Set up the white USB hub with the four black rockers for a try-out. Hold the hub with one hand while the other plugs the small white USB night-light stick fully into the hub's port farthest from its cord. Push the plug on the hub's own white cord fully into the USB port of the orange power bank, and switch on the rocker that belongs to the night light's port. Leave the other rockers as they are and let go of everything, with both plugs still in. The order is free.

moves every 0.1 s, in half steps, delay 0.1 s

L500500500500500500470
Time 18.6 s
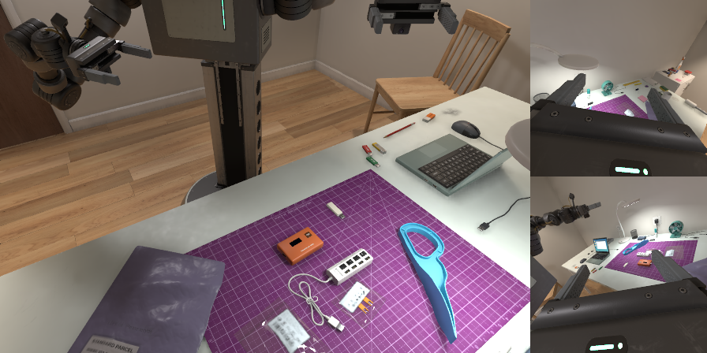C541 R427571423594507467466512407110e338611479 L563542393487507401401504513110e608527514

L494514496504504498500
L484538487510508494500
L471568477520514490500
L463590470524518485500
L460600467528522484500
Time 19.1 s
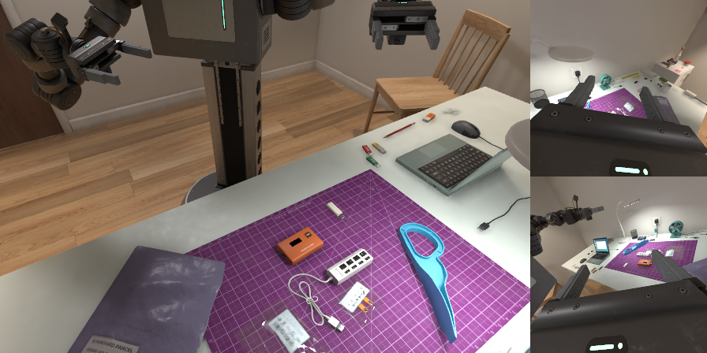C541 R427571423594507467466512407110e338611479 L560550390482516403402507520080e609527510

L458604468528522484500
L458604468530522483500
L459604469530522483500
L459602469530524483500
L459604469528522484500
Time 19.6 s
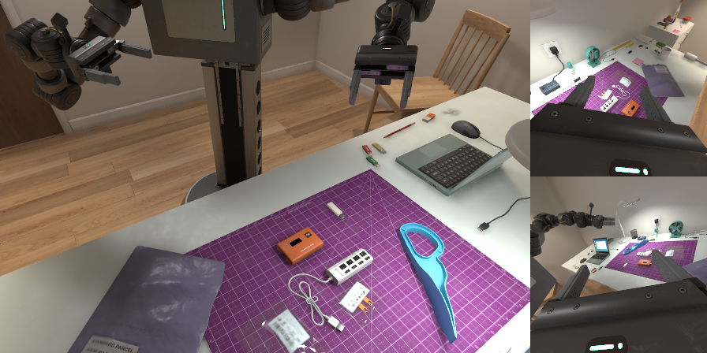C541 R427571423594507467466512407110e338611479 L550575383469540414409513539080e611531492

L461602469528522484500
L461604469528522484500
L462602471530522483500
L461602473530522483500
L461600473530522483500
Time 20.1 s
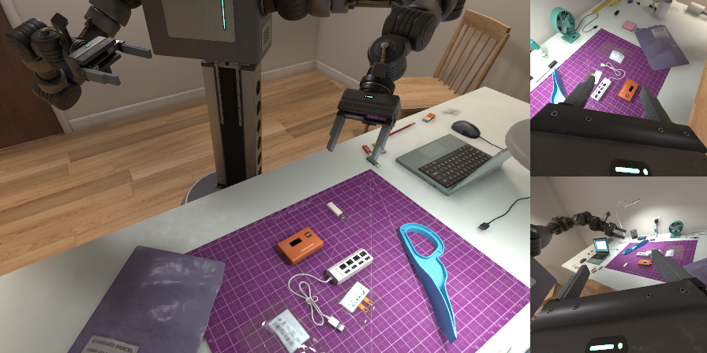C541 R427571423594507467466512407110e338611479 L541599375461563433420513558080e610545470

L462602472528522484500
L462600471528522484500
L462602472529522481500e440564404
L462598472529522481500e432556405
L465596473527522482500
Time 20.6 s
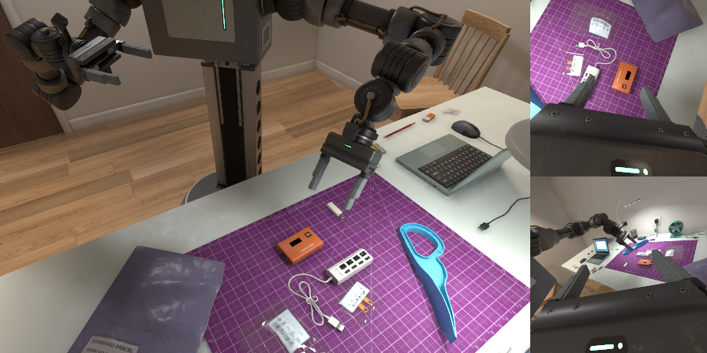C541 R427571423594507467466512407110e338611479 L531626368461583460435506576080e596566443

L468584476524518485500
L475568482519514488500
L485544489512510493500
hold
hold
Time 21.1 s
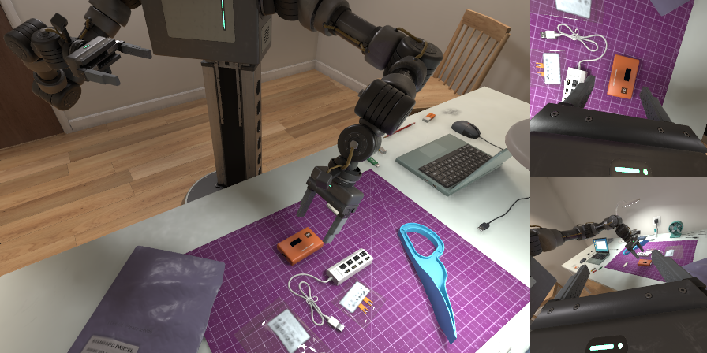C541 R427571423594507467466512407110e338611479 L525640364464590477445500583080e584573431

hold
hold
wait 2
L489518500
L476536499
L470556500501500497500
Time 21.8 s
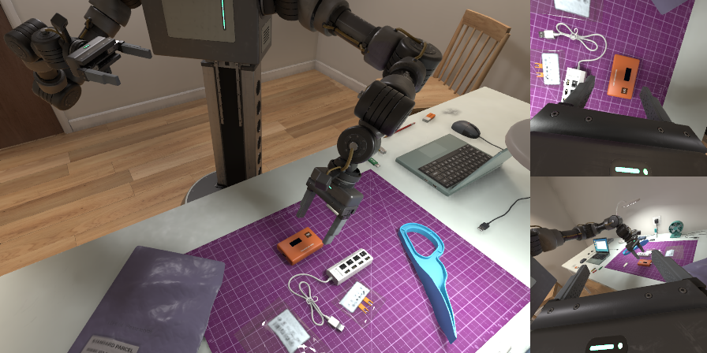C541 R427571423594507467466512407110e338611479 L524642364464590476444500583080e583575430

L471560497
L479556496
L486546497
L495528498
hold
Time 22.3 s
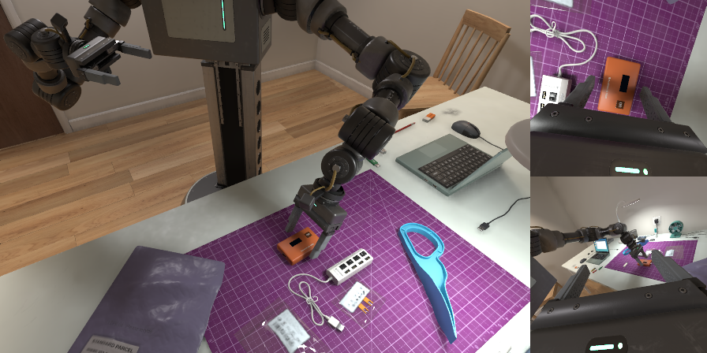C541 R427571423594507467466512407110e338611479 L519653363465591477444500583080e578580428

hold
L500500500500498500460
L500500500500498500460
L500500500500500500460
L500498500500500500460
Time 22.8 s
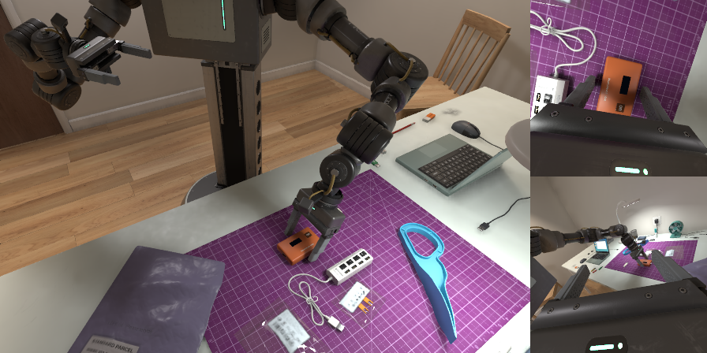C541 R427571423594507467466512407110e338611479 L519655363466591476444500583066e578581428

L500498500500500500460
L501498502500500500490
L500498500500500500490
L500498500500500500490
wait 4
L493474503498492501500
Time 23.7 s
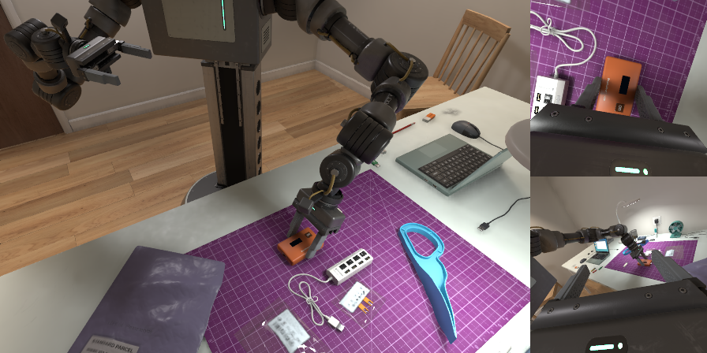C541 R427571423594507467466512407110e338611479 L519655363466591477444500583059e578581428

L484450504498482501500
L473450507500470500500
L465470510500464500500
L461490510500460500500
L461496510500458500500
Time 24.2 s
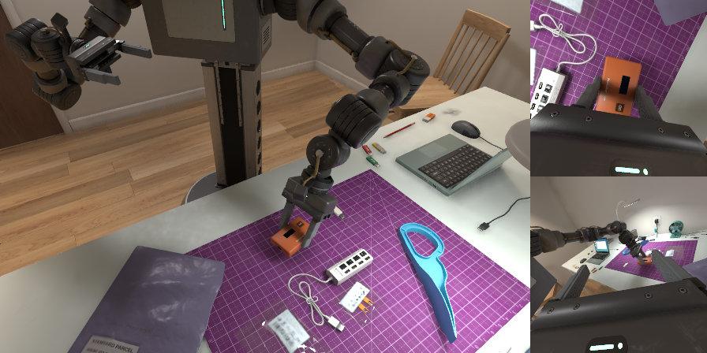C541 R427571423594507467466512407110e338611479 L513647365472591468426501568059e577580428

L463500509501458502500
L462500512500458500500
L462500512500458500500
L460500513500458500500e455504469
L462498512500458500500e452492464
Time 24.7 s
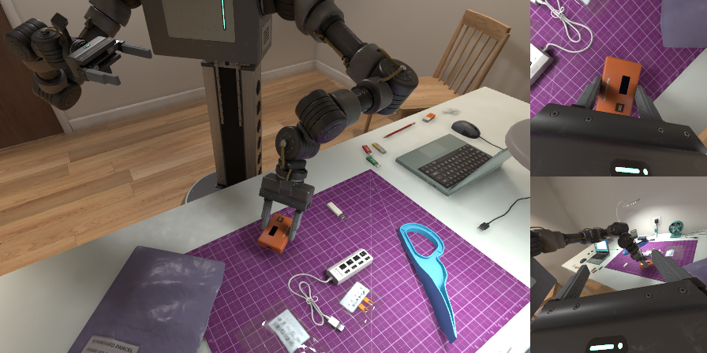C541 R427571423594507467466512407110e338611479 L504648367484591461408500539059e569584423

L463500511500458500500e448482459
L463498511500458500500e440480456
L464500513500458500500e434480456
L462498514500458500500e428476457
L462498514500458500500e422462454
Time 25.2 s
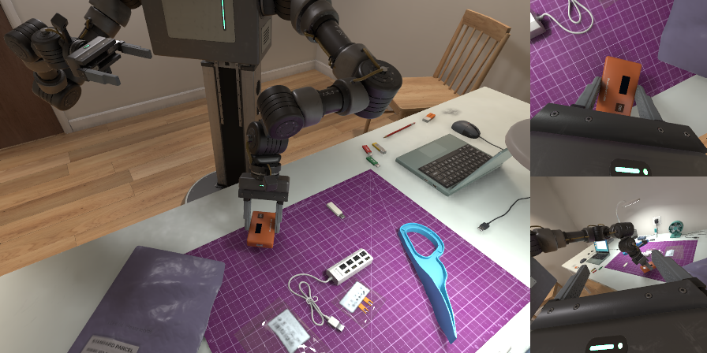C541 R427571423594507467466512407110e338611479 L495648370498590458400500505059e555579413

L462498514502458499500e416442451
L462500514502458499500e413432452
L464498513500458500500e405432460
L465498515500456500500e402436467
L465498515500456500500e403448476
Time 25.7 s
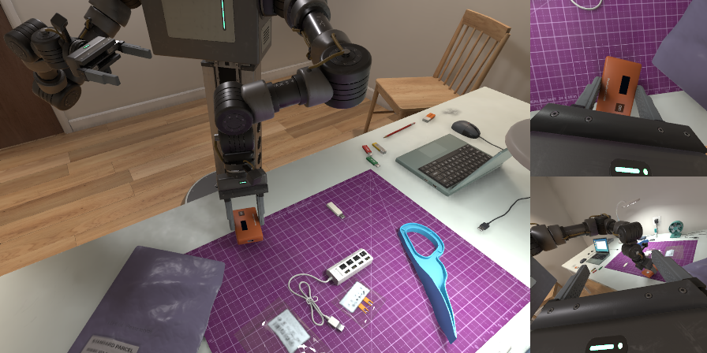C541 R427571423594507467466512407110e338611479 L487648373511591459403500475059e539568404

L463498515500458500500e402452483
L463498515500458500500e405462490
L461498516500458500500e409464495
L461498516500458500500e411474500
L461498516500458500500e417478504
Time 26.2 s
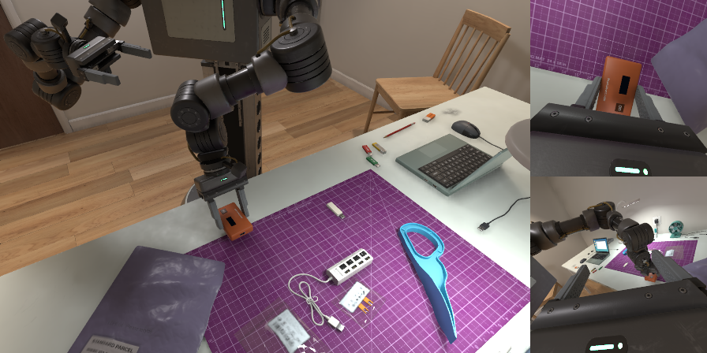C541 R427571423594507467466512407110e338611479 L478648377525591466420500441059e512556401

L462498518500458500500e419486508
L462498518500458500500e422488511
L462500518500458500500e426490514
L461498516500458500500e429490517
L461498516500458500500e430492519
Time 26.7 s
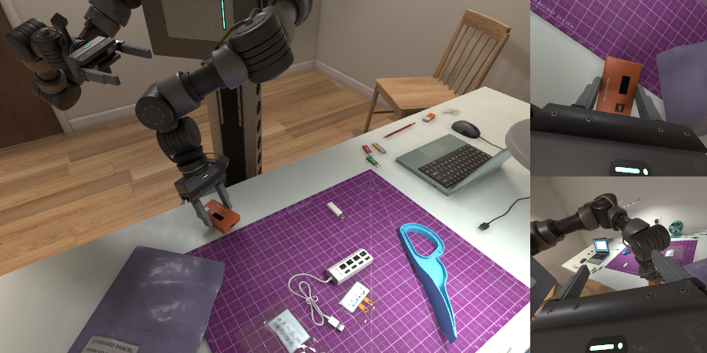C541 R427571423594507467466512407110e338611479 L469648381535591477445500417059e494553403

L459500517500460500500e431498520
L464512517500462500500e436504523
L466526517500464500500e442516527
L475540513500472500500e447524524
L482546508498482501500e457526520
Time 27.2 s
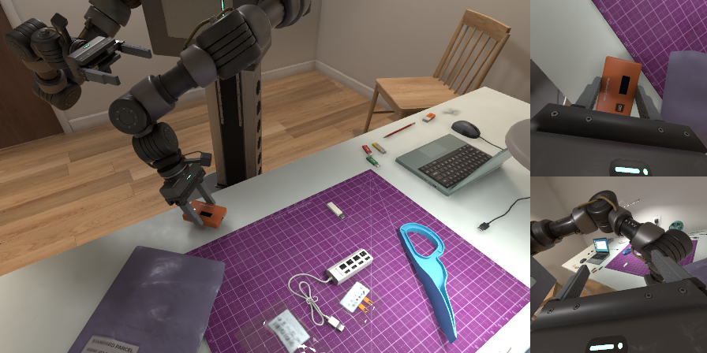C541 R427571423594507467466512407110e338611479 L461652385541591489472501404059e479556409

L493532503498492501500
L496514502
hold
L500500500500500500500
hold
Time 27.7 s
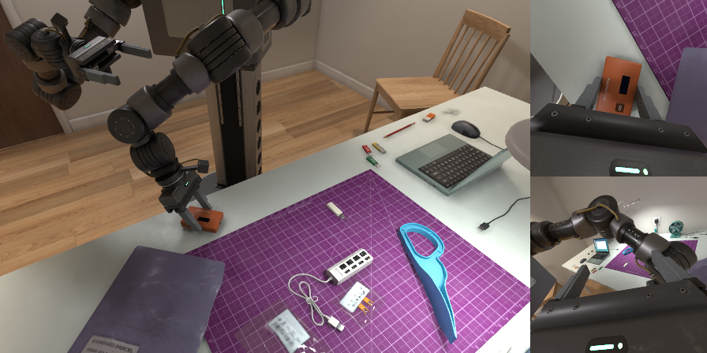C541 R427571423594507467466512407110e338611479 L459656385541591490476500403059e476558411

hold
L500500500500500500516
hold
hold
hold
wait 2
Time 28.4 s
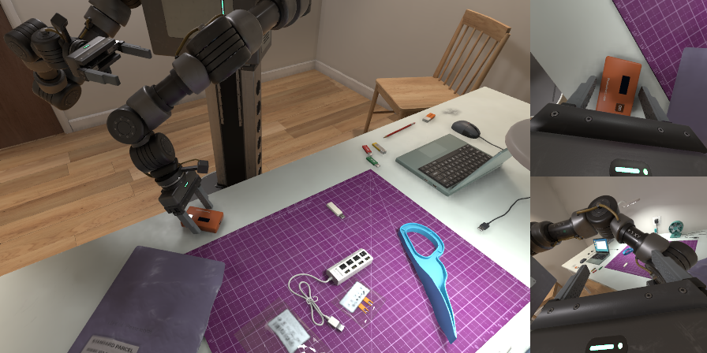C541 R427571423594507467466512407110e338611479 L459656385541591490476500403075e476558411

L498484501
L496454500e495450498
L503428497500506500481e508424492
L520418491500520500500e522404491
L541428485500532500500e548406484
L555442477500540500500
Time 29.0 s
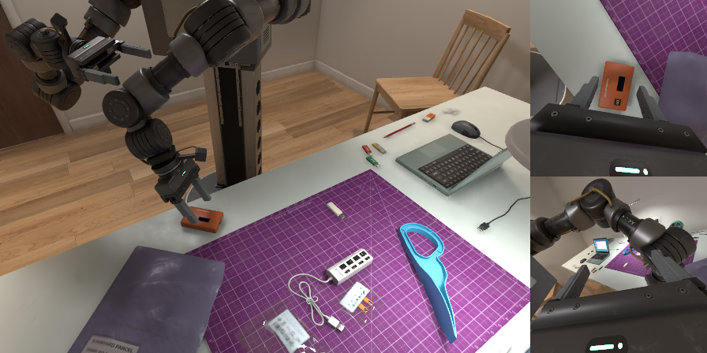C541 R426571423594507467466512407110e338612479 L461643384540591486469500405056e480541409

L561454474500542500500
L561464474499542498500
L559472475497542499500e575464484
L559478475497542499500e579466486
L559486475500544500500e587480485
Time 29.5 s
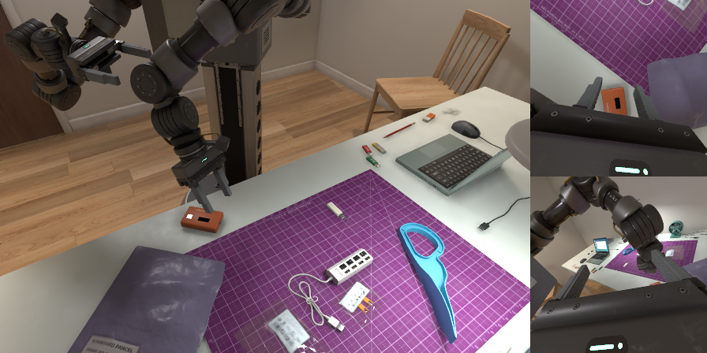C541 R427571423594507467466512407110e338611479 L475634378534590473438499421056e497529405

L562494476500544500500e600498484
L560500477500542500500e607510486
R500500500 L560502477498542501500e611518490
L559500475498544501500e616520497
L557498476498544501500e621524504
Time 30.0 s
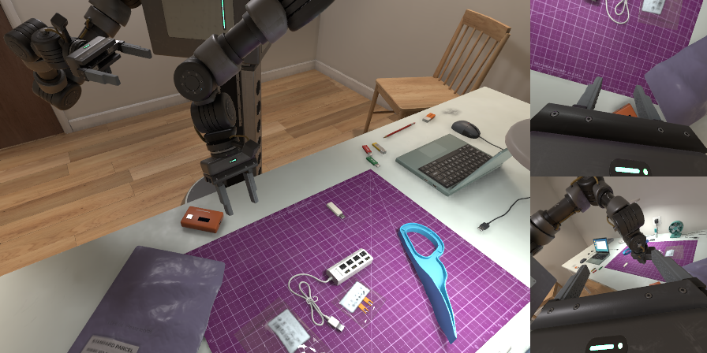C541 R427571423594507467466512407110e338611479 L488633373523590463417499445056e516530402

L558498478499544498500e619524511
L558500478499542498500e618528518
L558500478498544501500e622526527
L560500477498544501500e618524533
L558500478498544501500e610512540
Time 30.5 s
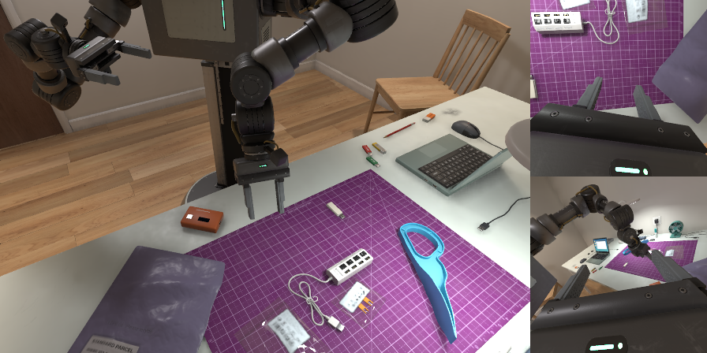C541 R426571423594507467466512407110e338611479 L502632367507590456402498481056e550536407

L559500480497544499500e600516543
L557500480498544501500e601528549
L557498480500544500500e596530553
L559498480500544500500
L559498480498544501500
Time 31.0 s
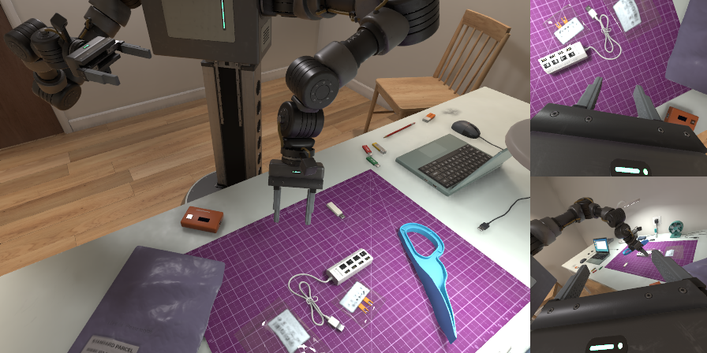C541 R426571423594507467466512407110e338611479 L515632362493589455401499513056e569541416

L557500480498544501500
L557500480497544499500
L558504482497544499500
L558510482498544501500
L558520482500544500500e524522520
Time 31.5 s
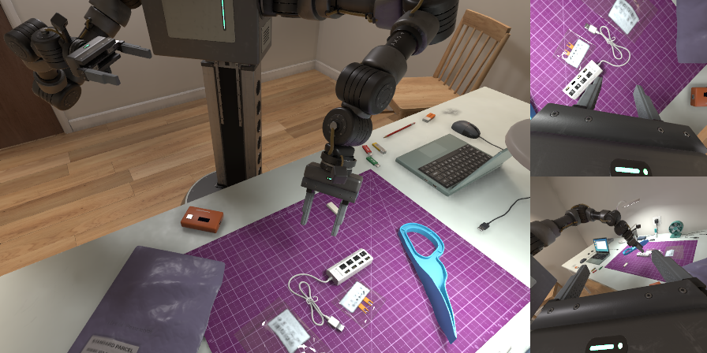C541 R427571423594507467466512407110e338611479 L529632357478589460412499547056e583543426

L558530482498544501500e511526511
L559536482497542499500
L558538482497542499500
L552536485499540498500
L543530489500532500500
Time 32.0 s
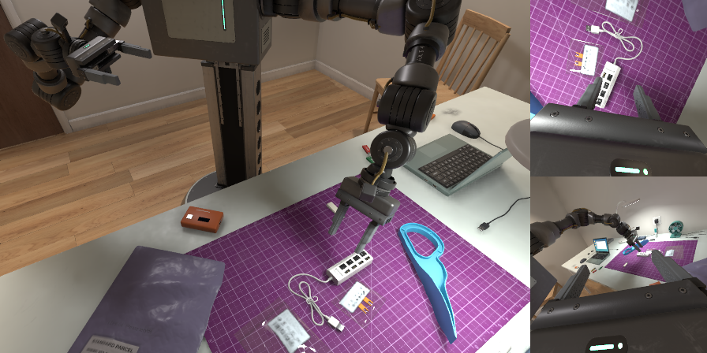C541 R427571423594507467466512407110e338612479 L544640353464588470436500577056e584549427

L530520494500522500500
L514508496
L504502498
hold
hold
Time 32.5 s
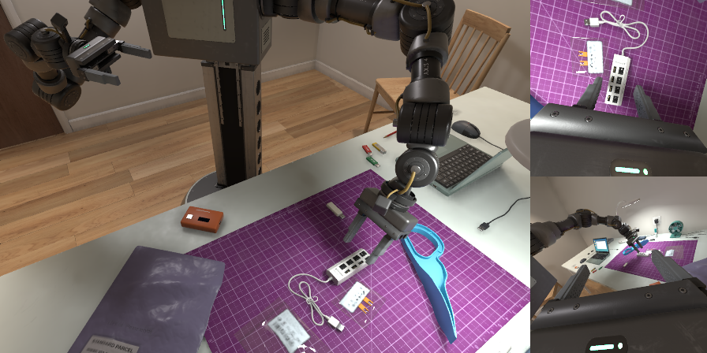C541 R427571423594507467466512407110e338612479 L549644352460588475446500584056e582551425

hold
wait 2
L495522498
L490546496
L486562493
L488556492
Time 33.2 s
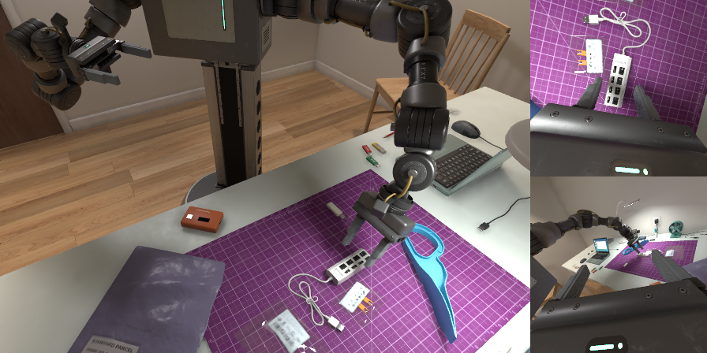C541 R427571423594507467466512407110e338612479 L548649351461588475446500584056e580555423

L491536495
hold
hold
L501498502500500500460
L500500500500500500460
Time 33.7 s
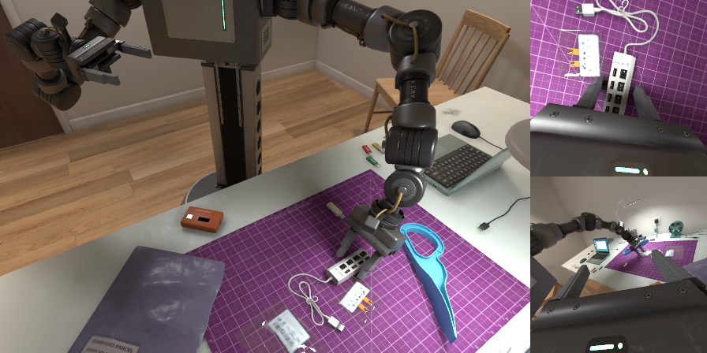C541 R427571423594507467466512407110e338611479 L546655350460588475446500584056e578558422

L500500500500500500460
L500500500500500500460
L500498500500500500461
hold
hold
hold
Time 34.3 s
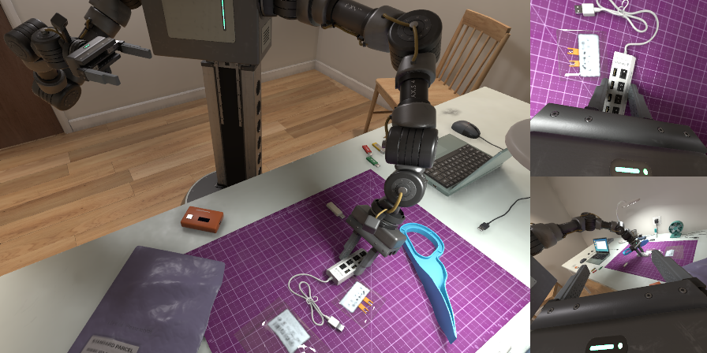C541 R427571423594507467466512407110e338612479 L546655350460588475446500584036e578558422

L492474506500492500500
L480452515500484500500
L465450525498474501500
L453472533500466500500
L446490536500460500500
L442498537500458500500
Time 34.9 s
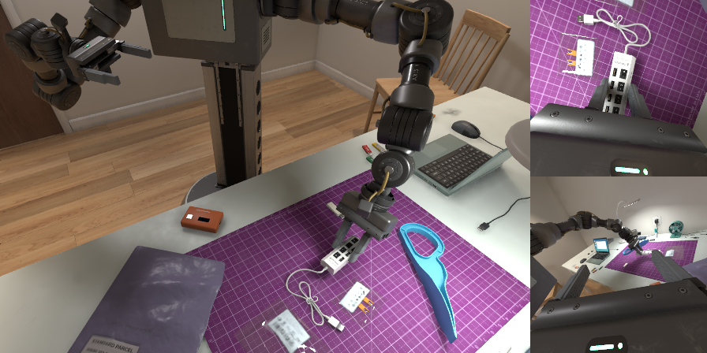C541 R427571423594507467466512407110e338612479 L539648355466588468431500573036e584553427

L445500538500458500500
L445500540500458500500
L445498540500458500500
L445500538500458500500
L445500538500458500500
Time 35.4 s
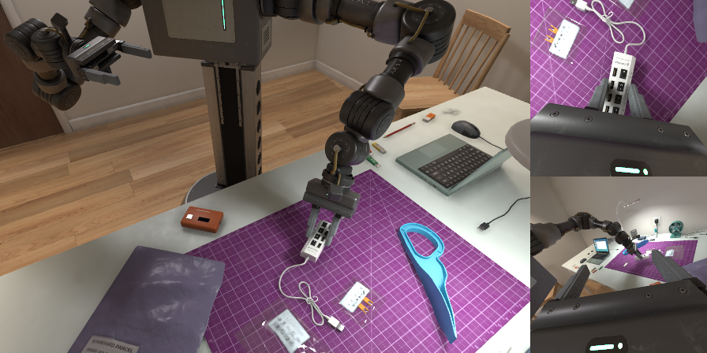C541 R427571423594507467466512407110e338612479 L526647364479588458411500545036e583555426

L445500538500458500500
L445500540500458500500
L448500541500458500500
L446500542501458502500e418496445
Re501498502 L445500540503456501500e401496440
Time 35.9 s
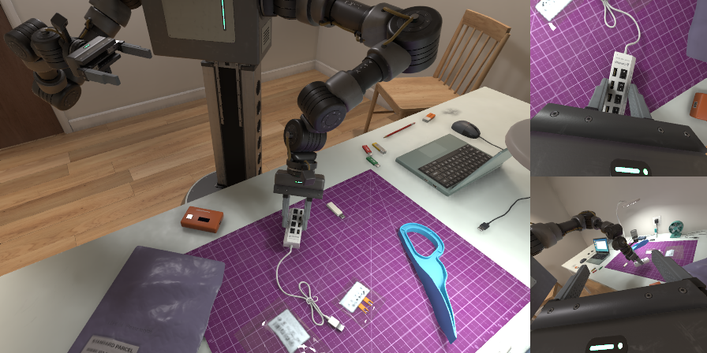C541 R427571423594507467466512407110e338612479 L514648374494588453401500513036e570556416

L445500540502456499500e388496439
L446500542502456499500e375498446
L447502544499458498500e363488447
L446500542500456500500e351470454
L446498542500456500500e341458463
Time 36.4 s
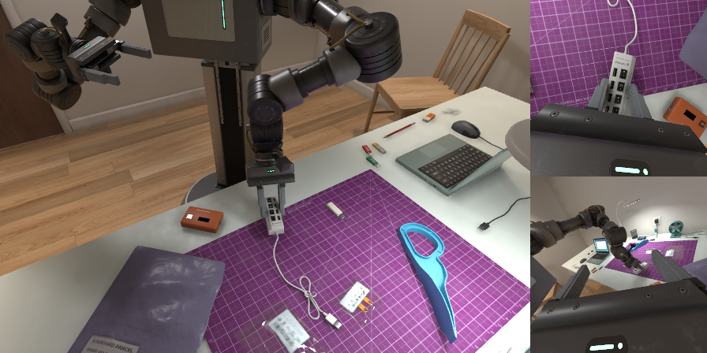C541 R427571423594507467466512407110e338611479 L501648383510588454402500478036e541553403

Re500500500 L447498544500456500500e339456479
L447498544501456497500e345460491
L449500543502456499500e354464503
L452514542502460499500e372486510
L455524536500464500500e403508512
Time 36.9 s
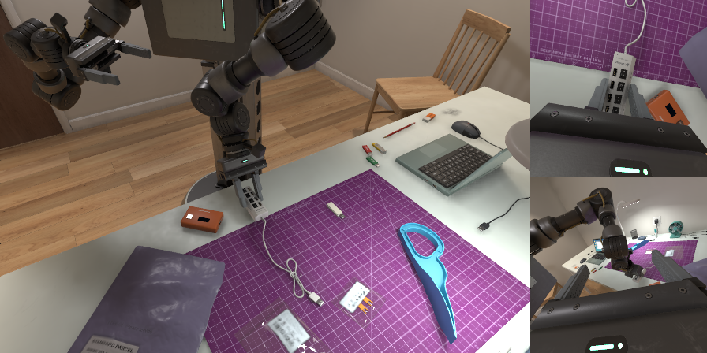C541 R427571423594507467466512407110e338611479 L488648393525588461416500446036e506545401

L466540527500474500500e434536508
L480548519500482500500e463544505
L492534508
hold
hold
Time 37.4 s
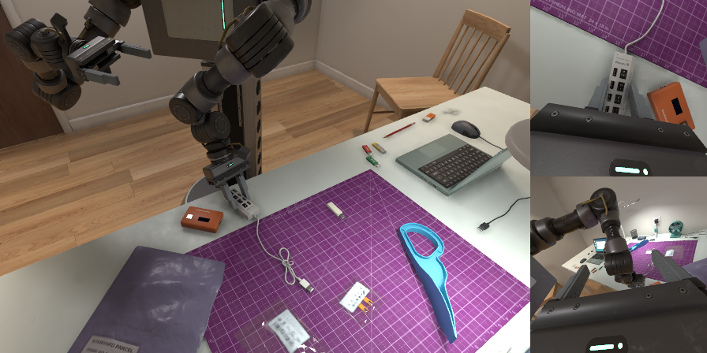C541 R427571423594507467466512407110e338611479 L483656398532588465426500433036e496551403

hold
hold
L500502500500500500516
hold
hold
L500500500
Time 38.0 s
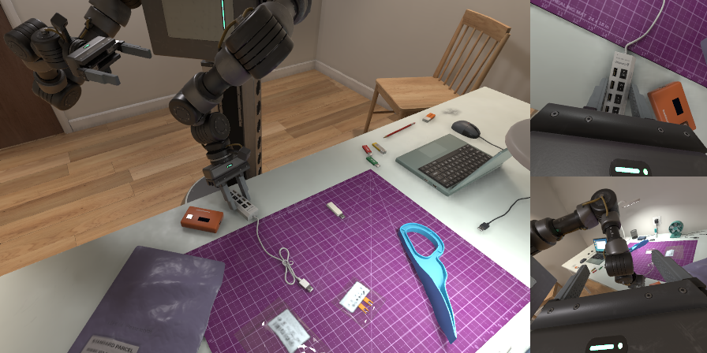C541 R427571423594507467466512407110e338611479 L482656398532588465426500433051e496552403

hold
hold
L499484503
L495456504e488452503
R508514499500502500500e507508506 L505426507500502500488e493416505
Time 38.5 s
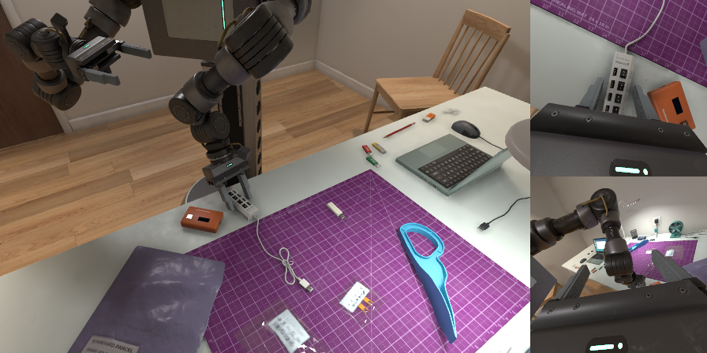C541 R427571423594507467466512407110e338611479 L482653399532588465426500433052e496549403

R521540498499506503500e520526511 L524406505e511398506
R537572495500510506500 L554408505497504499500
R550590490499514509500 L582416500497506497500
R557604487499516509460 L603444498496510495500
R560610488499516509460 L614472498495510493500
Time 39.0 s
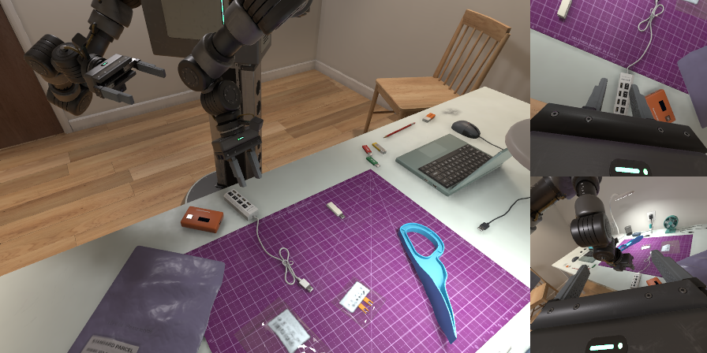C541 R435587421591511459458510410110e347622485 L495634399531587462423500436040e506529403

R558610489499516509460 L618488498493510494500
R556610489499516509500 L621496499493510494500
R556610488499518509500e588560565 L621502499493510494500e606508503
R556612489500518511460e594556569 L623508498493512494500e614514508
R556610489500518511460 L614522498494510496500e616532514
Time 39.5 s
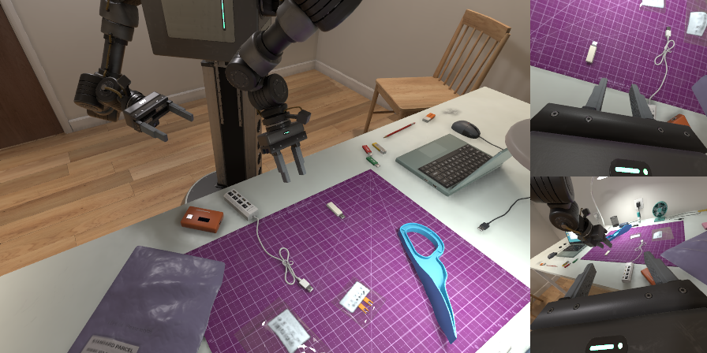C541 R449613418584517448446506416071e366636499 L523633399531583454418500443040e531530403

R556610489499516509460 L603544498494510496500e623558518
R556610489499516509460 L584560497496508495500e611574521
R554608488499516509460 L565558499497506497500
R548598491499516509460 L540542498
R538580493499514507500 L520520500497502499500
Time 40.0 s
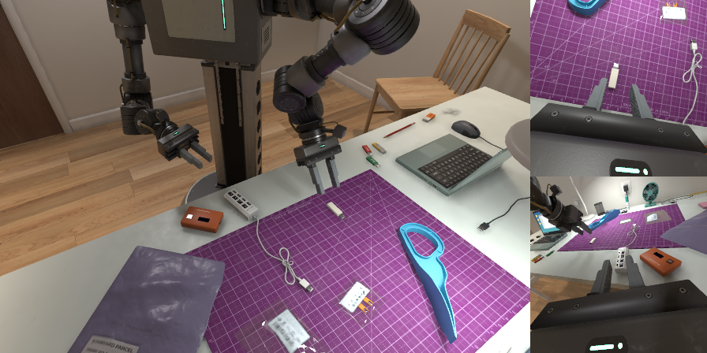C541 R462638415575523438436502423011e387643514 L542644398530581450414500448040e555543408

R526554495500510504500e531506522
R511528495
hold
hold
hold
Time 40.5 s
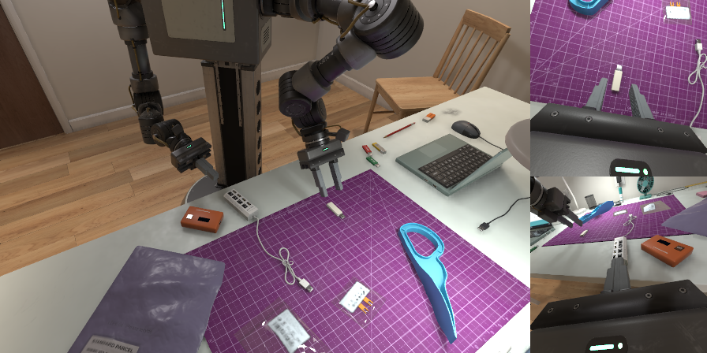C541 R465646415572524435433500426000e390644517 L543645398530581449414500449040e556544408

hold
hold
hold
R521502483e497496473 L502522495497500499500
R542506465e496492445 L507544491494500496500
R554514453500498500500e498488429 L512556486491500495500
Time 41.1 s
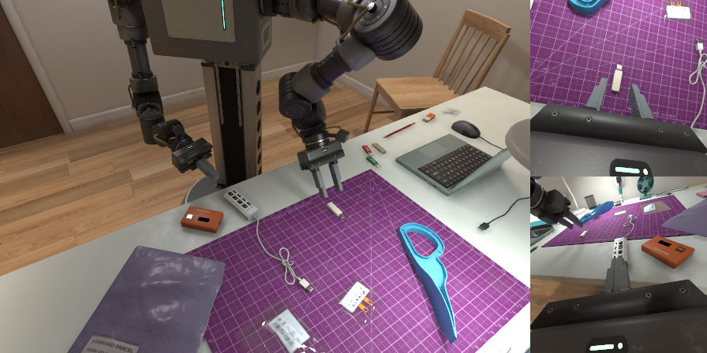C541 R469646412572524435433500426000e390643512 L543648398531580448414500449040e555548408

R549520456e502488436 L510552487491500495460
R531522472e499490457 L508532492
R514522488e494494476 L502514499
R503516497
R498508501
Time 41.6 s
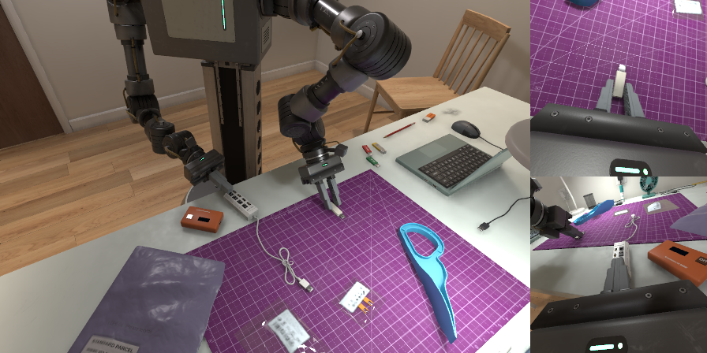C541 R476650405572523435433500426000e390641503 L545656396533577445414500449017e553555407

R492492508502500504500e480498498
R485476515504502505540e463496494
R482474519511506511540e460494487
R484486520518510516540e469494483
R488498518521512519540e487494484
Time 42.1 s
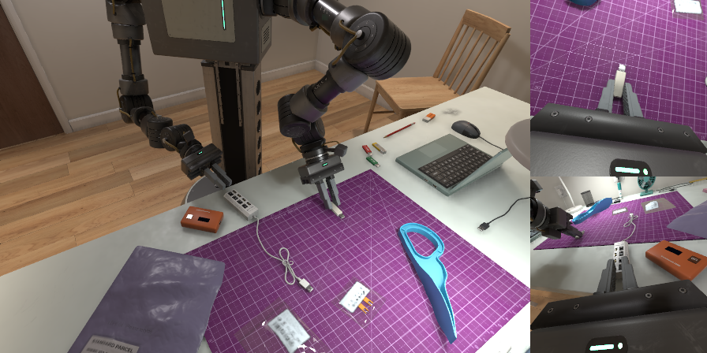C541 R473647408568532434431500428026e383640501 L545656396533577445414500449017e553555407

R488502518519512520530
R491504515516510517500
R492502512512506514500e500496485
R496502506508504508500e496494484
hold
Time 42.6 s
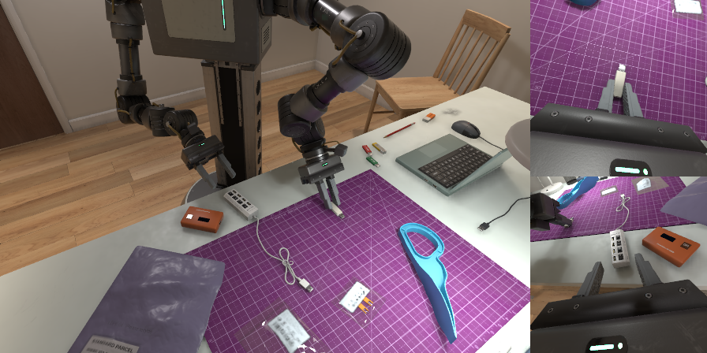C541 R471647412559547435426500433056e383640499 L545656396533577445414500449017e553555407

hold
hold
hold
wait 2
R511516489e499494481 L500470500499496503500
R521532478e499490468 L498440501501492508500
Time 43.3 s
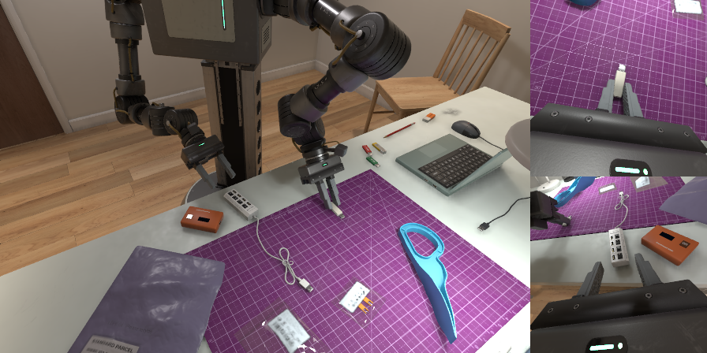C541 R471648411558548435425500433056e382639497 L545655396533577445414500448017e553554407

R527540471e509488464 L490418502503488516500
R523536473500500500460e510488468 L483418505503482523500
R515524485500500500460e506492478 L469442509503478529500
R506512493501500502460e502496488 L460472508504476531500
L454494509505474533500e536502519
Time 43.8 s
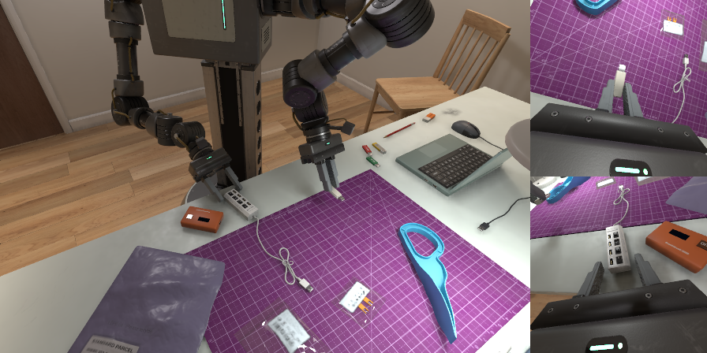C541 R476655406558548435425500433041e384637491 L540640397525584451424486436017e562538412

R499498498500500500460 L454498509505474533500e542516522
L454500510505474533500
L454500510505476533500
L452498509505476533500e533508521
L452498509506474534500e538520523
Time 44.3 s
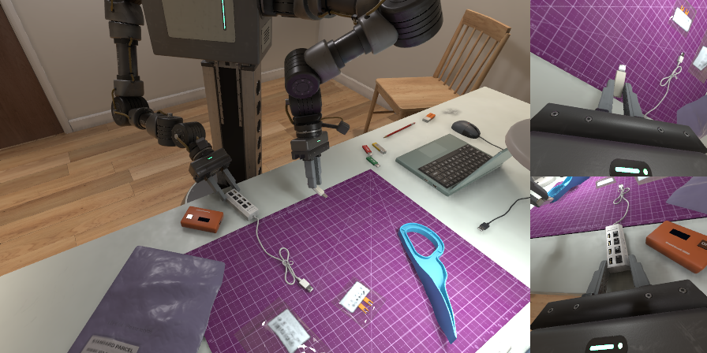C541 R476655406558548435425500433036e384637491 L530639399513590458443473423017e568540415

L454498509506474534500
L454498509506474534500
L454496509505476533500
L452496509505474533500
L452496509505474533500
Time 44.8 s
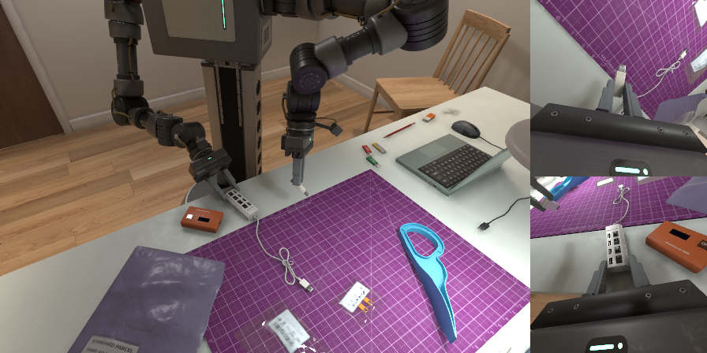C541 R476655406558548435425500433036e384636491 L518639401495593464472464411017e575544419

L451496508505474533500
L453494507503476533500
L453494507503476533500
L453494507504474535500
L453494507506474534500
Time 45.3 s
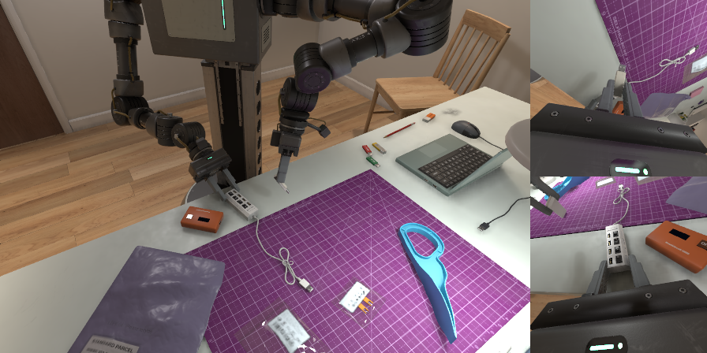C541 R476655406558548435425500433036e384637491 L508638403479591464498463407017e578547422

L453494507506476534500
L453494507505476533500
L453494507505474533500
L453494507505474533500e507524506
L453494507503476533500e506528510
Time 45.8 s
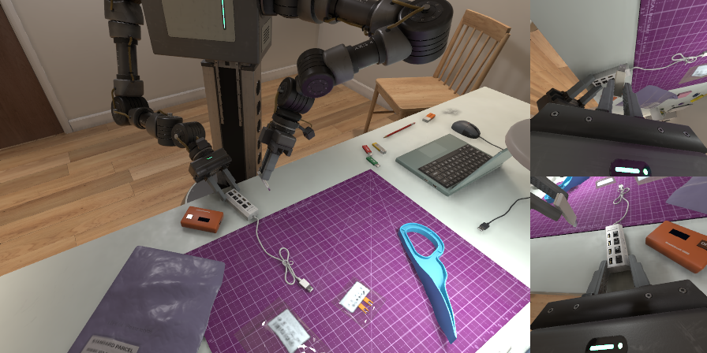C541 R476655406558548435425500433036e384637491 L495636405462584462530472409017e581554424

L455492506503476533500e506528510
L455492506504474535500
L455492506506474534500
L455492506505474533500
L455492506505476533500
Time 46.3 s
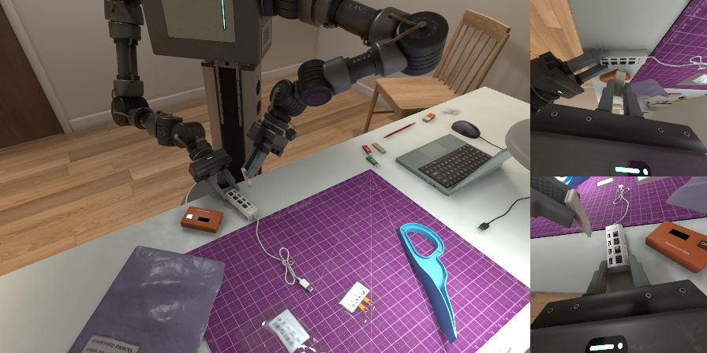C541 R476655406558548435425500433036e384637491 L485635406449573455554487417017e582562426

L457498507503476533500
L463506509503478529500
L480522510501486519500
L494532511499494509500
L501528508
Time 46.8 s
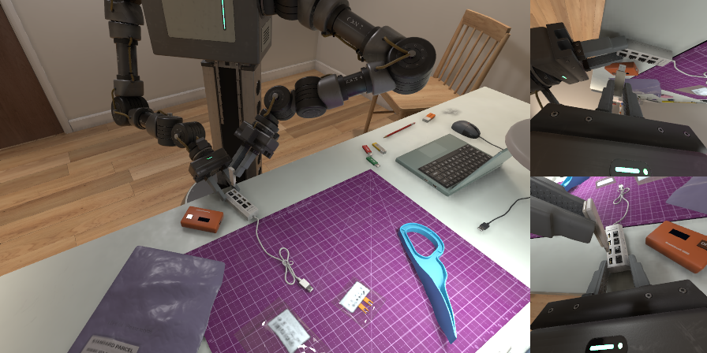C541 R476655406558548435425500433036e384637491 L478638408443565449567500426017e582576430

L502514504
hold
hold
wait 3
L500508500503502501500
L500516500
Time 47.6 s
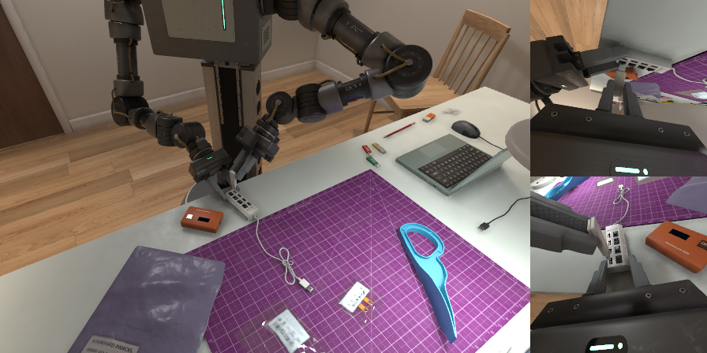C541 R476655406558548435425500433036e384637491 L478640408443564449567500426017e583578432

L502522499502502499500
L500520500
L500512500500502500500
hold
hold
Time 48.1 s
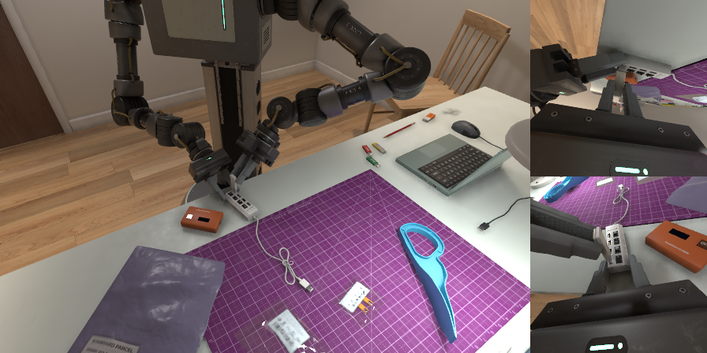C541 R476655406558549435425499433036e384637491 L478643408442564450566501425017e583579433

hold
L501514502
L501520502
L503528503
L503536503
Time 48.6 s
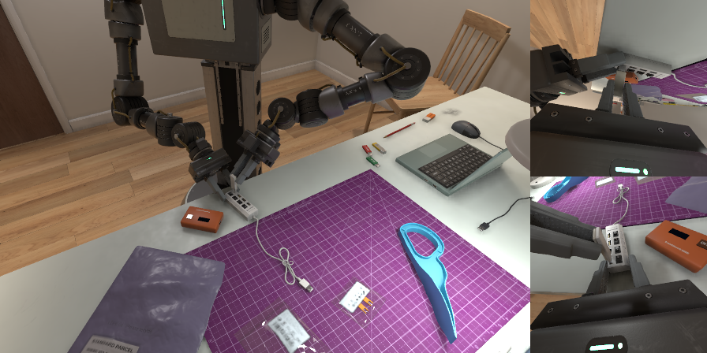C541 R476655406558549435425499434036e384637490 L478643408441562449566501425017e583581434

hold
hold
hold
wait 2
L503516503
L501504502
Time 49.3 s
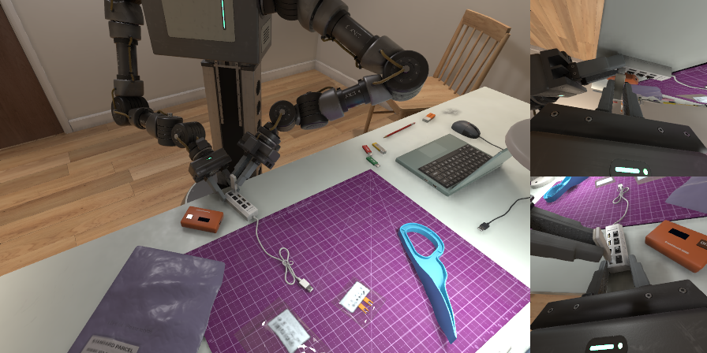C541 R476655406558549435425499434036e384637490 L478644408440562449566501425017e583582434

L500494500505500496500
L498486501
L498484501e498484490
hold
hold
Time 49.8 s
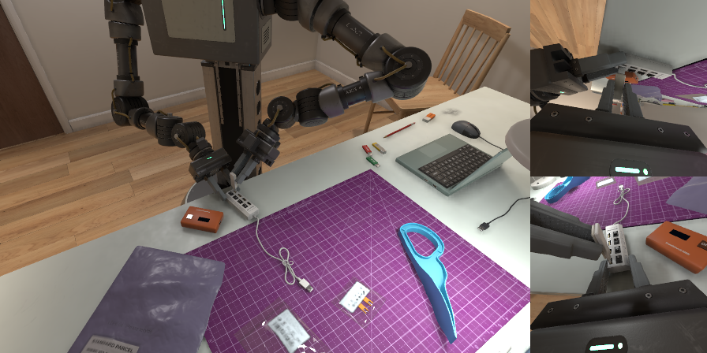C541 R476655406558548435426500433036e384637491 L478642408441564450566501425017e583579432

hold
hold
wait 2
L499506498
L499510498501500502500
L500514500
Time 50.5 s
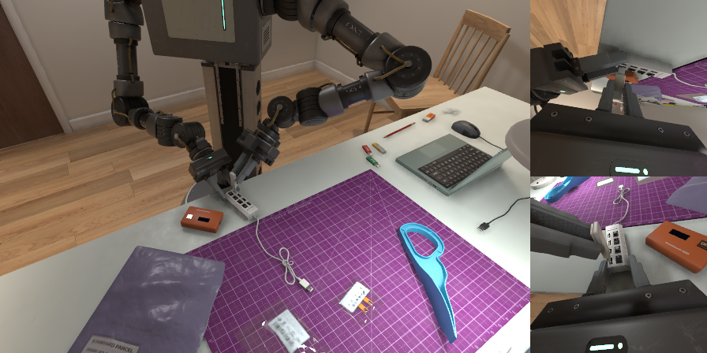C541 R476655406558548435425500433036e384637491 L478642408441564450566502425017e583579432

L500512500499500503500
L500508500
L500504500
hold
hold
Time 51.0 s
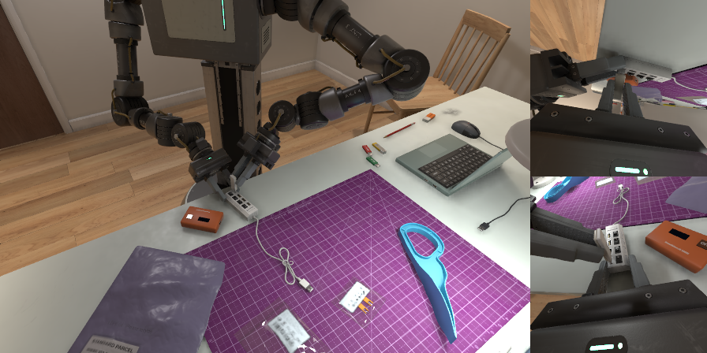C541 R476655406558549435425500433036e384637491 L478645408440563450566502424017e583581433

hold
L500508500
L503516501
L503524503
L503528503
L503528503
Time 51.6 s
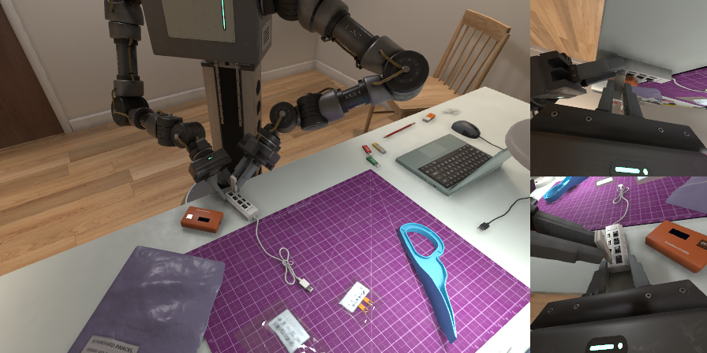C541 R476655406558549435425499434036e384637490 L478646408439561449566503425017e583583435

hold
hold
hold
hold
L500510500
L500502500
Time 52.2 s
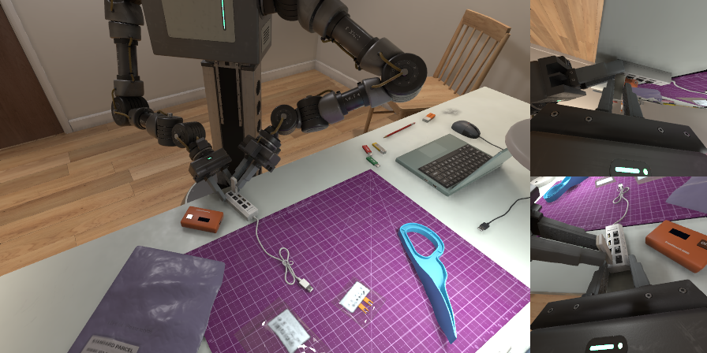C541 R476655406558549435425499433036e384637490 L478647408439561449566502425017e583583435

L499500498
R500498500499500498516 L500500500501500497510
hold
hold
hold
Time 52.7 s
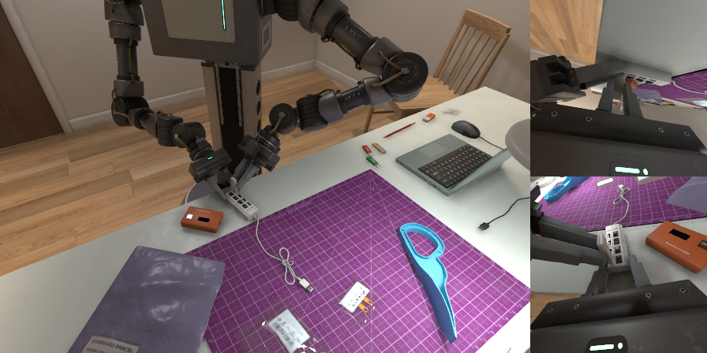C541 R476655406558548435425500433044e384637491 L479647408441563450566502425021e583582434

R496498502 L500496500
R488480512 L509474507
R477458523500498500528 L519446514
R465430521501494502500 L529420516500504496500
R460414508501486502500 L530410509501508487507
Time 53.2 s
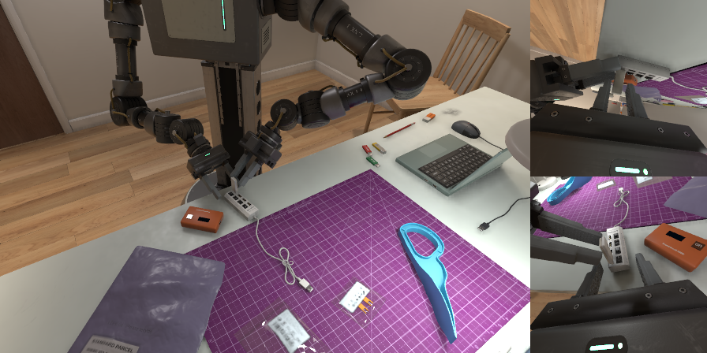C541 R473650409559548435426500433073e379637491 L481641410441563450566502425027e587576435

R455418482502476504500 L530424488499514477500
R451438462504468505500 L526446469499518468500e478384448
R448468448505462507500e446426403 L523464458500520463500e462390445
R446486444505460507500e453424413 L524466453499522461500e453398446
R445502447506460508500e462428425 L524474453499520461500e453416455
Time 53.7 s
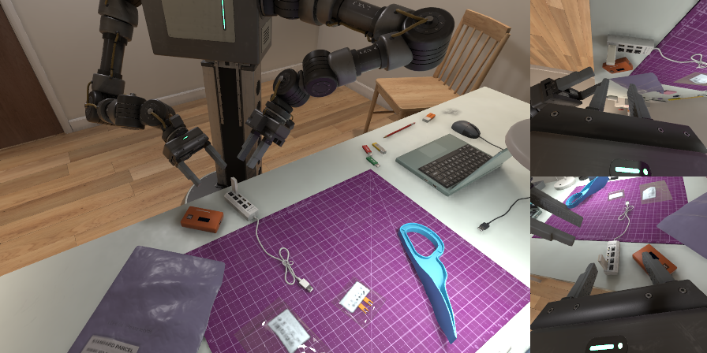C541 R462635402570551450442499418080e367623472 L487626405449574456554489417034e583552426

R445504447505460507500 L524480453499520461500e451424460
R449524450505462507500 L525490455499520461500e450440463
R451542451504466505500 L524498453497520462500e449452465
R460554462504472505500 L524502453497520462500
R472550475503480503500 L523502456497522462500
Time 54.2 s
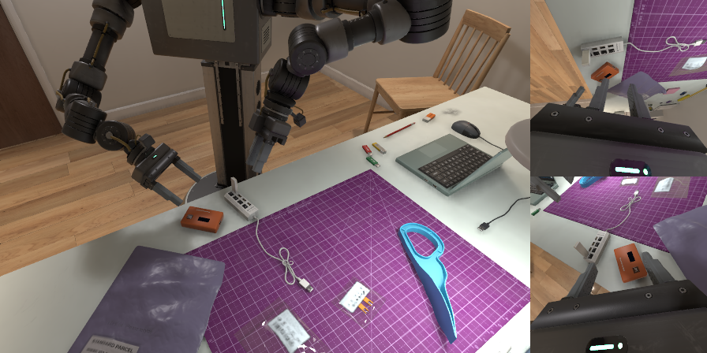C541 R450641390579556475469500405080e363608458 L493623395466586462534474410034e573538418

R486532488501490502500 L523500458500520463500
L523500456498520464500
R499502498 L523500456498520464500
L523500456497522462500
L525500455497520462500
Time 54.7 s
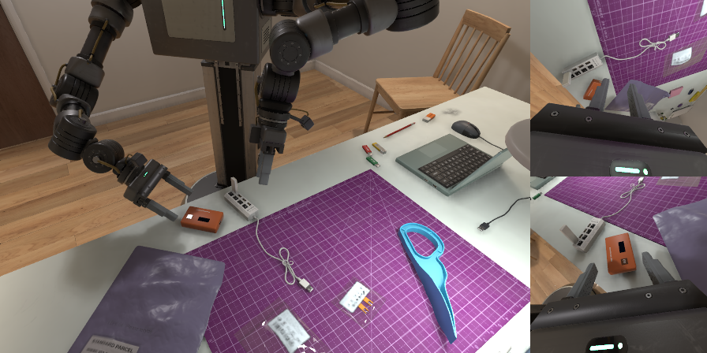C541 R448646388580557480476500403080e364606456 L498623384487593465508466406034e561532412

L524500453497520462500
L524500453498520464500
L522498454498522464500
L525498455498520464500e438484482
L522498454498520464500
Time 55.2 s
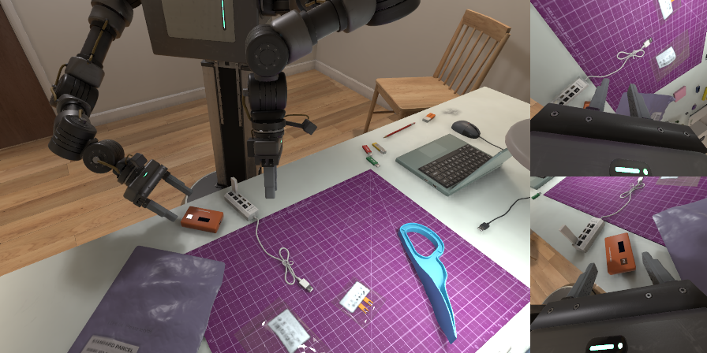C541 R448646388580557480476500403080e364606456 L504623373509593464481466408034e548529407

L522498454497520462500
L522498454497522462500
L524498453497522462500
L524500453498520464500
L521512452496520465500
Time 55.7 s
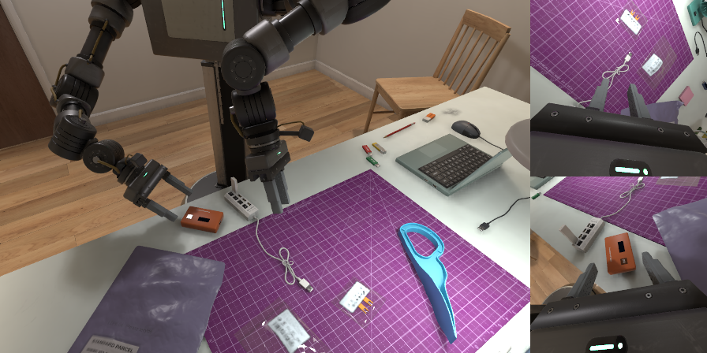C541 R448646388579557480476500403080e364606456 L509622362529586459456474414034e534528404

L521528452496520465500
L521552452498522464500
L523568451498522464500
L521580452498522464500
Re502500499 L520582455496520465500e449596491
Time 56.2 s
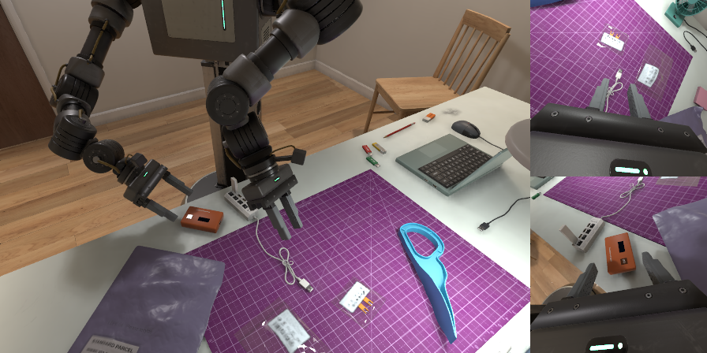C541 R448646388579557480476500403080e364606456 L514632350545575451437488423034e521540401

Re502500499 L514570462497518471500e464594498
L512554471497514477500e483578501
L508530484
L504514494
hold
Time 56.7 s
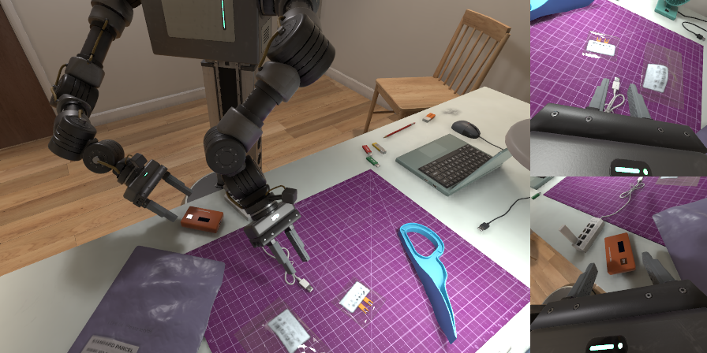C541 R448646388579557480476500403080e364606456 L517645343553565445428500431034e515555400

hold
hold
hold
hold
R510518498 L507518495e505526502
R518536497 L514538488e512544504
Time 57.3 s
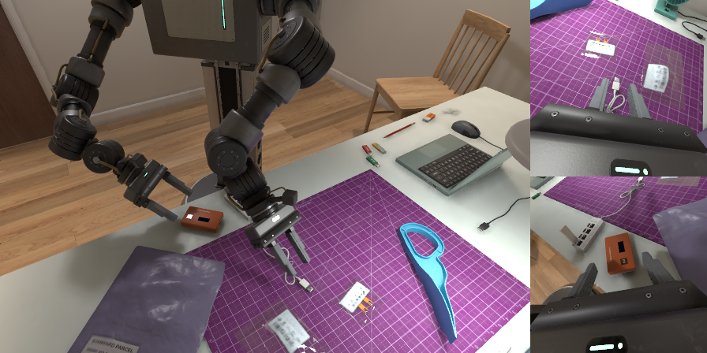C541 R448646388580557480476500403080e364606456 L517646343553564444427500431034e516555400

R526550495500498500500 L519552483e518558506
R526544494 L516548482500502500500e516550506
R516528496 L511530489e513534505
R506510500 L506512498
hold
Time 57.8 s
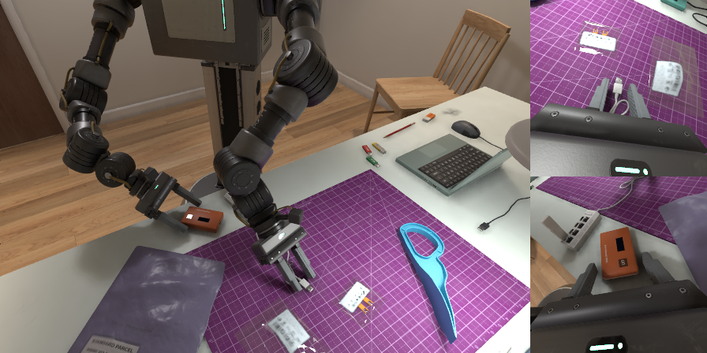C541 R453655387580557481477500403080e370608455 L521655339552564444427500431034e519566402

R498500501500500500460 L499500503500500500466
R500500500500500500460
R500500500501500502460
hold
R500498500500500500460 L498498501
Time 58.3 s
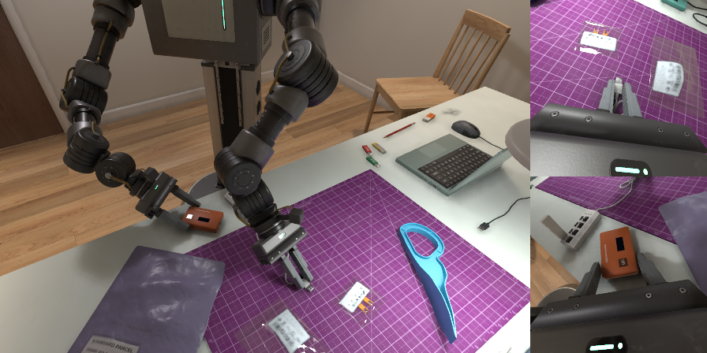C541 R453655387579558481477500403060e370607455 L521655340553564444427500431014e519566402

R500500500500500500490
R500500500500500500490
R500498500500500500490
L500500500
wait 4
L498474501500510500500e532482498
L496452500500522500500e558462498
L490450502500532500500e571454498
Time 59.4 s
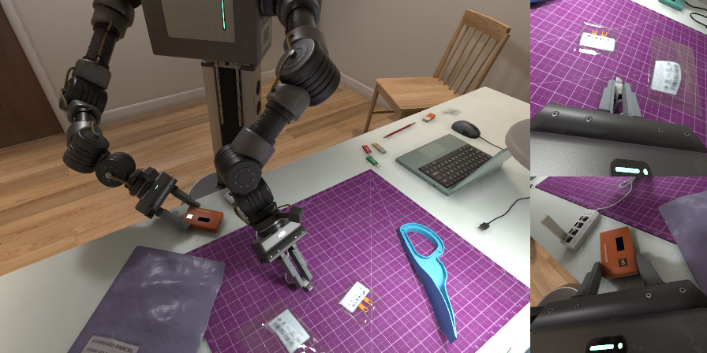C541 R452655387579558481477500403059e370607455 L520651339549564441423500436014e524563401

L484470509500538500500e575468503
L480488515500542500500e578484511
L476496515500544500500e583490513
L477500516500544500500e577492518
L475502519500544500500e580496521
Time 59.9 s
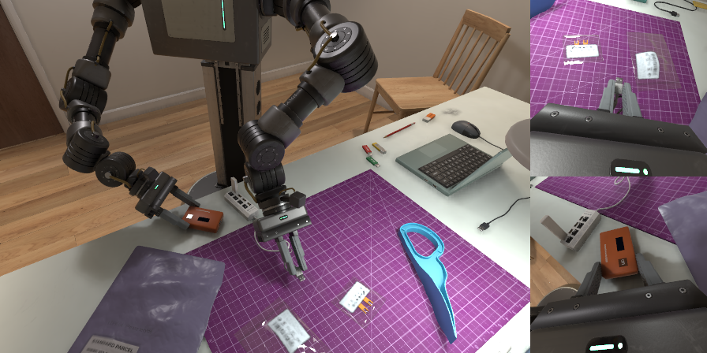C541 R453655387579558481477500403059e370607455 L515648342528564429407501464014e541558403

L475500519501544502500e587498526
L475500519501544502500e583504532
L475500519499544503500e579506534
L474500520498544501500e571514535
L474500520498544501500e570520538
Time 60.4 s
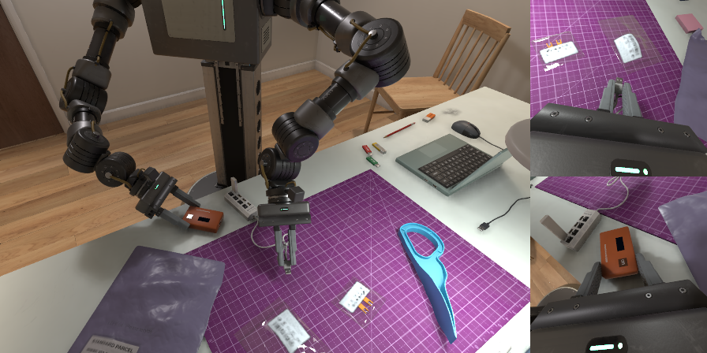C541 R453655387579558481477500403059e371607455 L510648346504564424400500495014e556558409

R498500501 L474500520500544500500e564524538
L474500522501544502500e557522537
L474500522501546502500
L475502523498546501500e540510529
L475502523498544501500e532508524
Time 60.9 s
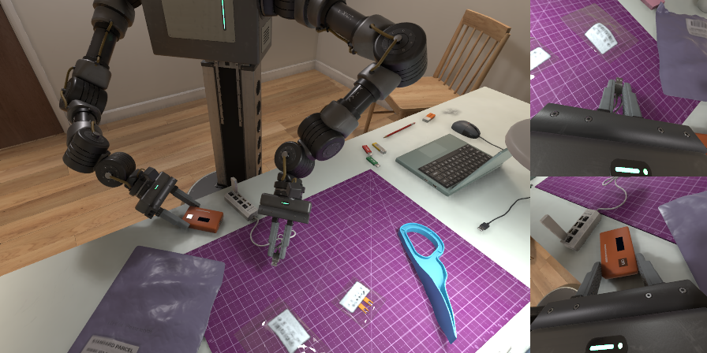C541 R452655387579558481477500403059e370607455 L503648352474564428406500534014e572563418

L475502523500544500500e529508523
L475500523500544500500e519500514
L477500523500544500500
L476500525501542502500
L478500525501542502500
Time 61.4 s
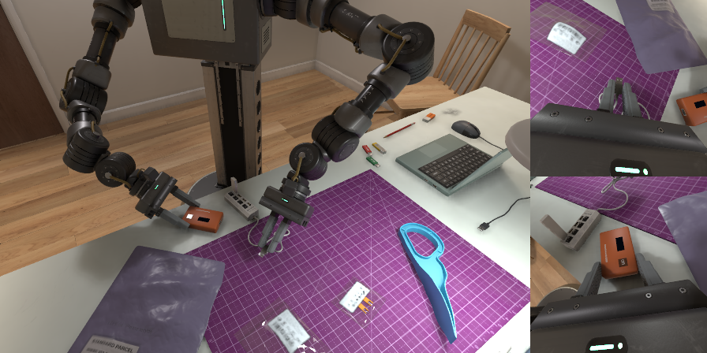C541 R452655387579558481477500403059e370607455 L498648357451564441423500564014e576563421

L479500526500542500500
L479500526500544500500e504506505
L477500529500544500500
L479500528502544499500
L479500528500542500500
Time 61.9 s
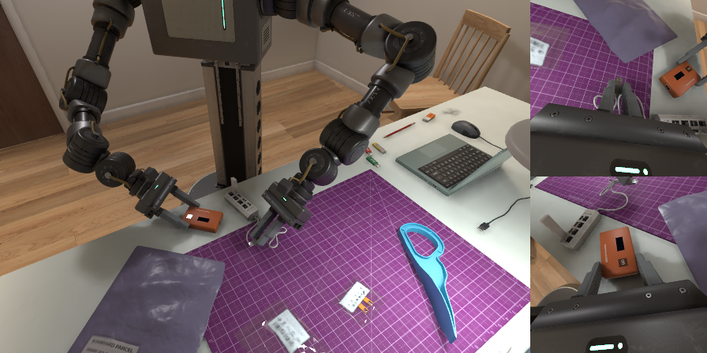C541 R452655387579558481477500403059e370607455 L493648364433564462450500587014e577563422

L479500526500542500500
L479500528500542500500
L481498527500544500500
L482500529500544500500
L482500529500544500500
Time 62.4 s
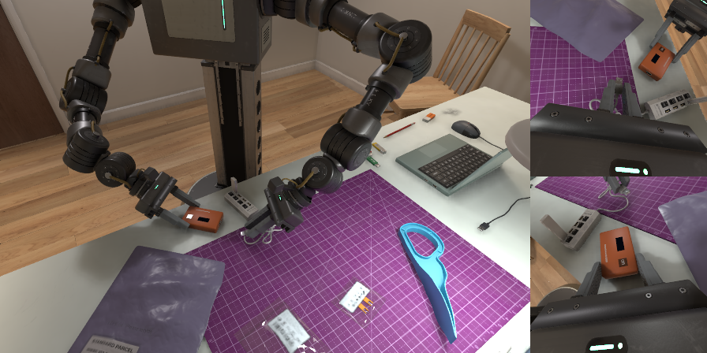C541 R452655387579558481477500403059e370607455 L488648370424564487483500599014e572562418

L481500527500544500500e467500477
L484500529502542499500e464500476
L482504529502540499500
L477516529500536500500
L470530528500528500500
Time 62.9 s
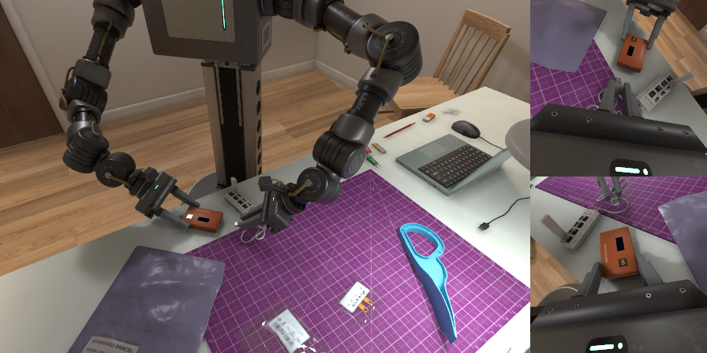C541 R452655387579558481477500403059e370607455 L484648376424564511515500599014e565561414

L464534524500516500500
L465530519
L477516512
hold
L498500501
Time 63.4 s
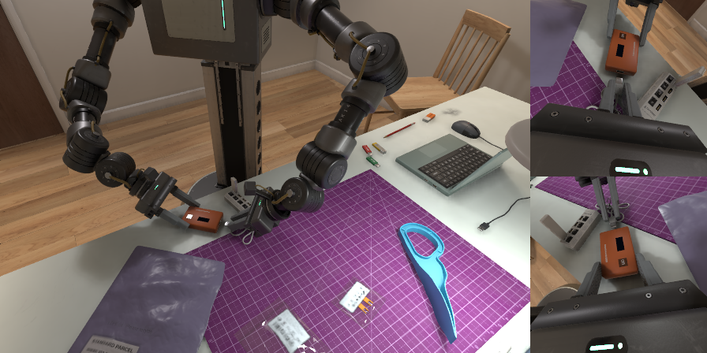C541 R452655387579558481477500403059e370607455 L478655381425564519524500597014e557565410

hold
hold
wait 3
L490500502
L480500504
L474500506
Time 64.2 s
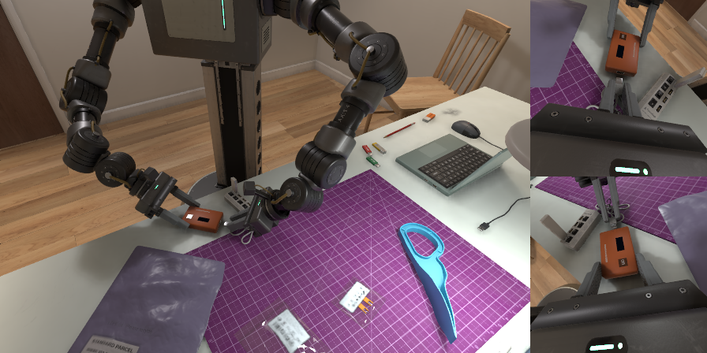C541 R452655387579558481477500403059e370607455 L476655381425564519524500597014e556566410

L480498504
L488498503
hold
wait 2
L500498500
L506498500
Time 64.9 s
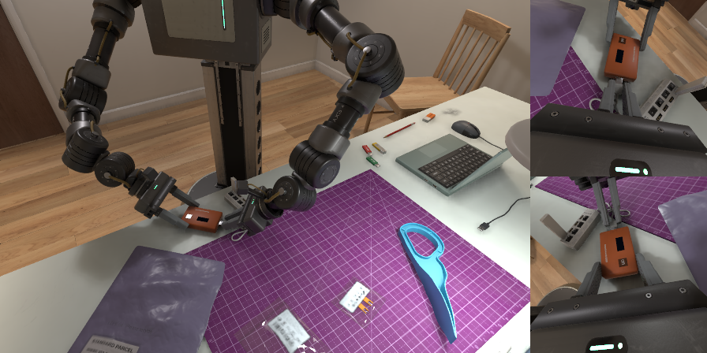C541 R452655387579558481477500403059e370607455 L474655381426565519524500597014e555565409

hold
hold
L498498501
L494498502
L493498503
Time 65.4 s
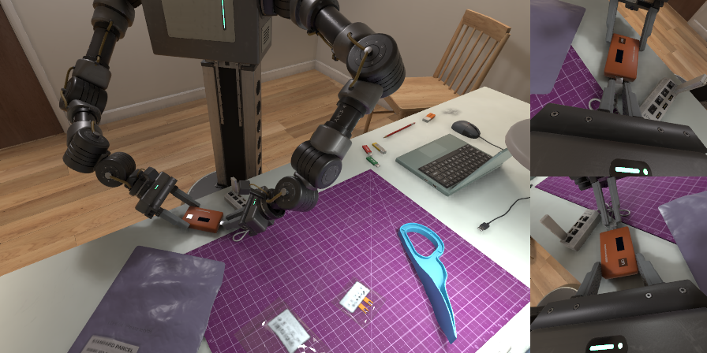C541 R452655387579558481477500403059e370607455 L474655381425564519524500597014e556566410

L493500503
hold
hold
hold
L490498502
L481498506
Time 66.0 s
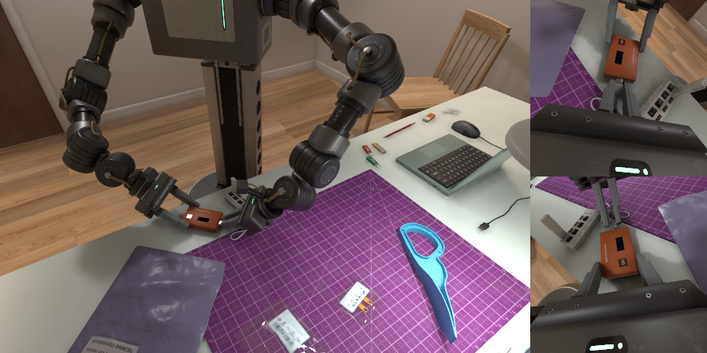C541 R452655387579558481477500403059e370607455 L474655382426564519524500597014e556566409

L473498507
L469500509
L467500509
L465500510
hold
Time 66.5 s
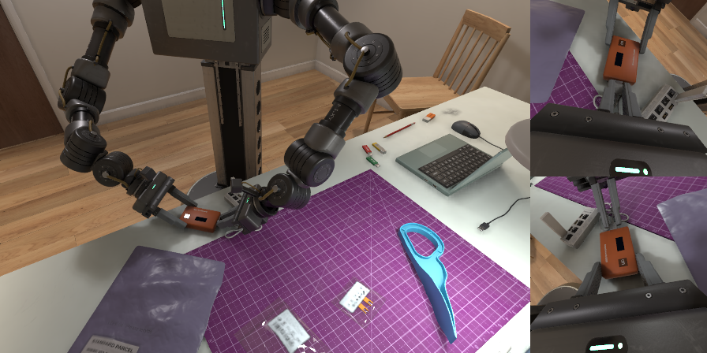C541 R451655387579558481476500403059e369607455 L470655382426565518523500597014e554565409

L475500508
R519500499
hold
hold
L497500503
L512500502
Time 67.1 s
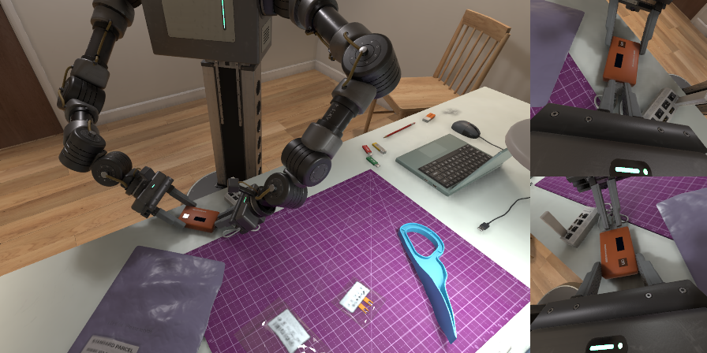C541 R450655387579558481476500403059e369607455 L470655382427566518523500597014e553565409

L513500501
R511500500499500498516 L507500501501502502516
hold
hold
hold
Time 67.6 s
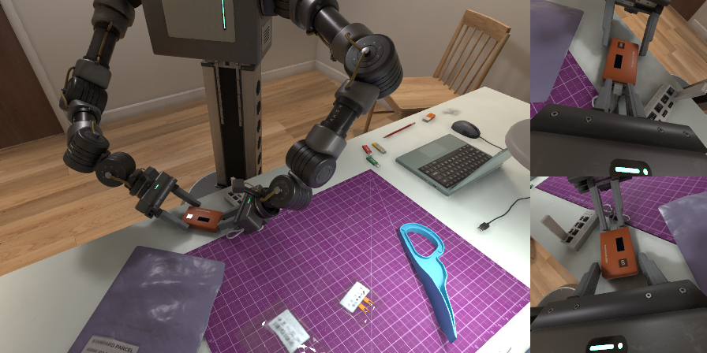C541 R453655387580557481477500403074e370607455 L471655382426564519525500597030e554566409

R498496501 L502496499
R490476502 L510474498
R476452506 L519448494
R466426508 L527420493
R463408511 L530404494
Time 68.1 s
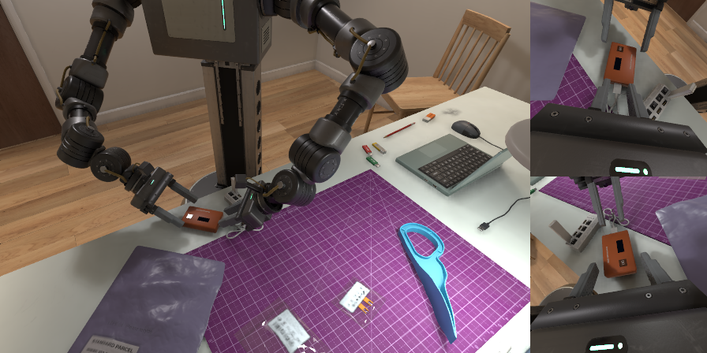C541 R449648388580557481476500403075e365606455 L474647381426564519524500597030e558560410

R466398508 L530394494
R471402508 L528398495
R478418505 L522412495
R483436505 L516434496
R490464502 L507462497
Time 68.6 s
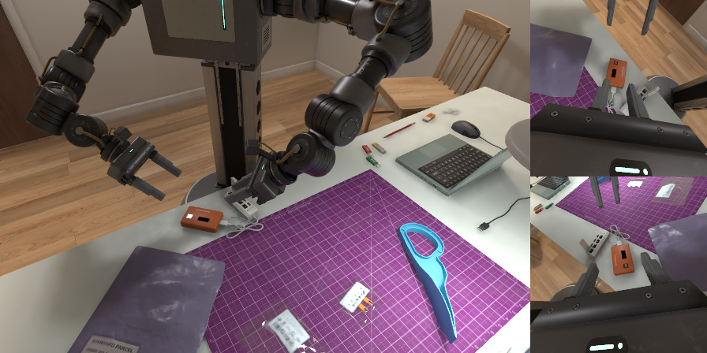C541 R443628389579557480476500403075e358600454 L480626380426564519524500597030e566548413

hold
R500498500
L500500500
hold
hold
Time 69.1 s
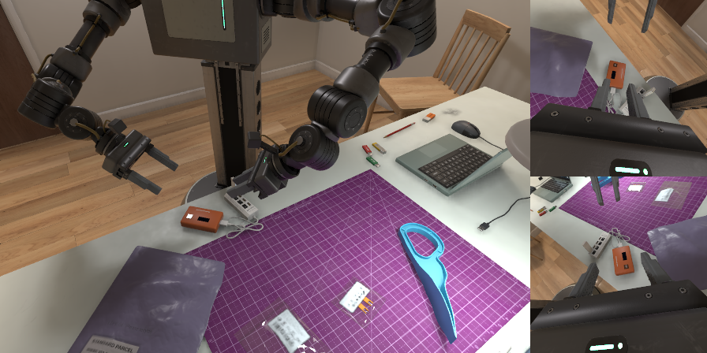C541 R442625389580557481476500403075e356598453 L481623380426564519525500597030e568545414

hold
hold
hold
hold
hold
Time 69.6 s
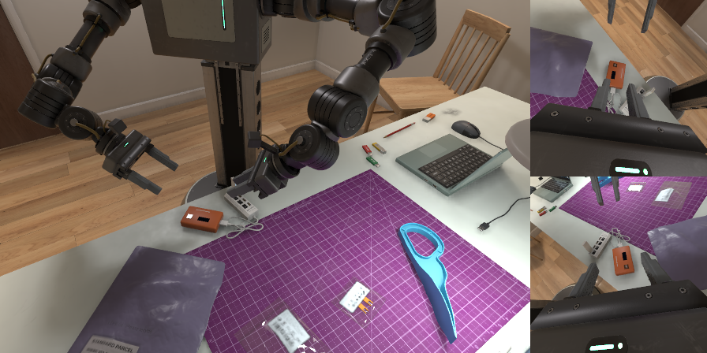C541 R442625389580557481476500403075e356598453 L481623380426564519525500597030e568545414

hold
hold
hold
hold
hold
L500500500
done
